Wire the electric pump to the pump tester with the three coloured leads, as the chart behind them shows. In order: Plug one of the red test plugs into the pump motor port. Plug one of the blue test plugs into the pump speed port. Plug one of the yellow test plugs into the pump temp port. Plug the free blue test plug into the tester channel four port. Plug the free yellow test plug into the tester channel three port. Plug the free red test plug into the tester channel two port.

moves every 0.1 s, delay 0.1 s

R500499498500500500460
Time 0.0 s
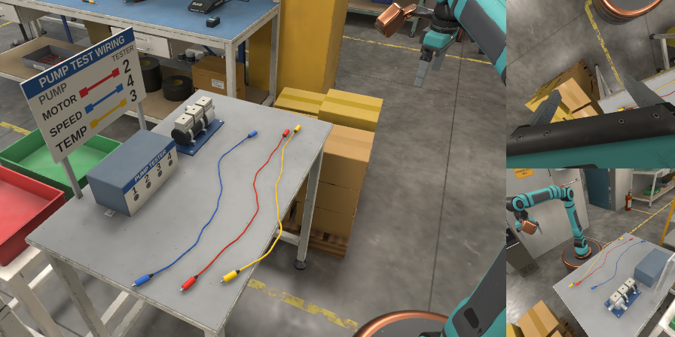C541 R619620485500600500434500425110

R494502500501502501460
R485507502502505502460
R470515506503511503460
R456522510505516505469
R446528513506520505500
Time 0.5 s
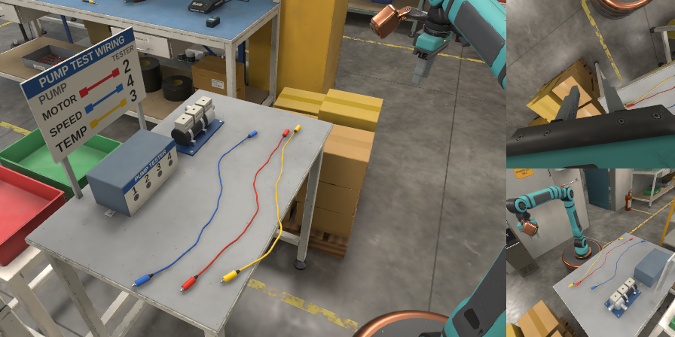C541 R613623486498600502429500429031

R440531515508522506500
R437533516508523506500
R437533516509523506500
R437533516510523505500
R437533516510523504500
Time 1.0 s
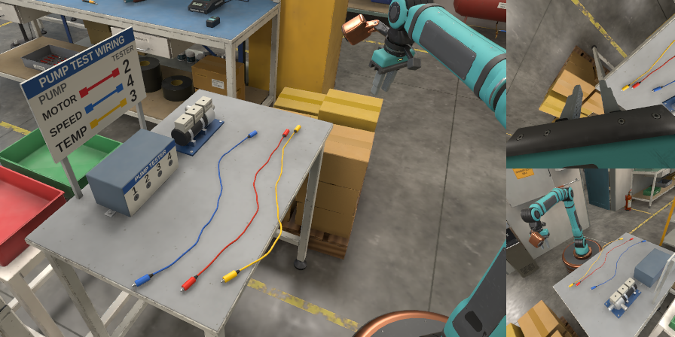C541 R589636493493599513411500454031

R437533516510523504500
R438533517510523503500
R438533517511523503500
R439532516511524502500
R439532516511523501500
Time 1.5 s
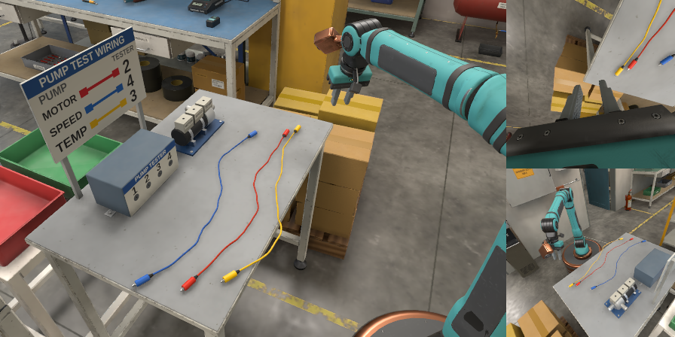C541 R564650500496596528401501486031

R439532516510523501500
R440532516510523500500
R440532516510523499500
R444532515510523498500
R450532514510522498500
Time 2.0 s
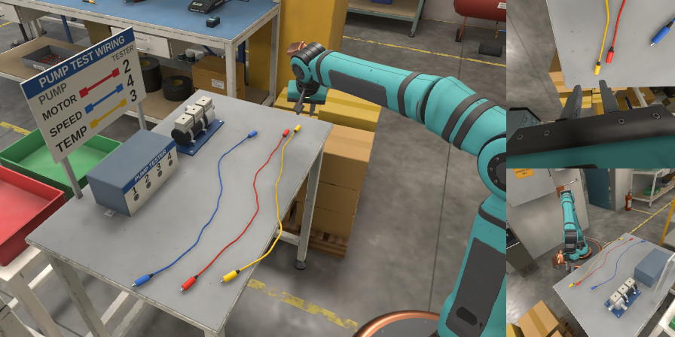C541 R537665508510590542402501522031

R464530511509520498500
R480527508507517498500
R493519504505512498500
hold
hold
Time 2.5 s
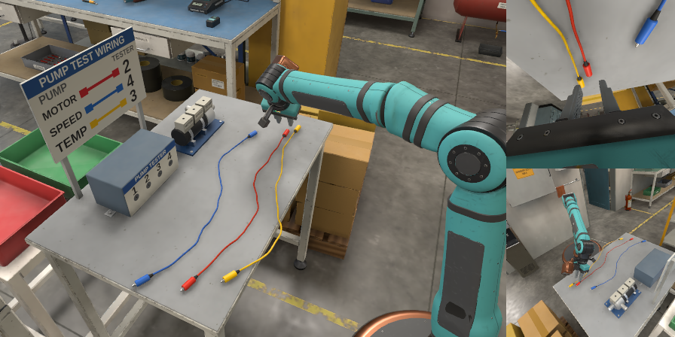C541 R528676511522586547410500543031

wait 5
R501498499
hold
R501497498
hold
hold
hold
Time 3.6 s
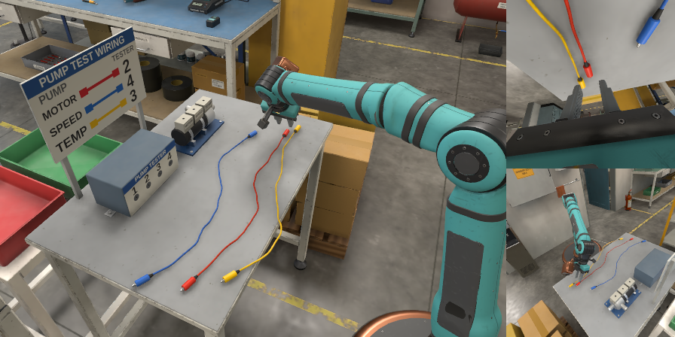C541 R528675511523586547410500543031

R501501500500500500493
R501509502
R502518504
R503524505
R503524505
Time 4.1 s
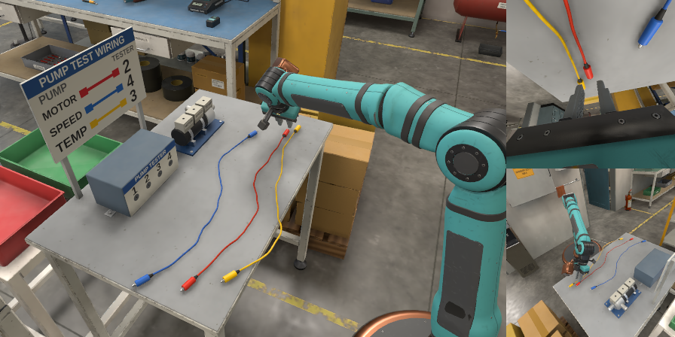C541 R528678512523586546410500543024

R503520504
R502517503
R501511501
hold
hold
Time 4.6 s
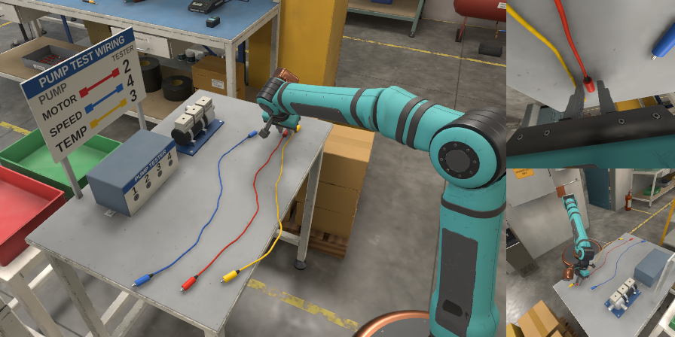C541 R529687514523586546410500543024

R501498499500500500477
hold
hold
hold
hold
hold
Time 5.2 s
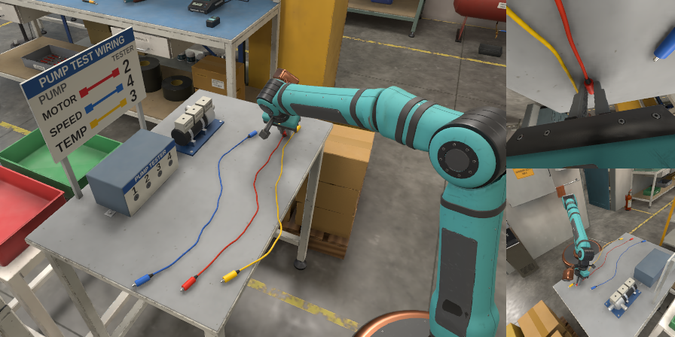C541 R529687514523586546410500543013

R500489498498502502500
R499479497495504503500
R497466496491506506500
R493459494487508507500
R484460492484509510500
R474464489481511511500
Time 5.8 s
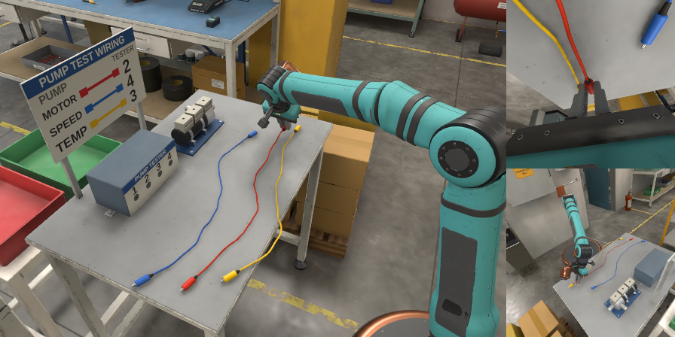C541 R528677513520591536413500550013

R465471487480512513500
R460474486480512514500
R457476485481513515500
R457476485481512516500
R456477485481513516500
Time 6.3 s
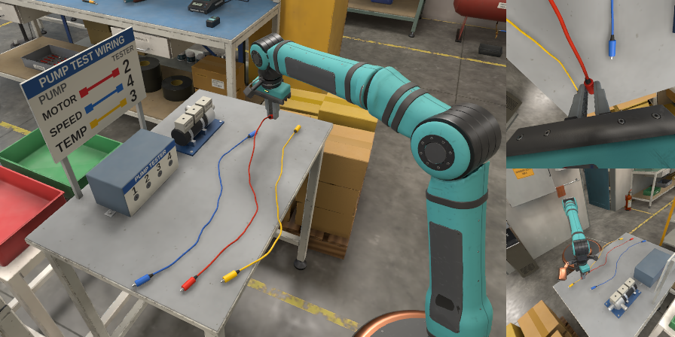C541 R516667508508599510422500562013

R456479486482513517500
R455480486483513518500
R455481486484513519500
R456482487484512519500
R456484487485512520500
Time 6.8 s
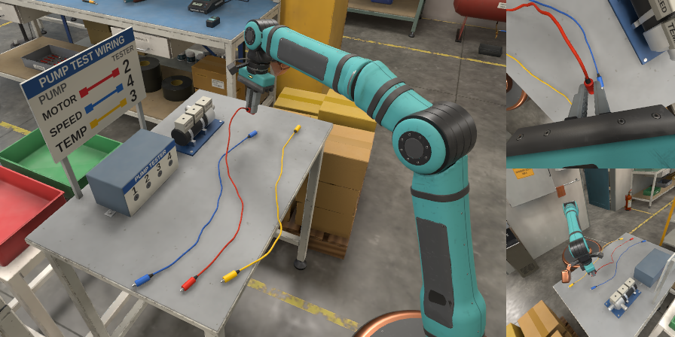C541 R498658503484598486434500575013

R456486489485513520500
R456487489486513520500
R457487489487513521500
R457488489488513521500
R457488490489513521500
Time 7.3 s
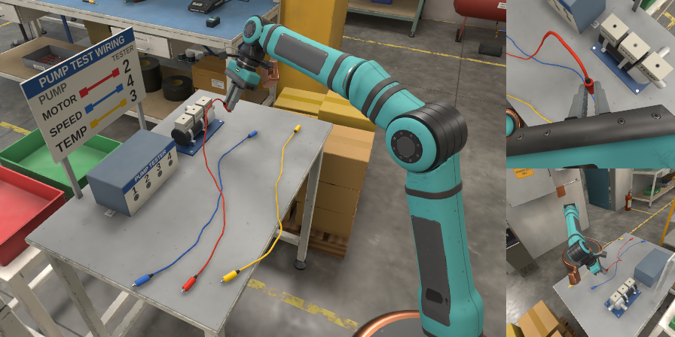C541 R480653499456585472448500585013

R458489491490513521500
R459491492491512522500
R461495492492512521500
R466499493493511519500
R473502495495509515500
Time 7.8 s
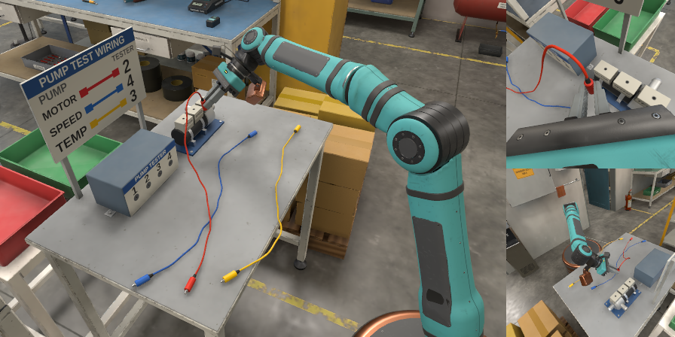C541 R463649495428564471463500593013

R483503496497506510500
R492502498
hold
R500499499500501500500
hold
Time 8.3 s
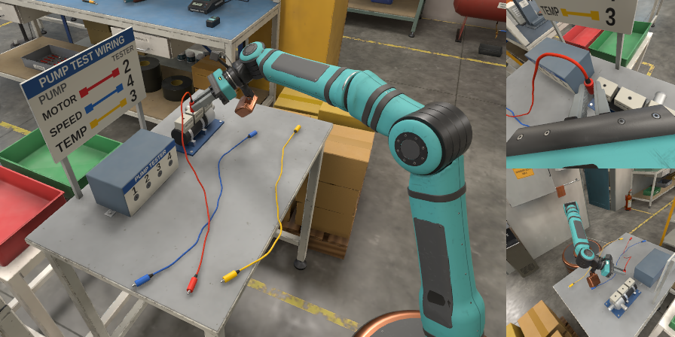C541 R456650494418552475470500596013

hold
hold
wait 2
R493502502
R486506506
R478510510500499501500
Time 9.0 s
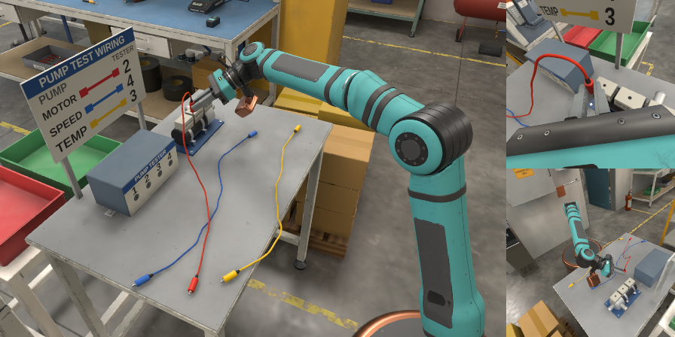C541 R455650494418552475471500596013

R477511511
R482510508
R488509505
R495508501
R498509500
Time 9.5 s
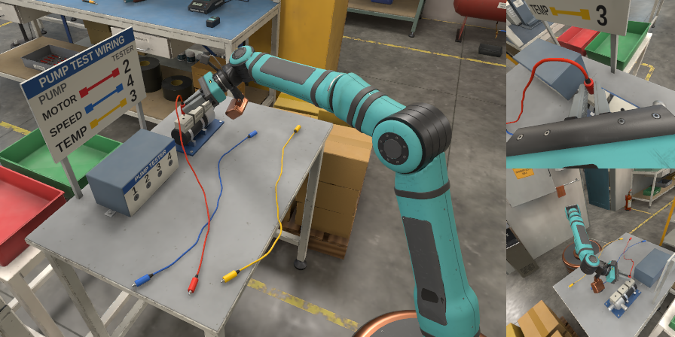C541 R447655498418551474470500595013

R500510499
R500511499
R500511499
R500513499
R500516499
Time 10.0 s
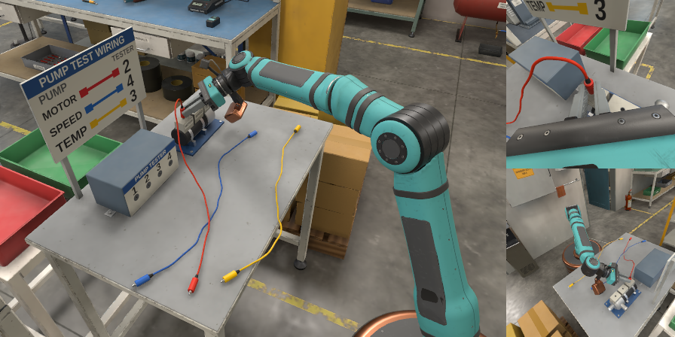C541 R447658498417550475470499595013

R500518499
R499518499
R499517499
hold
R499514499500500496500
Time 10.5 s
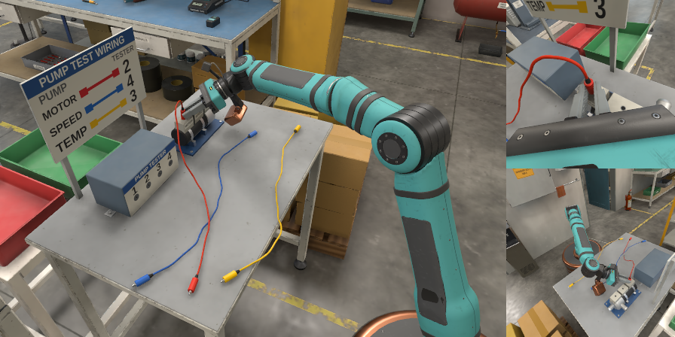C541 R447659498416548475471499596013

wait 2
R499510499
R499506499
R499502499
R500498499
R500497499
hold
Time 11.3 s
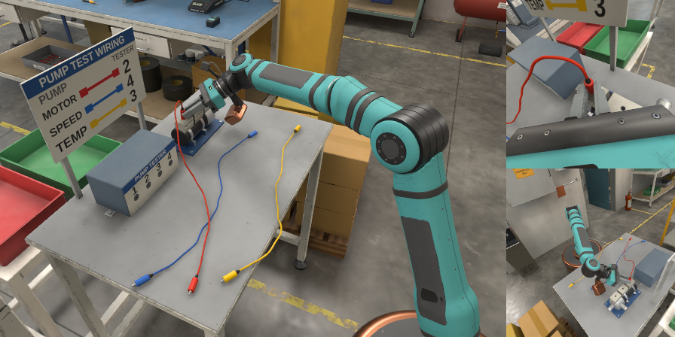C541 R447659498418550474470500595013

hold
R500497499501500500518
hold
hold
hold
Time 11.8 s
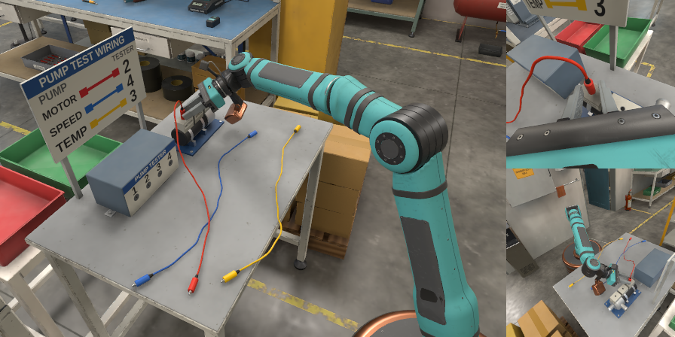C541 R447659498418551474470500595030

R502497498
R509492501
R518487503500500499500
R528487506502498494500
R534491506504496488500
R533499505506494482500
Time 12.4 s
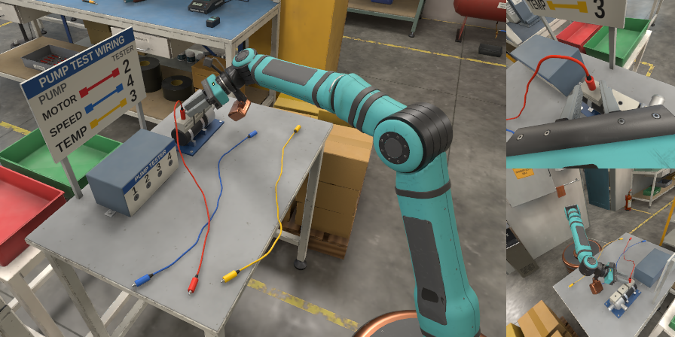C541 R453656500420554474469500595031

R530506503508493479500
R527510502509493477500
R526512502509492477500
R525511502510492477500
R525512502510492477500
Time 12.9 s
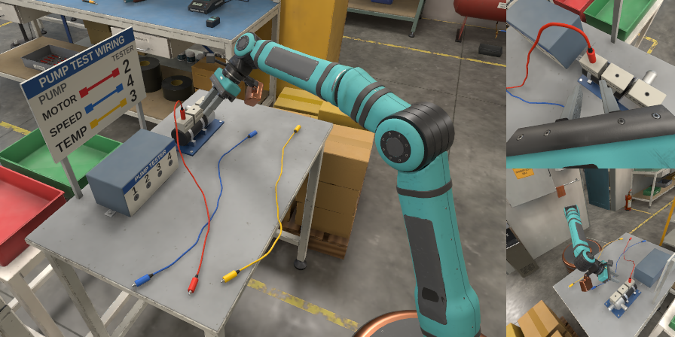C541 R465659502441577475460500592031

R525512502511492477500
R526511502511493478500
R527510503512492478500
R527510503512492478500
R526510503513492478500
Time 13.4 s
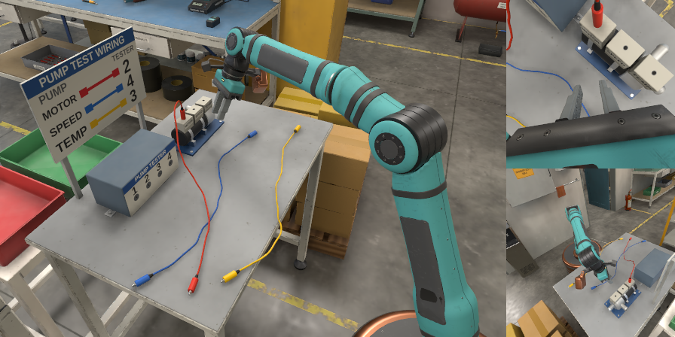C541 R474663503467593482452500588031

R526510504513492479500
R526509504514492479500
R527508504515492479500
R526508504515492479500
R526507505515492480500
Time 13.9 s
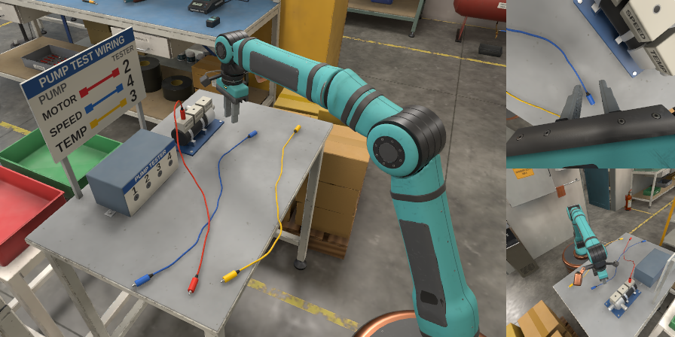C541 R485668505497600498442500581031

R525507505516492480500
R525507506516493481500
R524508506517493481500
R522511506516493482500
R516514506515493484500
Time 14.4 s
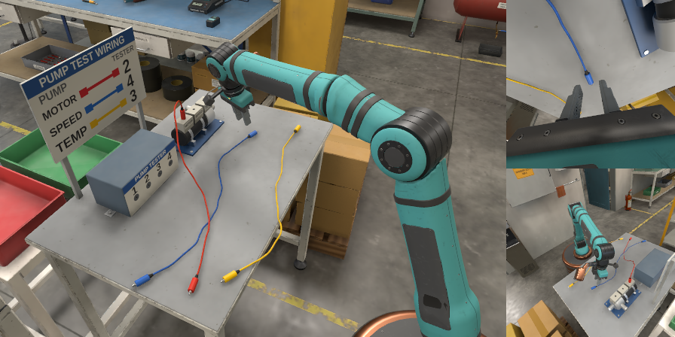C541 R495671508523595521434500575031

R512515505512494487500
R506511503508496492500
hold
hold
hold
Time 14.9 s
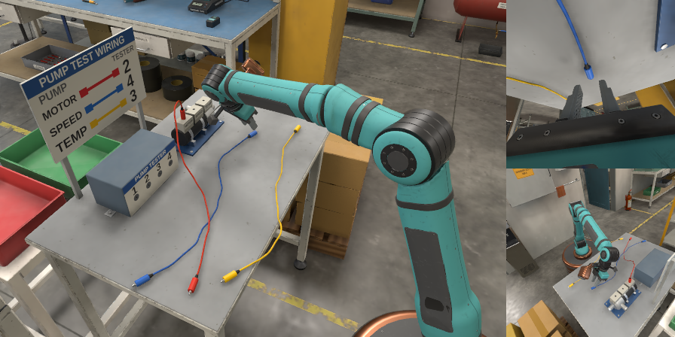C541 R499677510536585537428500570031

hold
R503507501
R505515503
R506521504500499500500
R505521504
R504518503
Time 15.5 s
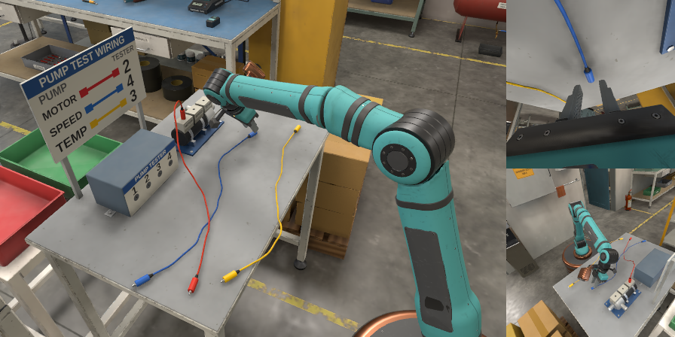C541 R500681511537585538428500570031

R503515501
R502510501
hold
hold
R501499499500500500470
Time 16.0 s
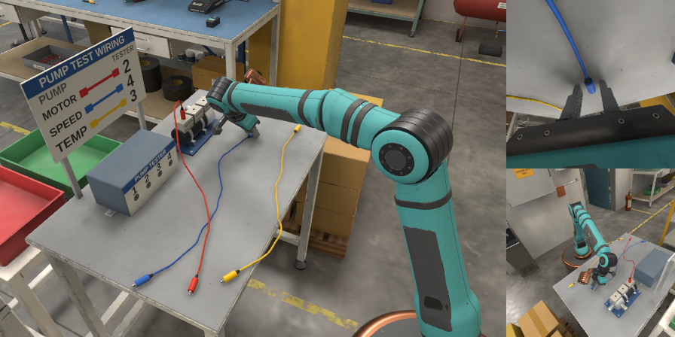C541 R501687512536585538428500569031

hold
hold
R500499499
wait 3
R500489499498501502500
R499479498496502505500
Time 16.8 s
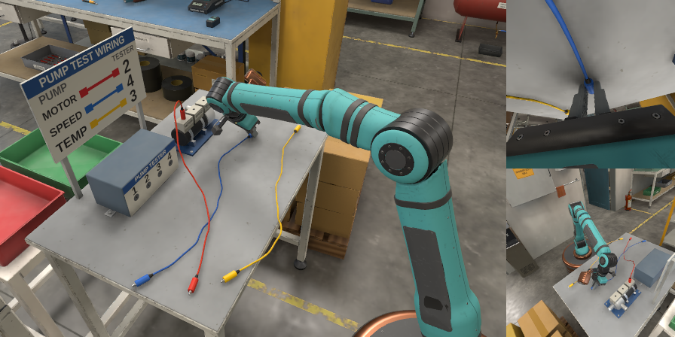C541 R501687512536585538428500569013

R498466497492504508500
R496459496490505511500
R492460496487506514500
R488464496486507516500
R483470496485507518500
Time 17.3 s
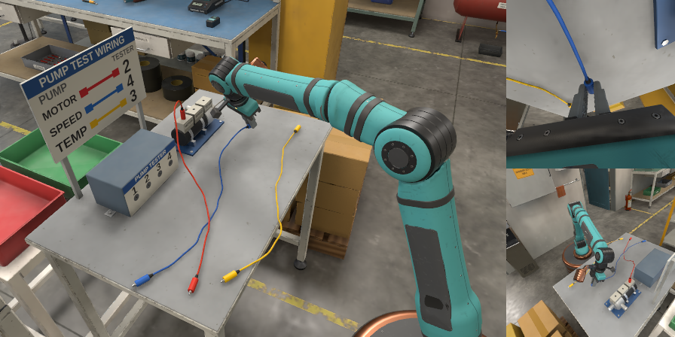C541 R500676511528592527431500573013

R481474496485507518500
R480476496485508519500
R480477496485508519500
R479477496485508520500
R479478496486507520500
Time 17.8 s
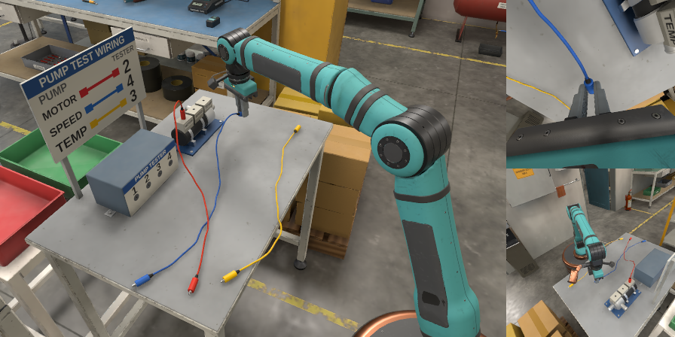C541 R492665510506600505439500580013

R479480496486507520500
R479481497487508520500
R479482497487508521500
R479483497488508521500
R479484497489508521500
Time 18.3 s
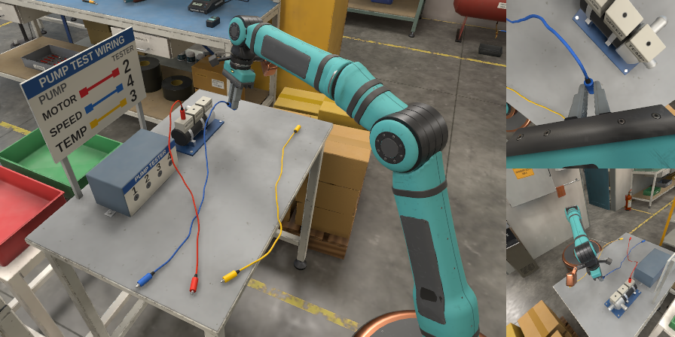C541 R483657508474595485449500586013

R479485498489508521500
R479486498490508522500
R480487499490507522500
R480488498491507522500
R479488498491507522500
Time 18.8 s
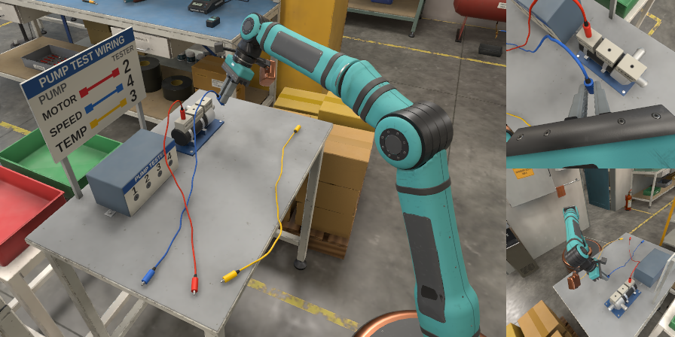C541 R475652508448582476458500591013

R477491499491508522500
R475493500492508522500
R476498500493507519500
R478501500495506516500
R485501499
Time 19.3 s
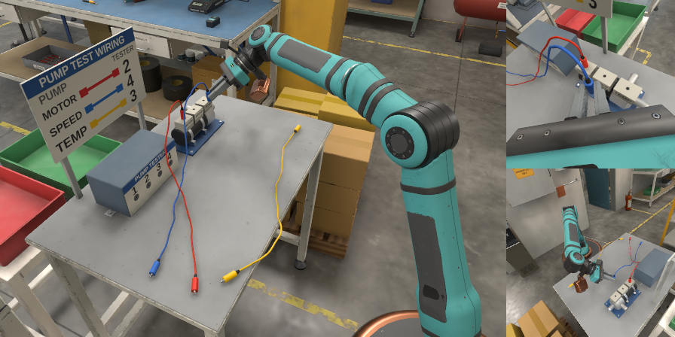C541 R465649508423558474468500595013

hold
hold
hold
hold
hold
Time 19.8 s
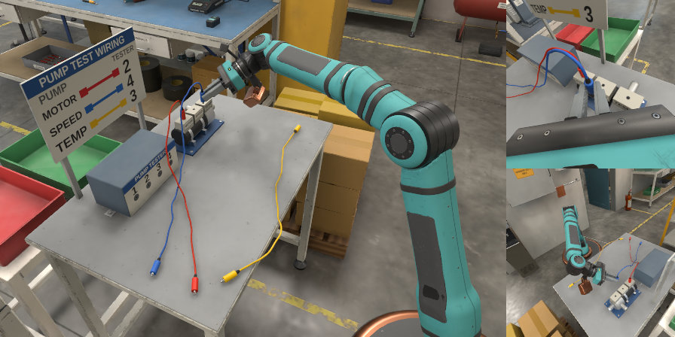C541 R462650508419553475471500596013

R500499499
hold
hold
R500499498
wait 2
R492502501500500501500
R485505505
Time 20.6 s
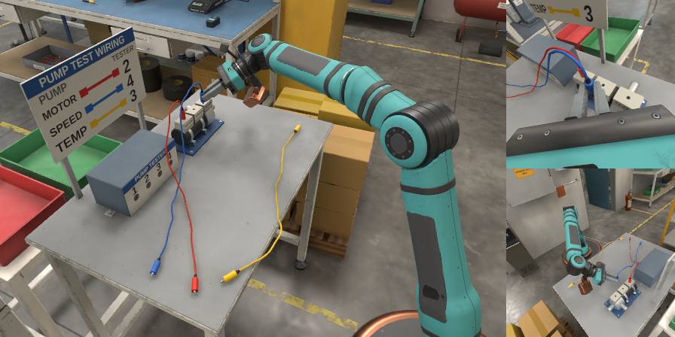C541 R462650508419553475471500596013

R478509508
R477511509499500501500
R482510506
R489510503
R495509501
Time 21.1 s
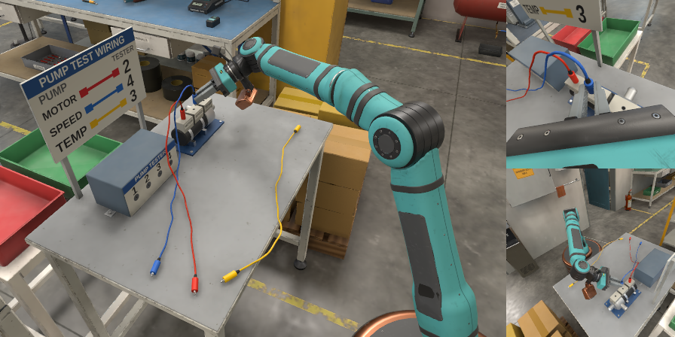C541 R455654511418552474470501596013

R499509499
R499510499
R500510499
R500510499
R500513499
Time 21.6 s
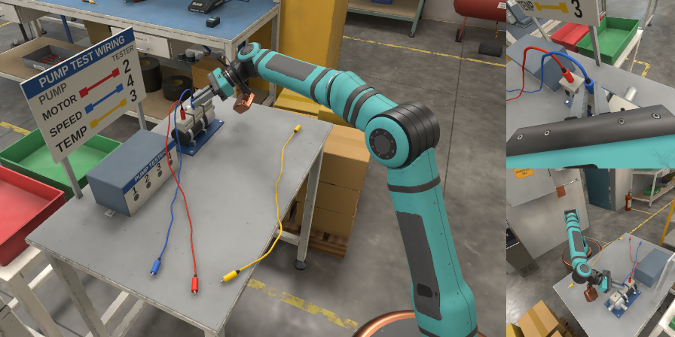C541 R453657512418551474471500596013

R499516499
R499519499
hold
hold
hold
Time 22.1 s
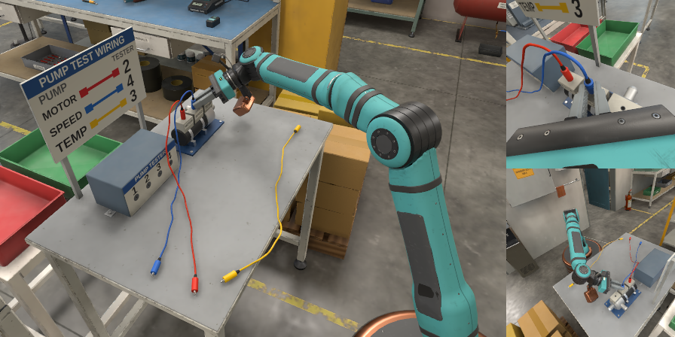C541 R454659512416548475471499596013

hold
hold
hold
hold
R499510498
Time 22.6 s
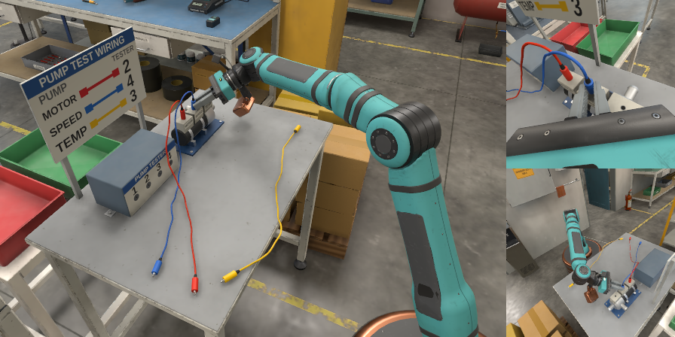C541 R454659512416548475471500596013

R499506498
R499502498
R499498498
hold
R499497498501500499500
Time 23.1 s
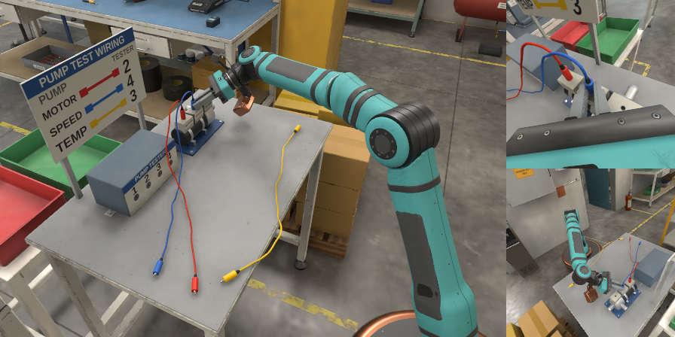C541 R454659512418550474470501596013

hold
hold
R500497499501500500518
hold
hold
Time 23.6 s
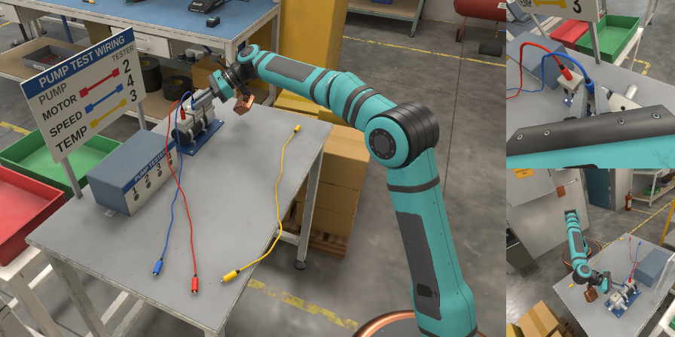C541 R453659512418552475470500596025

R500499498
R505496500
R513489502
R525485504501499497500
R537486504502496493500
R544494502505493487500
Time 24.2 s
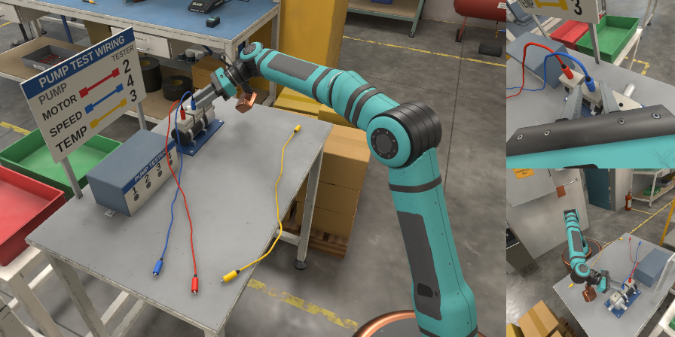C541 R456657513418552475470500595031

R546502500507491482500
R544508498508489479500
R544511497509489478500
R545512497510488478500
R546512497511488478500
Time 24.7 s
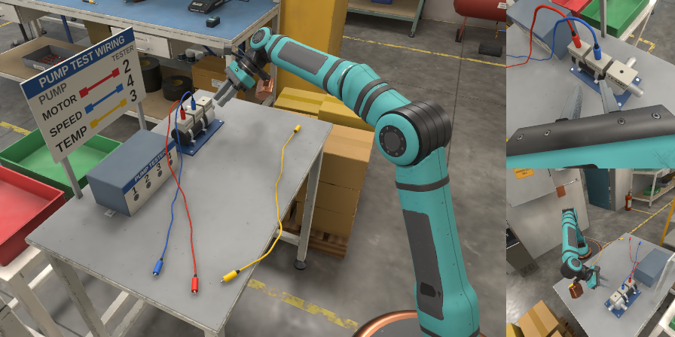C541 R474658513436571471459500591031

R546511498512488478500
R546512498513488478500
R546511499514488478500
R547511499514488479500
R547510500515487479500
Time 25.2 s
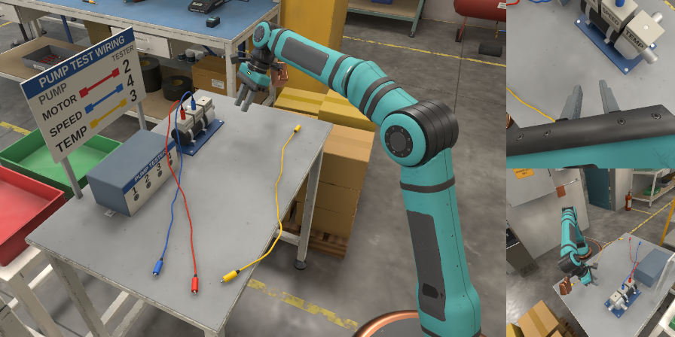C541 R493663513464590477445500583031

R547510500516487480500
R547509500517487480500
R547509500518488481500
R546508501518488481500
R546508501519488482500
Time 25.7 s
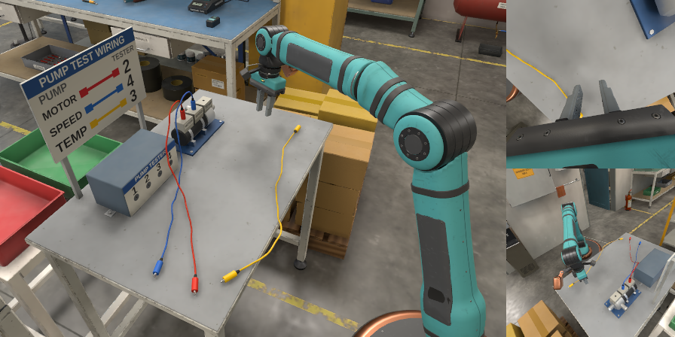C541 R512667514493600494431499572031

R545507502520487482500
R545507502520487483500
R543508503521488484500
R539511503521488485500
R531514504520489487500
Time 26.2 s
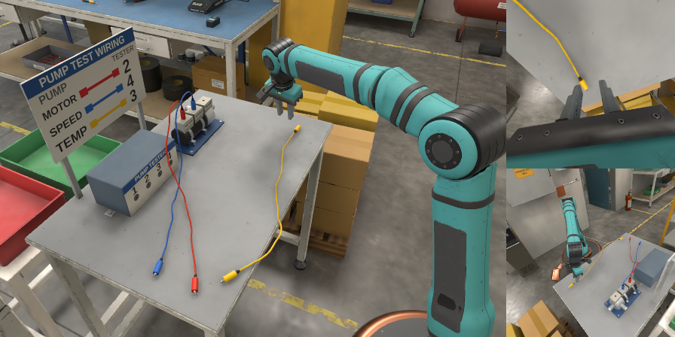C541 R532671515517595525419500558031

R520516504517490489500
R510514504512493492500
R503509502507496495500
hold
hold
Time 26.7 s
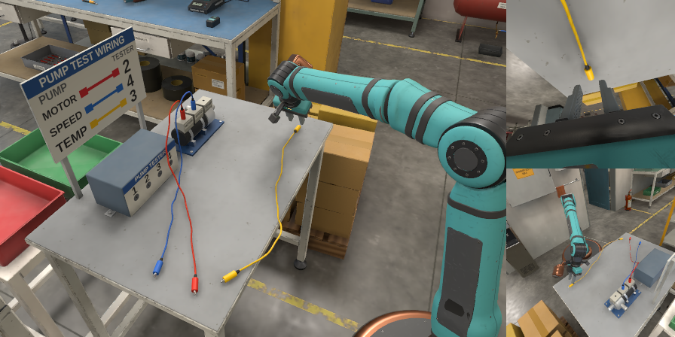C541 R538677517525586544413500549031

hold
hold
hold
R501498499
R502498499
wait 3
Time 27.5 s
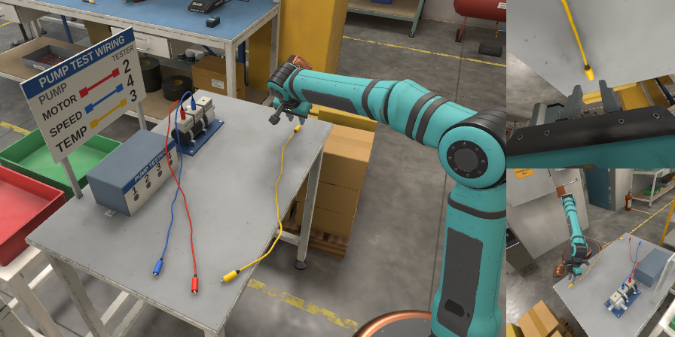C541 R539677517525586545413500549031

hold
R501507502
R503515504500499500500
R503521506
R503520505
R502517503
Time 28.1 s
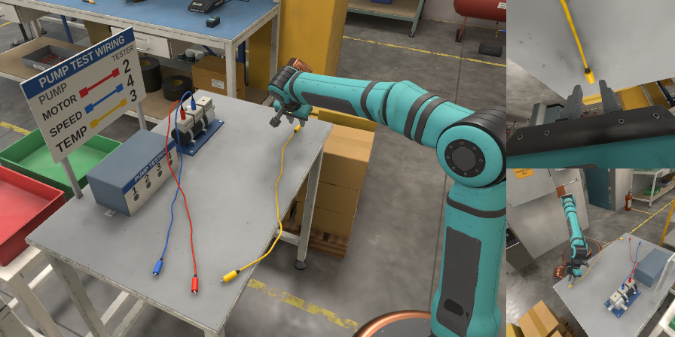C541 R539681518525586545412500548031

R502515502
R502510501
R501505500
hold
R500499499501500500470
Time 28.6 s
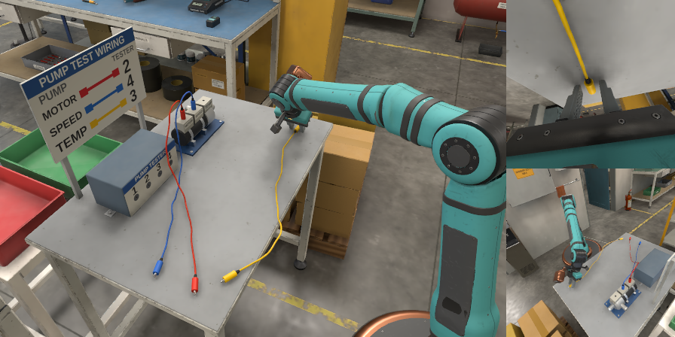C541 R540687520525586545412500548031

hold
hold
hold
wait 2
R500488498497501502500
R499478497494503504500
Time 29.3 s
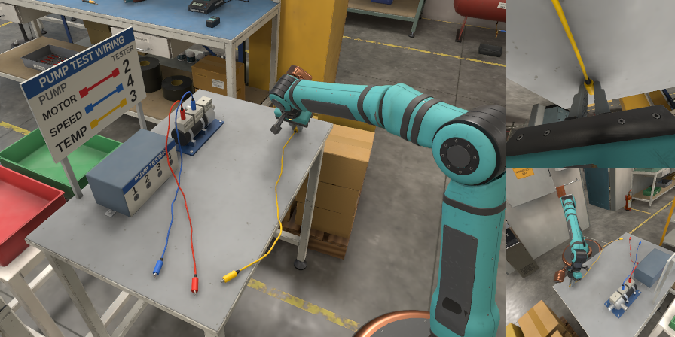C541 R540687520525586545412500548013

R497465497491505506500
R493460497488507507500
R482460498485509510500
R471465499482510512500
R461470500481511514500
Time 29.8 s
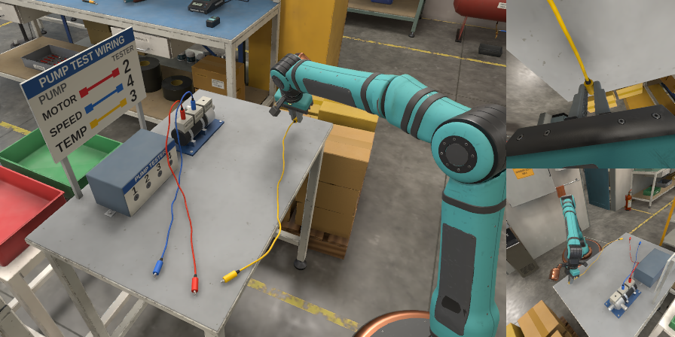C541 R538676519521592533416500554013

R456474500480512514500
R453475501481512515500
R452476501481512516500
R452477502482512517500
R452479502483512518500
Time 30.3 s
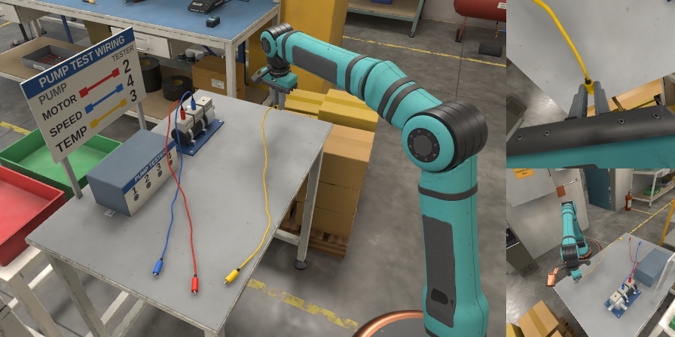C541 R521665520504600505426500567013

R452480502484512519500
R452481502484512519500
R452482503485512520500
R451483503485512520500
R451485504486512520500
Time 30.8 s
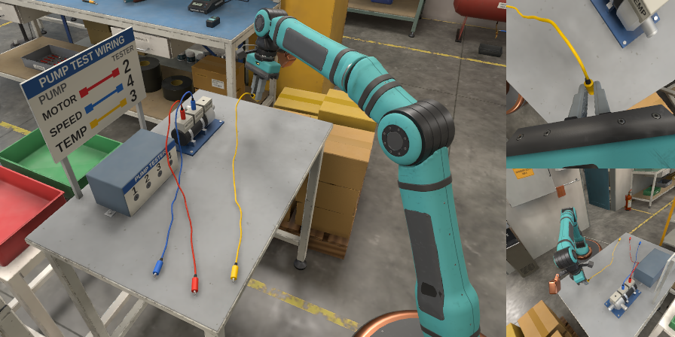C541 R501657521478596483438500579013

R451486504486512520500
R452488504487512521500
R452488505488512521500
R453488505489512522500
R453488506490512522500
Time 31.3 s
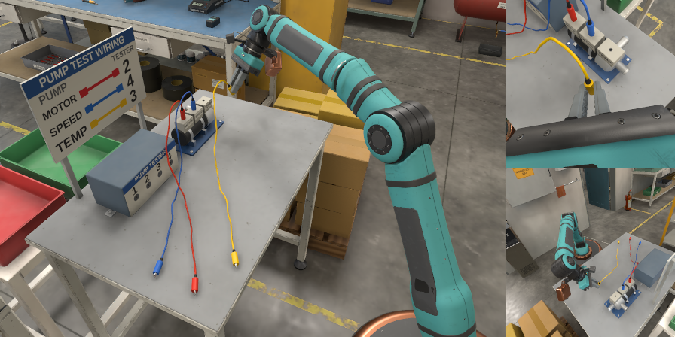C541 R480651523447580471453500588013

R455491506491512522500
R457495506492512521500
R464500505493510519500
R471502504495509515500
R483502503497506510500
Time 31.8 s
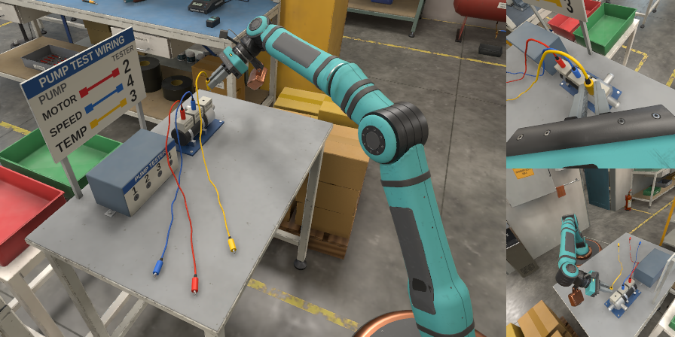C541 R464649526424559472466500594013

hold
hold
hold
hold
R500499498
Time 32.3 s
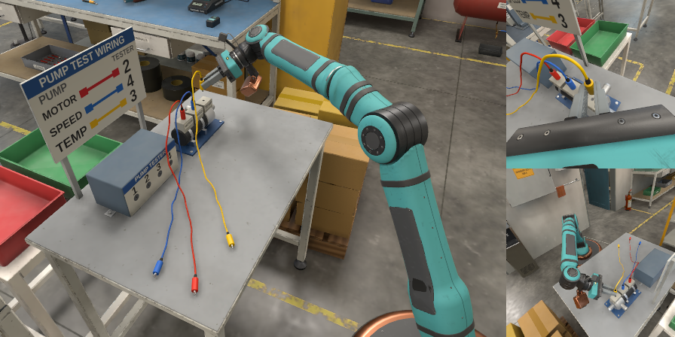C541 R459650527418552475471500596013

R500500498
R500506495
R500512494
R501515493
R501514495
R501512497
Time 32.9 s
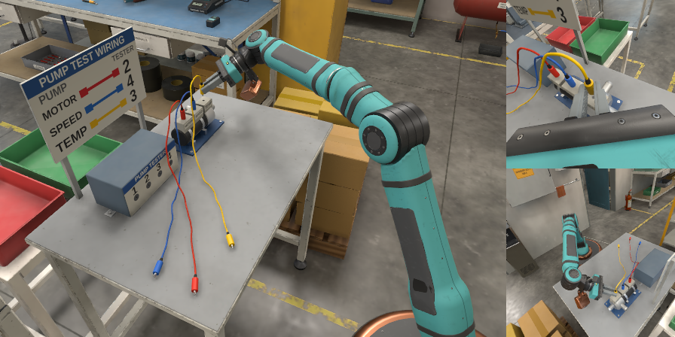C541 R459654525418552475471500596013

R500510498
R500510498
R500510498
R500510499
R500513499
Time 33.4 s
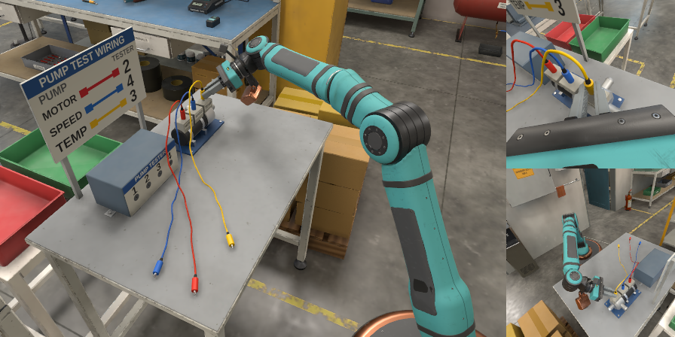C541 R460657525418551475471499596013

R500516499
R500519499
hold
R499518499
hold
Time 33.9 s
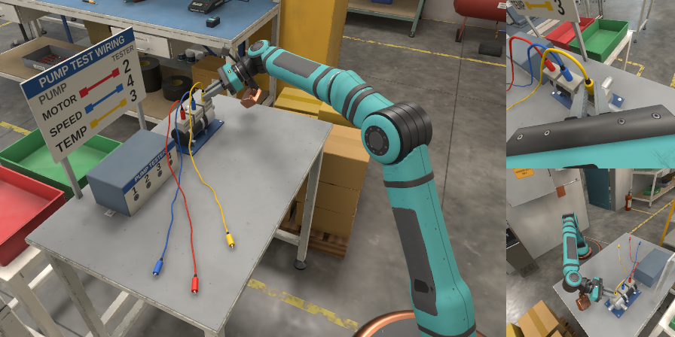C541 R460659525416549475471499596013

R499514498
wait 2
R499510498
R499506498
R499502498500499496500
R499498498
hold
R500497498
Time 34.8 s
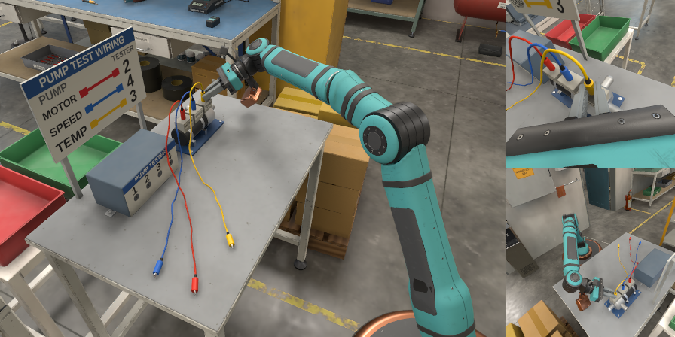C541 R460659525418551474470500595013

hold
hold
hold
R500497498500500500518
hold
R500498499
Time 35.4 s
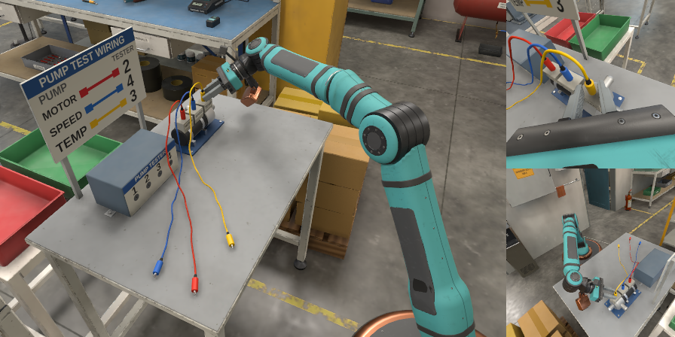C541 R460659525418552474470500595031

hold
R501499499
R505496500
R510493501
R516488504
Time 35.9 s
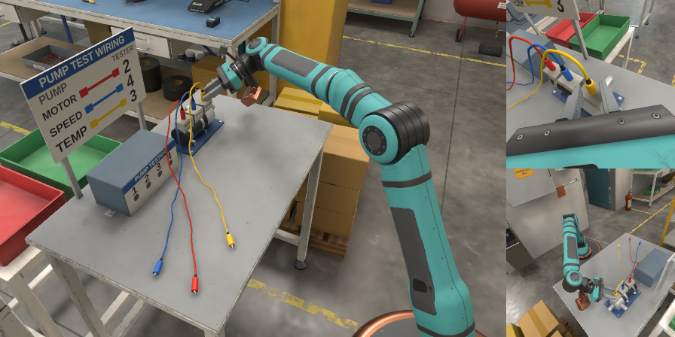C541 R460659525418552474470500595031

R521485503
R526483496501500498500
R529484486502500497500
R528486471504499495500
R525491458506497494500
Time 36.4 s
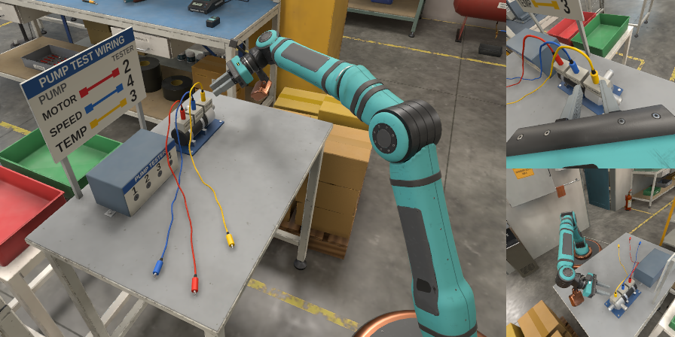C541 R469653524419553475470500595031

R522495448509494493500
R519498443513491493500
R517500441517486493500
R514500440521481493500
R511501439524475494500
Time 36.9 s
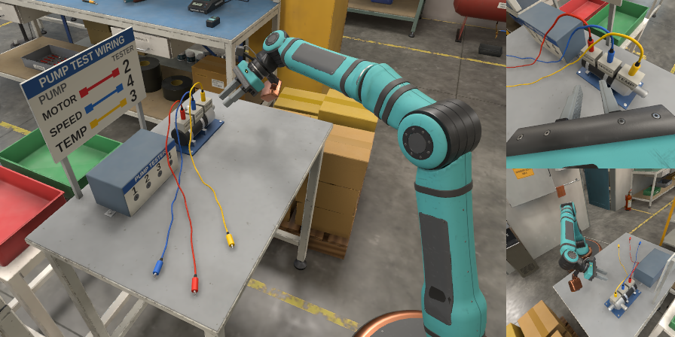C541 R478652504427564476459488591031

R508502439527470496500
R505503438528464497500
R502504438529460499500
R499504438529455500500
R497503438529452501500
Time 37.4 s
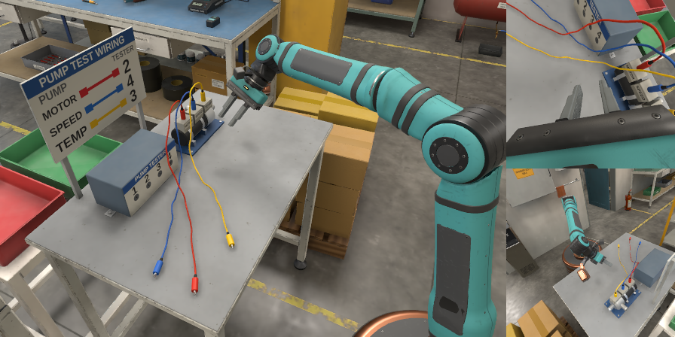C541 R480654479442577473424461553031

R494504439528450503500
R491504439526448505500
R488505440523447507500
R486504441521446509500
R484504441519446511500
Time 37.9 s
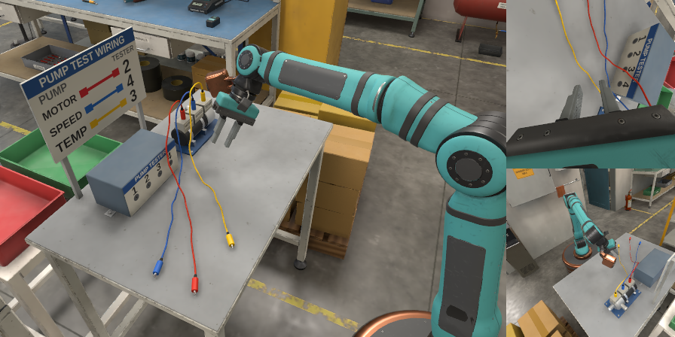C541 R477656455459585469417450475031

R482505442517446514500
R480505442515446515500
R479505443514446516500
R477504444513446517500
R476505444512446518500
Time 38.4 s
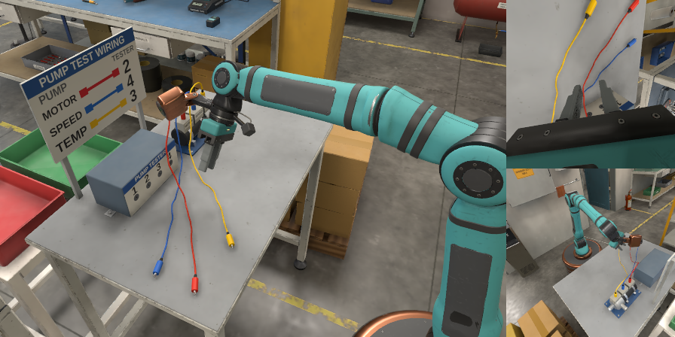C541 R469659432469587462471453417031

R475505445511446519500
R474506446510445519500
R474506446509446519500
R473507447508446519500
R473508447507449519500
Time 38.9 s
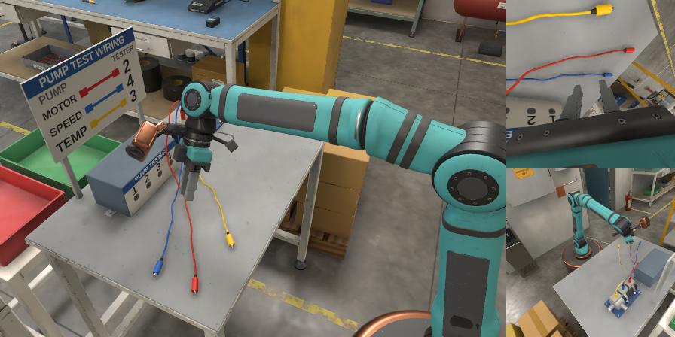C541 R459661410479587455549470418031

R474509448505452518500
R475511450504458516500
R477514454503463514500
R481518461502470511500
R486520469501475509500
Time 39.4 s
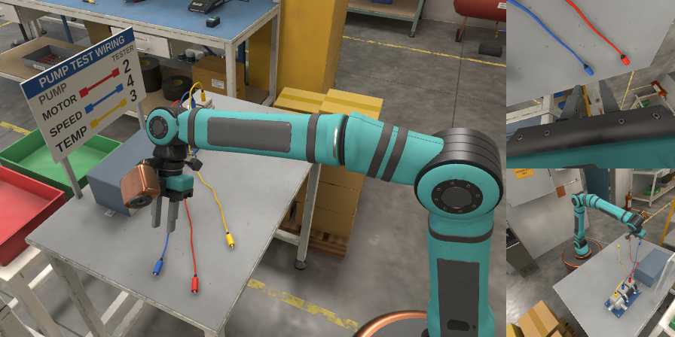C541 R448666389488587452593492463031

R492522479501482507500
R496522487500487505500
R499518493500493503500
R500513497
hold
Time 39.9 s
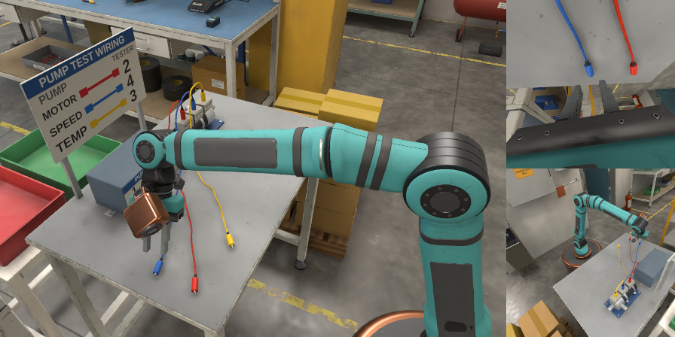C541 R445676382492587451599500485031

hold
hold
R502499500
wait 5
R501498501
hold
hold
R502507498
R502515495
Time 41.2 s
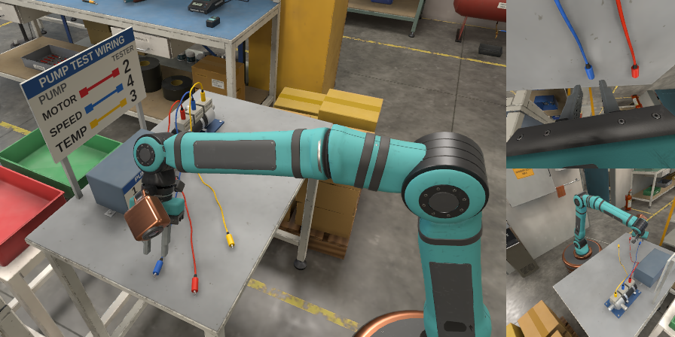C541 R445677382492587450599500485031

R501521493
R500521493
R501518495
R501516496
hold
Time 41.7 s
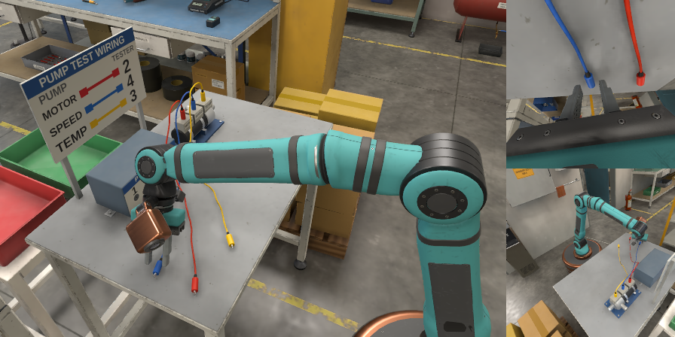C541 R445685379492587450599500485031

hold
hold
R501499500500500500470
hold
hold
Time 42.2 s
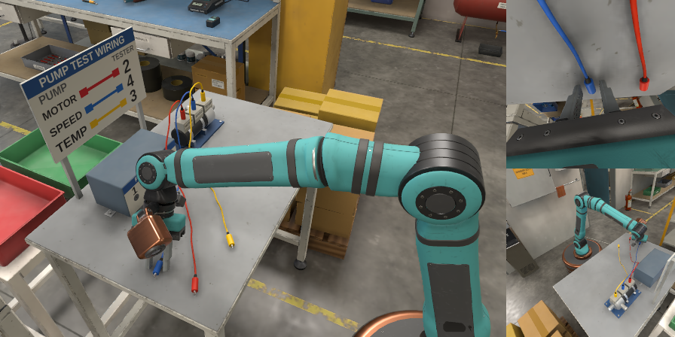C541 R445687379492587450599500485029

hold
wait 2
R501489501500504500500
R501480504500508500500
R503473518500518500500
R505474534500527500500
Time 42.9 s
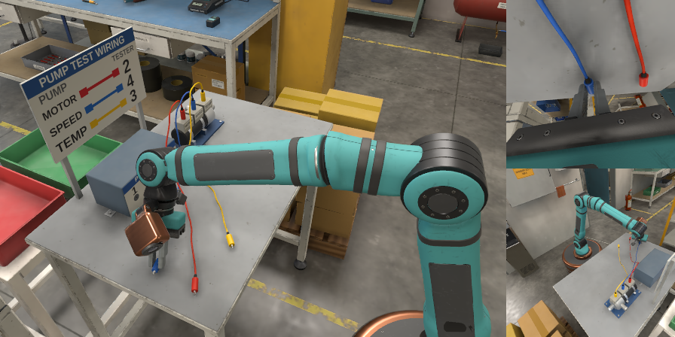C541 R445684380490587451598500480013

R506480552500537501500
R508486563500542501500
R509492570501545501500
R510493573501545501500
R510495574501546500500
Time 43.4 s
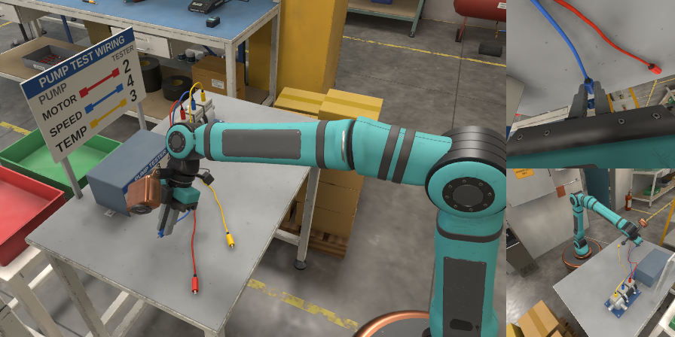C541 R447677401467586462575499433013

R511495575501546500500
R511496575501546500500
R512497575501546501500
R513498575502546501500
R513499574502546500500
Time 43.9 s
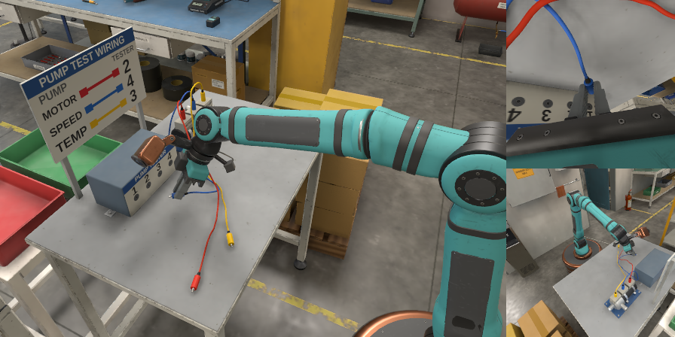C541 R451676431451586489520499402013

R509499568502544500500
R503500558501540500500
R496501541501532500500
R491502526501524500500
R492501513502514500500
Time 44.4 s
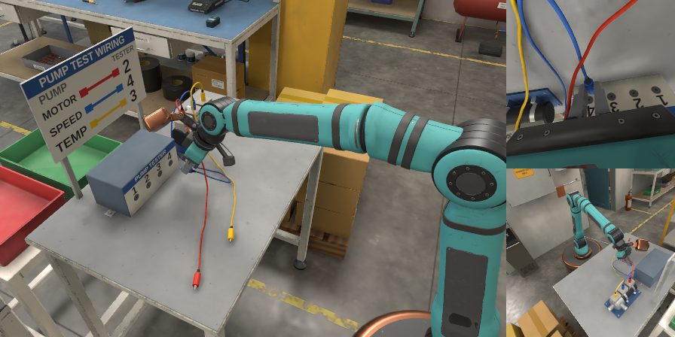C541 R453677456453587517465499406013

hold
hold
hold
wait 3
R495499502499500500500
R490499504499500499500
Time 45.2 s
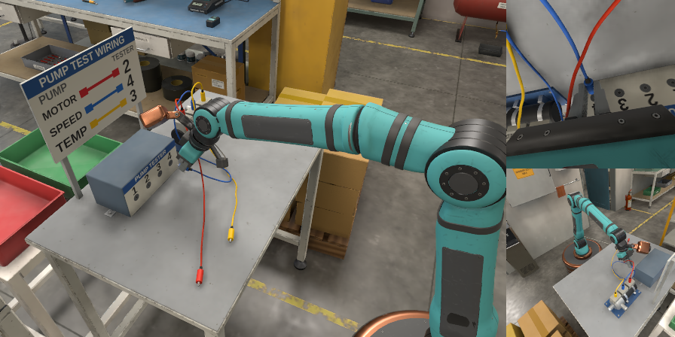C541 R451677458455586522457500410013

R487499506
R488499506
R491499505
R492498504
R492499504
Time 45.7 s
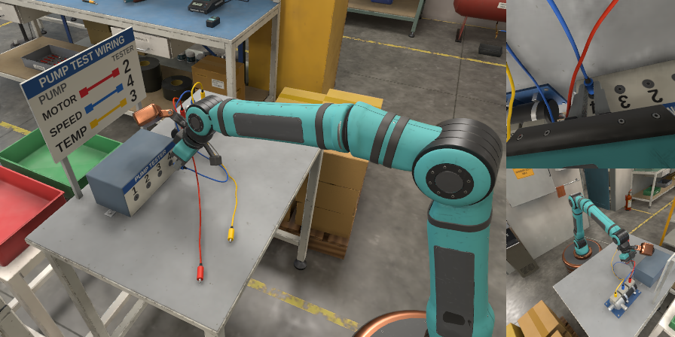C541 R446677460456587521457500410013

R491499504
R490499505
R488499506
hold
R490499505
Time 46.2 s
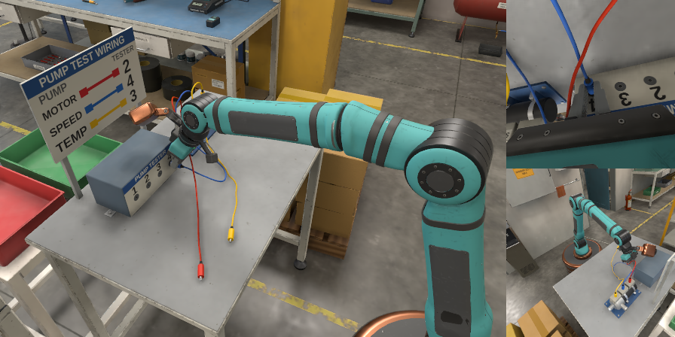C541 R444677461458588520457500410013

hold
hold
hold
hold
hold
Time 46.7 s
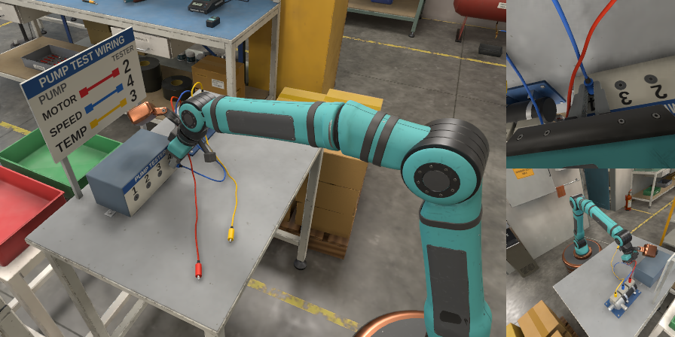C541 R444677461458588520457500410013

R497499501
R500499500
R501499499
hold
hold
hold
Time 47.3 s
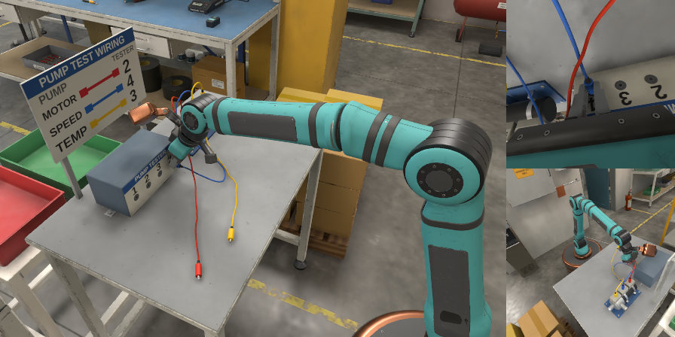C541 R444677461456587521457500410013

R501499499500500501512
hold
hold
hold
R502492499
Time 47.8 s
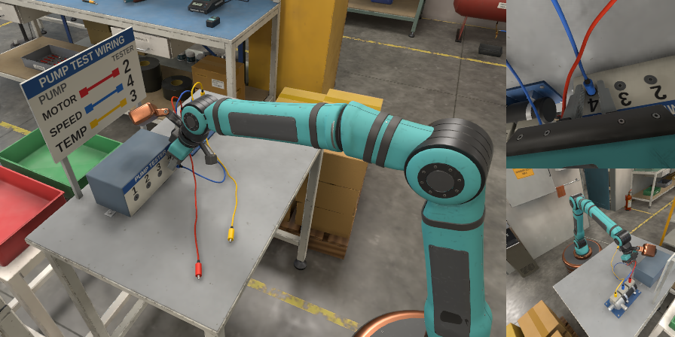C541 R444677461455587521457500410025

R503482497
R506473491500496500506
R511470484500490500500
R518476474500479499500
R525487465500469499500
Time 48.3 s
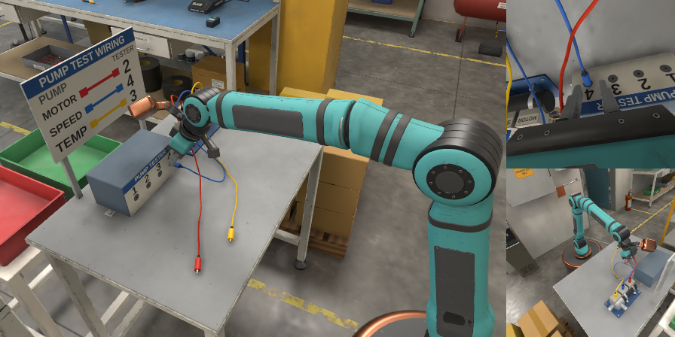C541 R446670458454587519462500408030

R531495458500461499500
R533501454499456500500
R534502453499454500500
R535503453499454500500
R536502453499454499500
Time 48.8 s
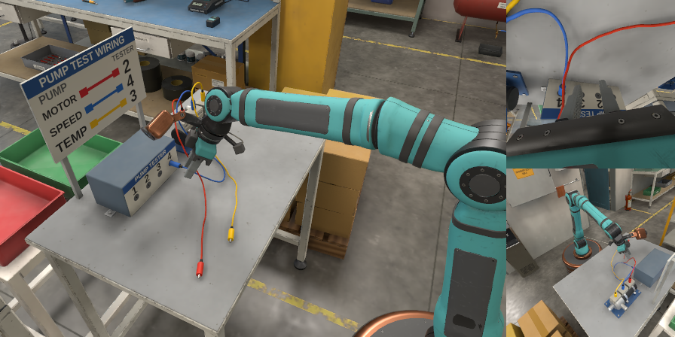C541 R458669441452587493516501401031

R537503453499454499500
R537502453500454499500
R538503454500454499500
R538503454500454499500
R539503455500454498500
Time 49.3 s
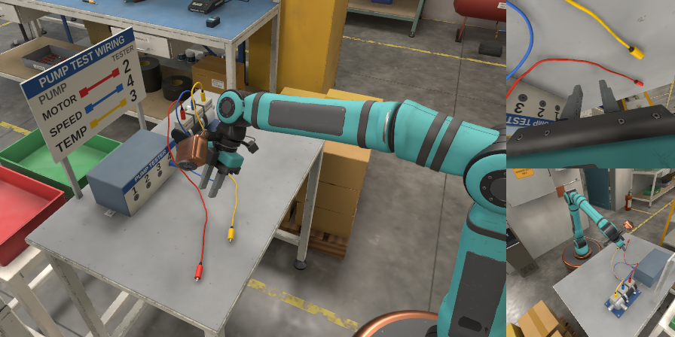C541 R474670421468588465576502435031

R538505457500455498500
R534508462500457498500
R526512471500463499500
R517516481499471499500
R509515490499481499500
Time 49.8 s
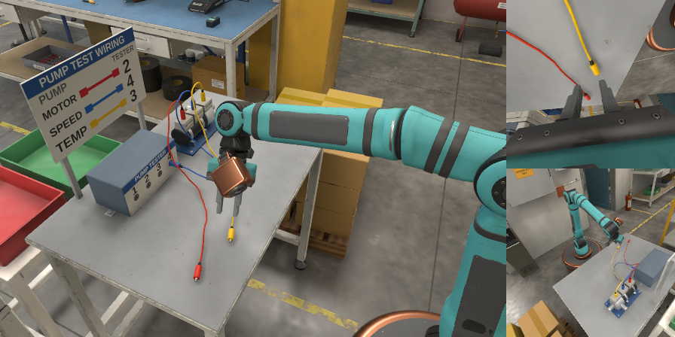C541 R486674407492589454599501486031

hold
R502503498500496499500
hold
R501499499
hold
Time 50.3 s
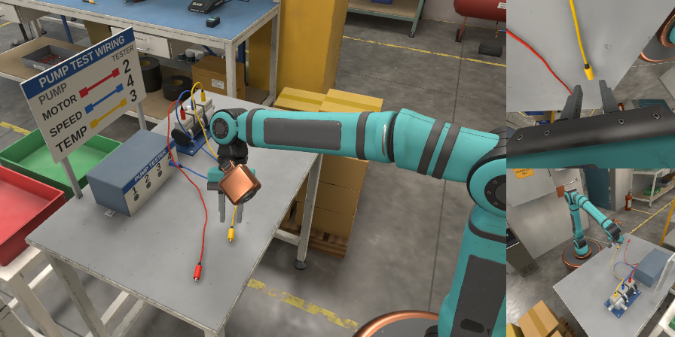C541 R487677406498588453600500495031

hold
hold
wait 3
R500508497
R500516495
R500522493
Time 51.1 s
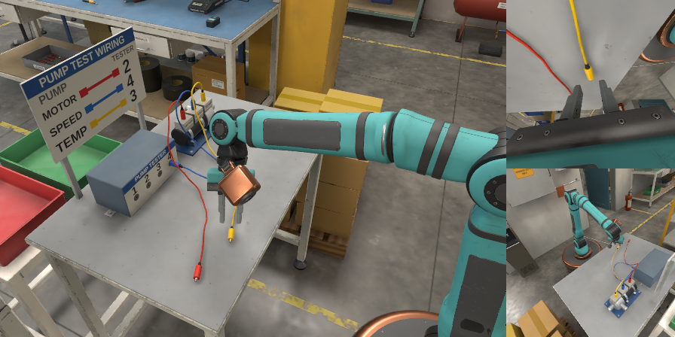C541 R487678405498588453600500495031

R501521494
R502519494
R501516496
R501511497
hold
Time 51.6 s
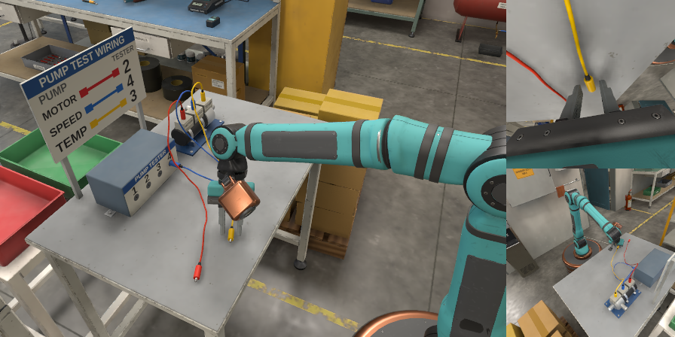C541 R487686403498588453600500495031

hold
R501499500500500500470
hold
hold
hold
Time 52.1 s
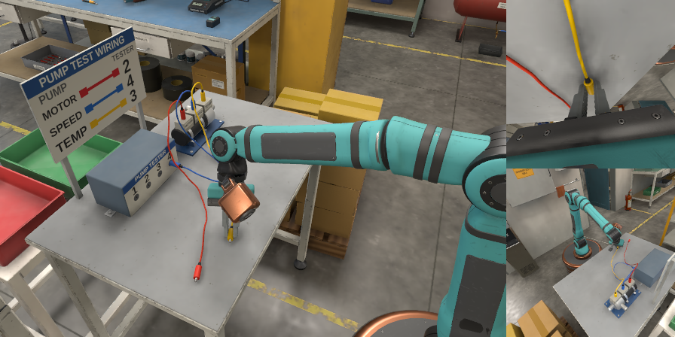C541 R487687403498588453600500495013

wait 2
R500488500500503500500
R498479502500509500500
R489472510500520500500
R480474518500531501500
R471482527500540501500
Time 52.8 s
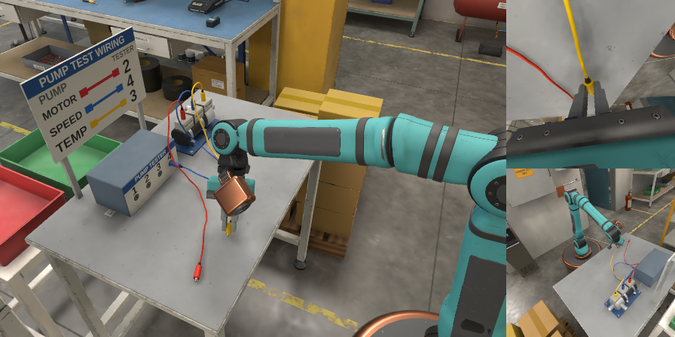C541 R485681405492588454598499482013

R467488533500544501500
R465492536500546501500
R464495538501547501500
R464495538501548501500
R465496538501548501500
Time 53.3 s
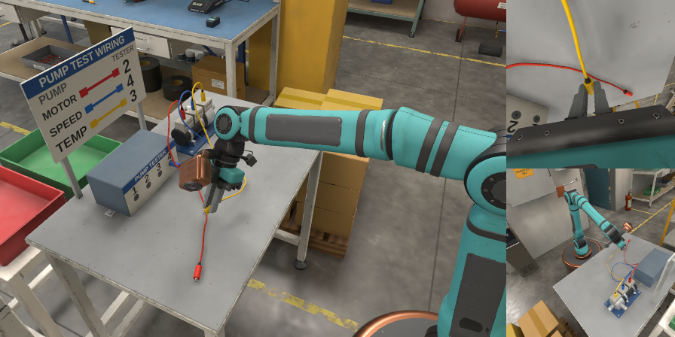C541 R469677420465589469565499424013

R465497538501548501500
R466498539501547501500
R466499539501547501500
R467498540501547501500
R468499537501546501500
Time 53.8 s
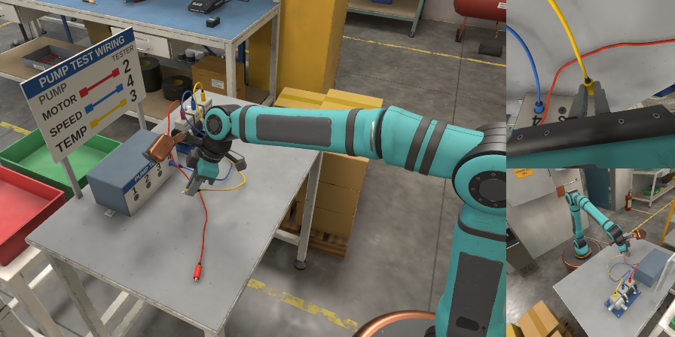C541 R457677434454589494511499401013

R469500534502543501500
R474502526502535501500
R480502518502526501500
R488501509501515500500
hold
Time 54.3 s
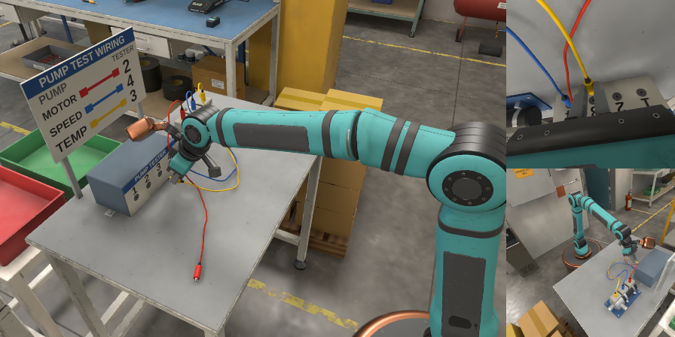C541 R446678445457588518460500408013

hold
hold
hold
hold
hold
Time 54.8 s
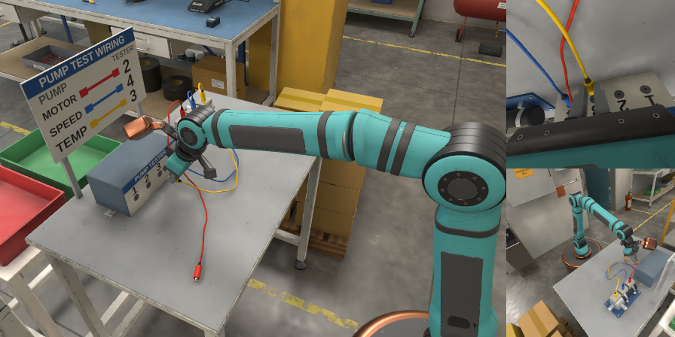C541 R445678446458588520457500410013

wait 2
R500499501
R496499503
R491498505500501500500
R489498506
R489498506
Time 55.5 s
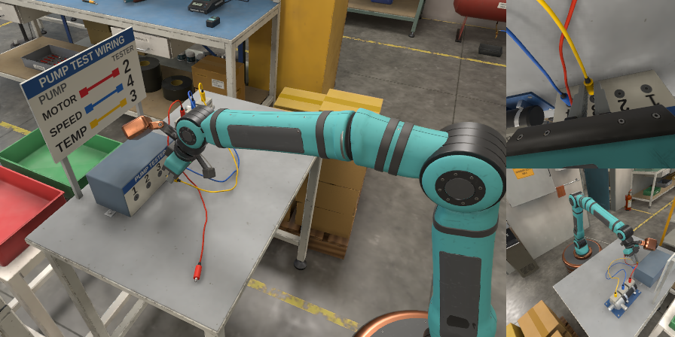C541 R443678447458588520457500410013

R491498505
R492498504
R492499504
R491499504
R490498505
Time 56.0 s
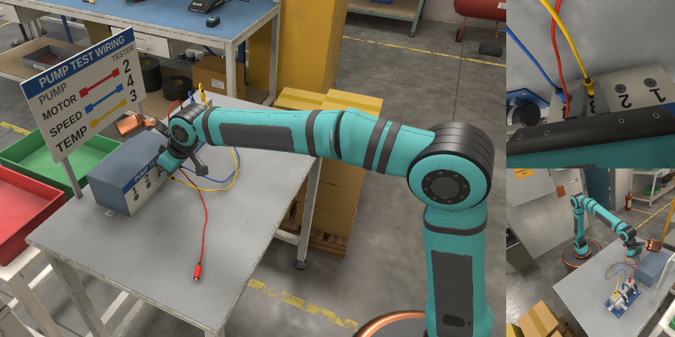C541 R439678449459589520456500410013

R488499506
hold
hold
hold
hold
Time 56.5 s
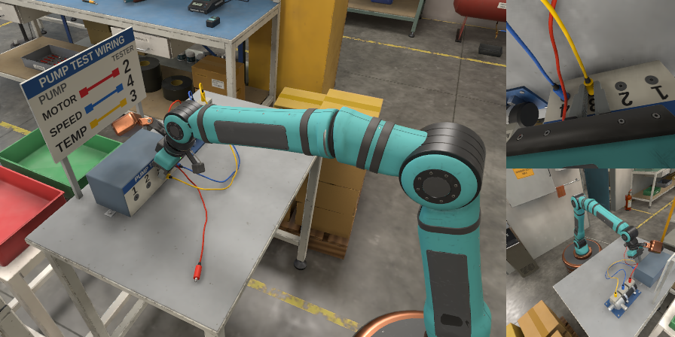C541 R438678449461590519456500410013

hold
R497499501
R501499500
R501499499
hold
hold
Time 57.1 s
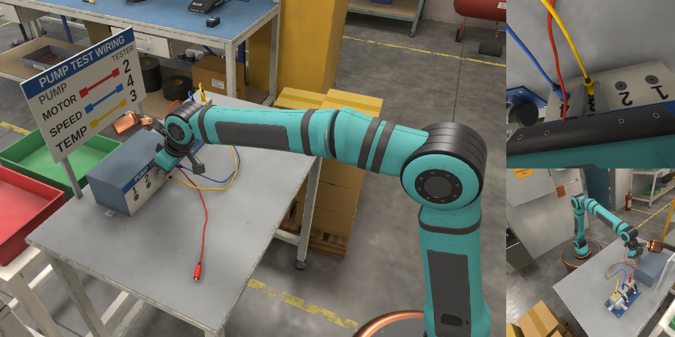C541 R438678449459589520456500410013

R501499500500500500518
hold
hold
hold
R502496499
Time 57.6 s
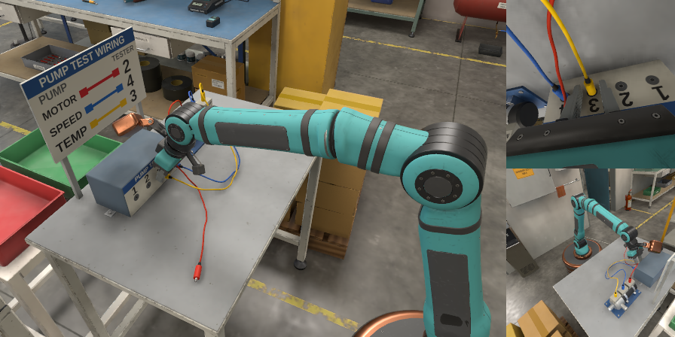C541 R438678450459589520456500410031

R505489497
R509480494500498501500
R514473485500493501500
R518473475500485501500
R520482462500475500500
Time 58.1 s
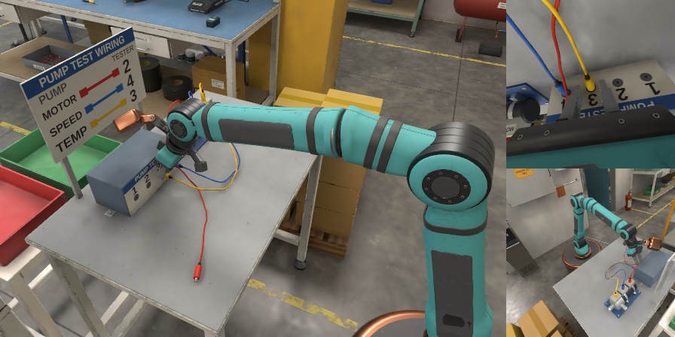C541 R440672447457589519460500408031

R520491452500465500500
R520498444500459500500
R521501441499456500500
R522502439499455500500
R523501439499454500500
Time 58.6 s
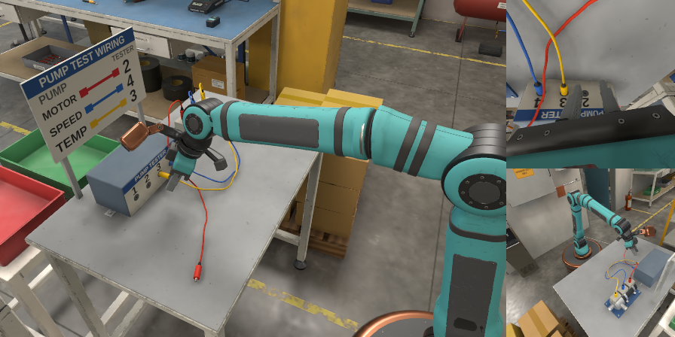C541 R448670429454589500502501400031

R523502439499454500500
R524501439499454501500
R525501440498455500500
R525501441498455500500
R526501441499455499500
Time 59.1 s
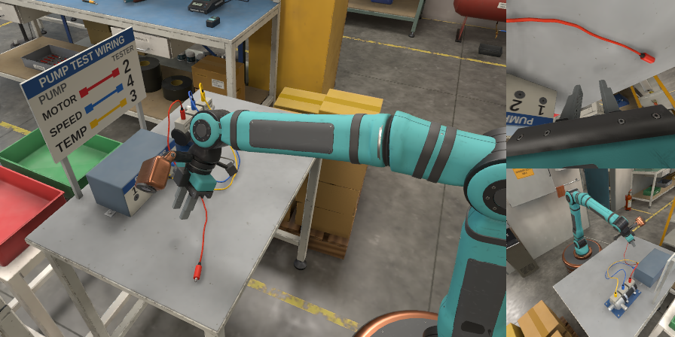C541 R457671405462588472561501421031

R526502442499455500500
R524506447499456499500
R521510456499460499500
R514514470499467499500
R509515483499476499500
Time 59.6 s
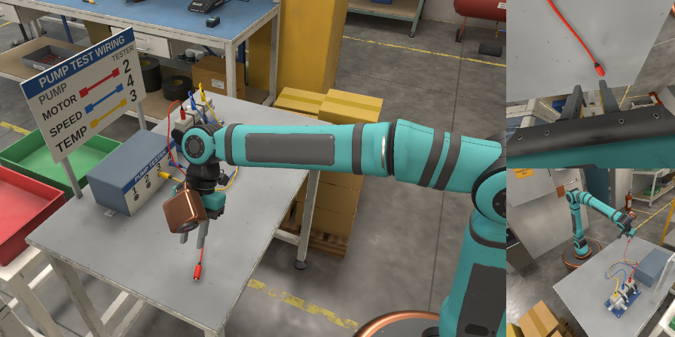C541 R466672383485588455596501471031

R505511492
hold
hold
R501499500
hold
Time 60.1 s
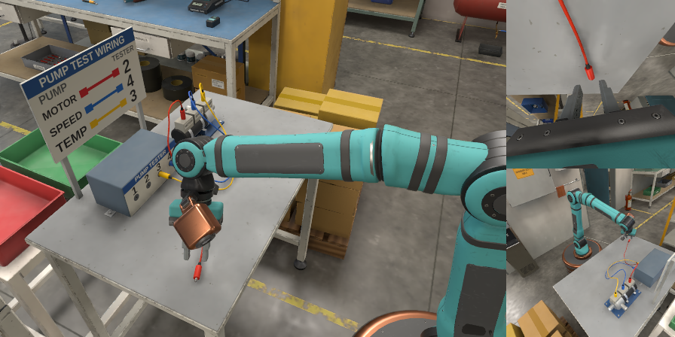C541 R468677378496588453600500491031

hold
R501507498
R502515495
R502521493
R501521494
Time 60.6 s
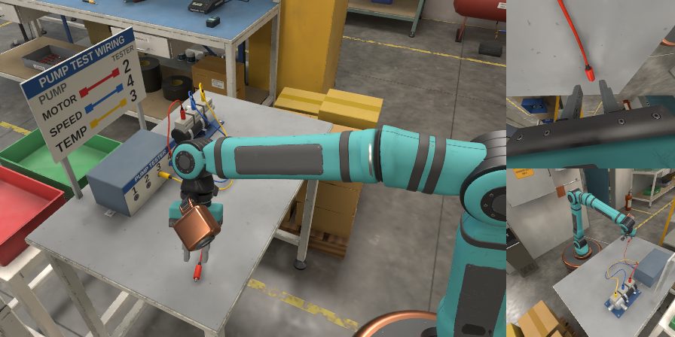C541 R468679378496588453600500491031

R501518495
R501515496
R501510497
hold
R501500500
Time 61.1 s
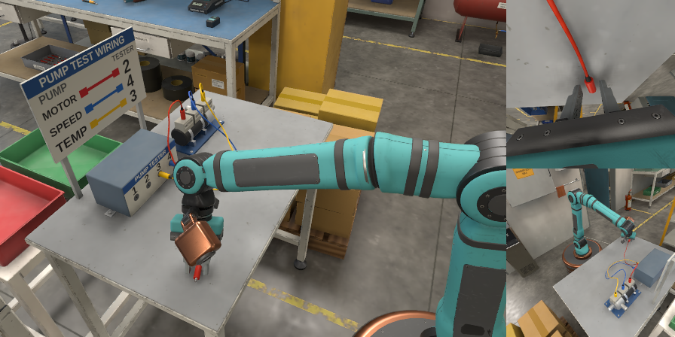C541 R468687376496588453600500491031

R501499500500499500470
hold
hold
hold
hold
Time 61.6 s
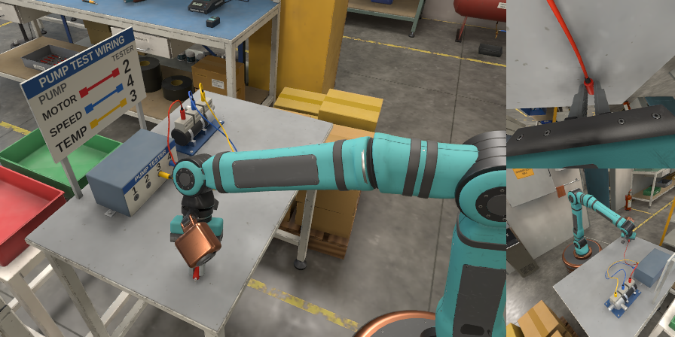C541 R468687376497588453600500492013

hold
R501488501500504501500
R499479504500509501500
R494472514500520501500
R487474526500530500500
R481482539500539500500
R478488547500543500500
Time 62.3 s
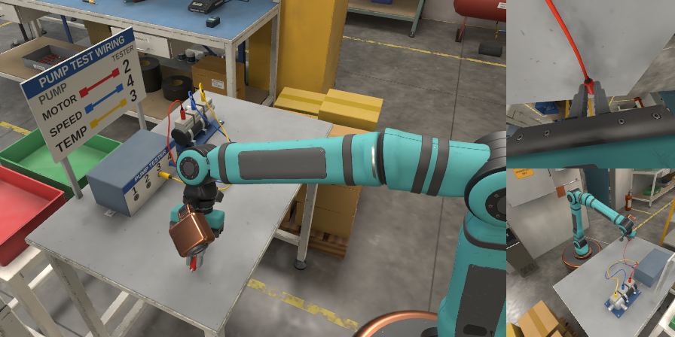C541 R466680379488588454597500475013

R477492551500546501500
R476494553501547501500
R477495554501547501500
R477496554501547501500
R478497554501547501500
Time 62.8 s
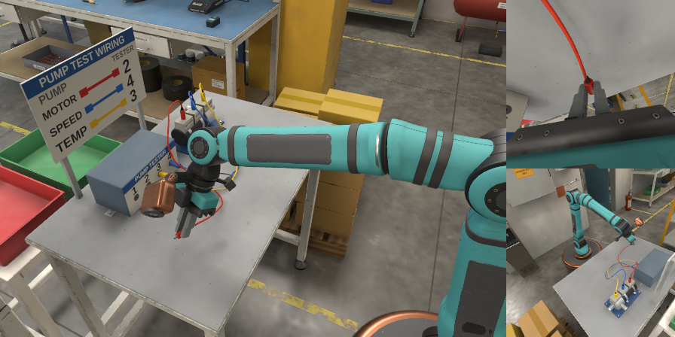C541 R457677399464588469563499423013

R478498555501547501500
R479498555501547501500
R479499554501546501500
R479499550502545500500
R479500544502542500500
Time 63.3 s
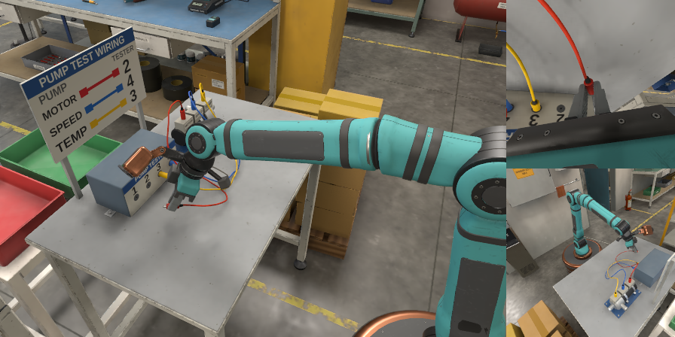C541 R447677421453588497503499400013

R480501533502534500500
R483501522501525501500
R489501512501515501500
R495500505
hold
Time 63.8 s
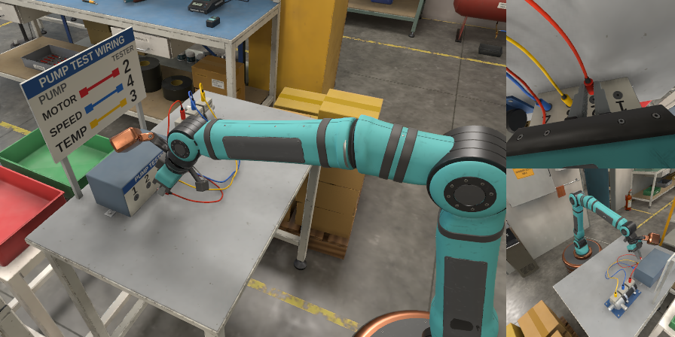C541 R439678434457588519459499409013

hold
hold
R496499502500500499500
R492499504
R488499506
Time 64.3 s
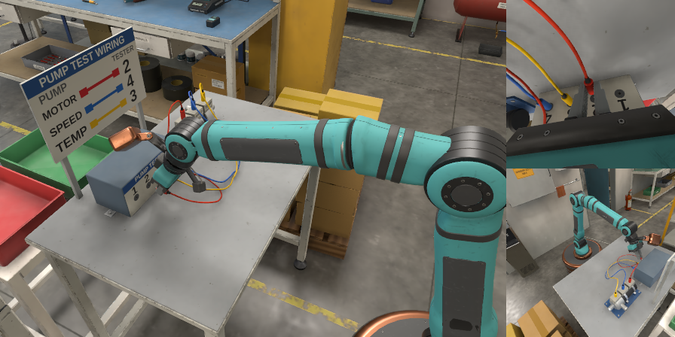C541 R439678435457588521457500410013

R489499506
R491498505
R492497505
R492498505
R491499505
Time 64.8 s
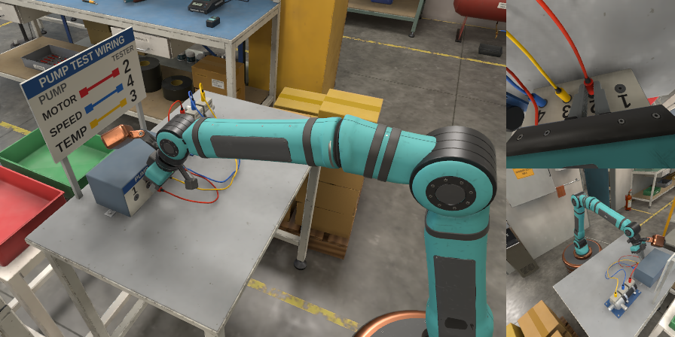C541 R434678437458588521457500410013

R490499505
R489499506
R489499505
hold
hold
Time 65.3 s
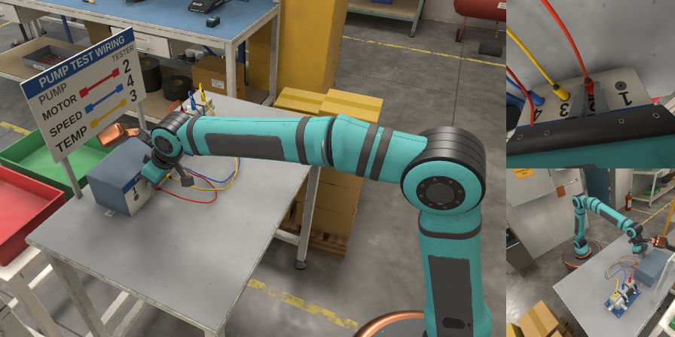C541 R432678438460589520456500410013

hold
R498499501
R501499500
R502499499
hold
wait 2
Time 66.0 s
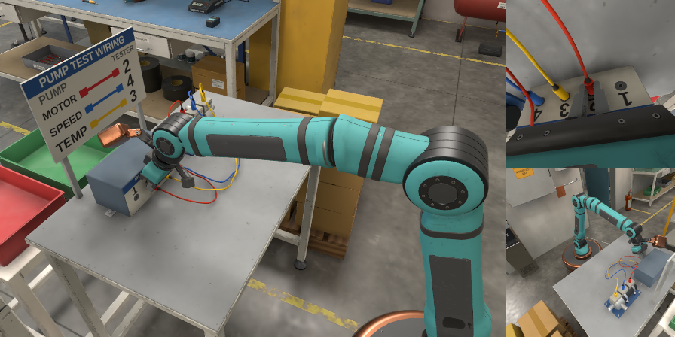C541 R432678438458588520456500410013

R501499500500500500518
hold
hold
hold
R503494499
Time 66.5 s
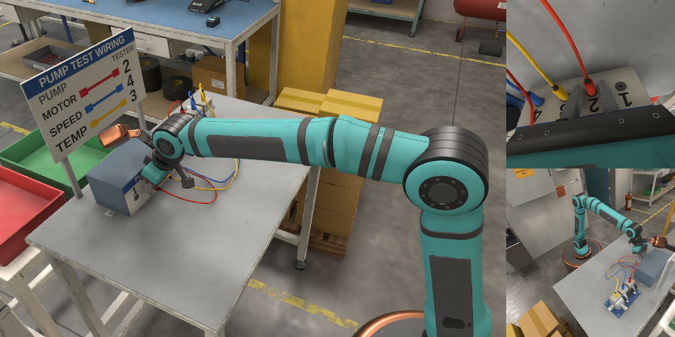C541 R432678438458588521456500410031

R506487497
R511477495
R514469494
R518463492499500499500
R521459491498500497500
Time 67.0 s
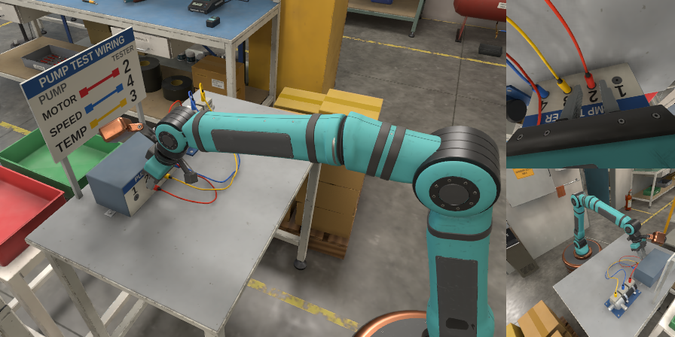C541 R435671436458588521456500410031

R524454489498500496500
R526452488498500496500
R525456488498500496500
R521464490
R514476494499500498500
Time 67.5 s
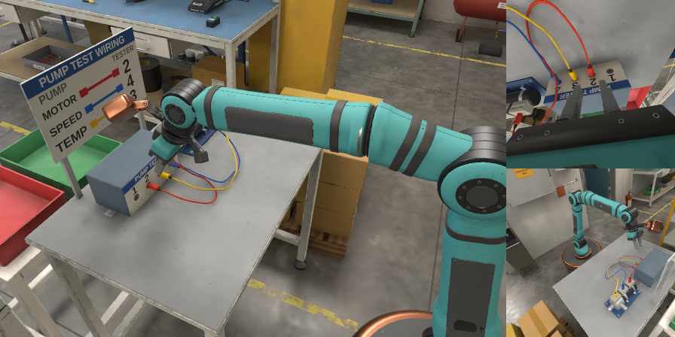C541 R444654432462591518456500410031

hold
hold
hold
R501498500
hold
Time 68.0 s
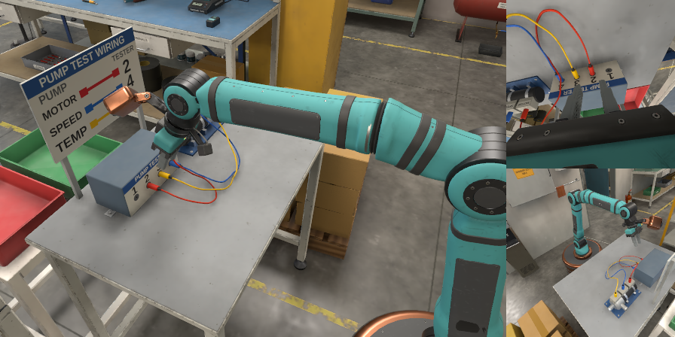C541 R447650431464591518456500410031

hold
hold
hold
hold
hold
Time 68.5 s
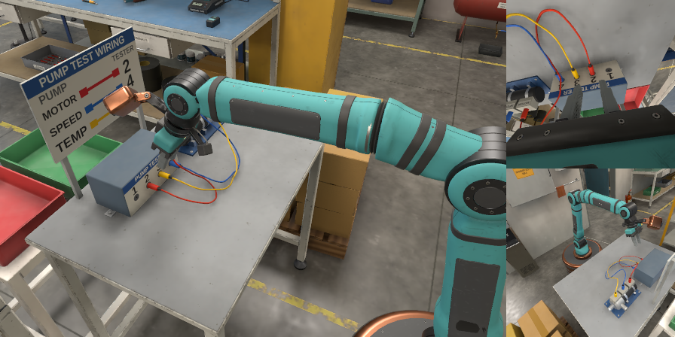C541 R447649431464591518456500410031

done
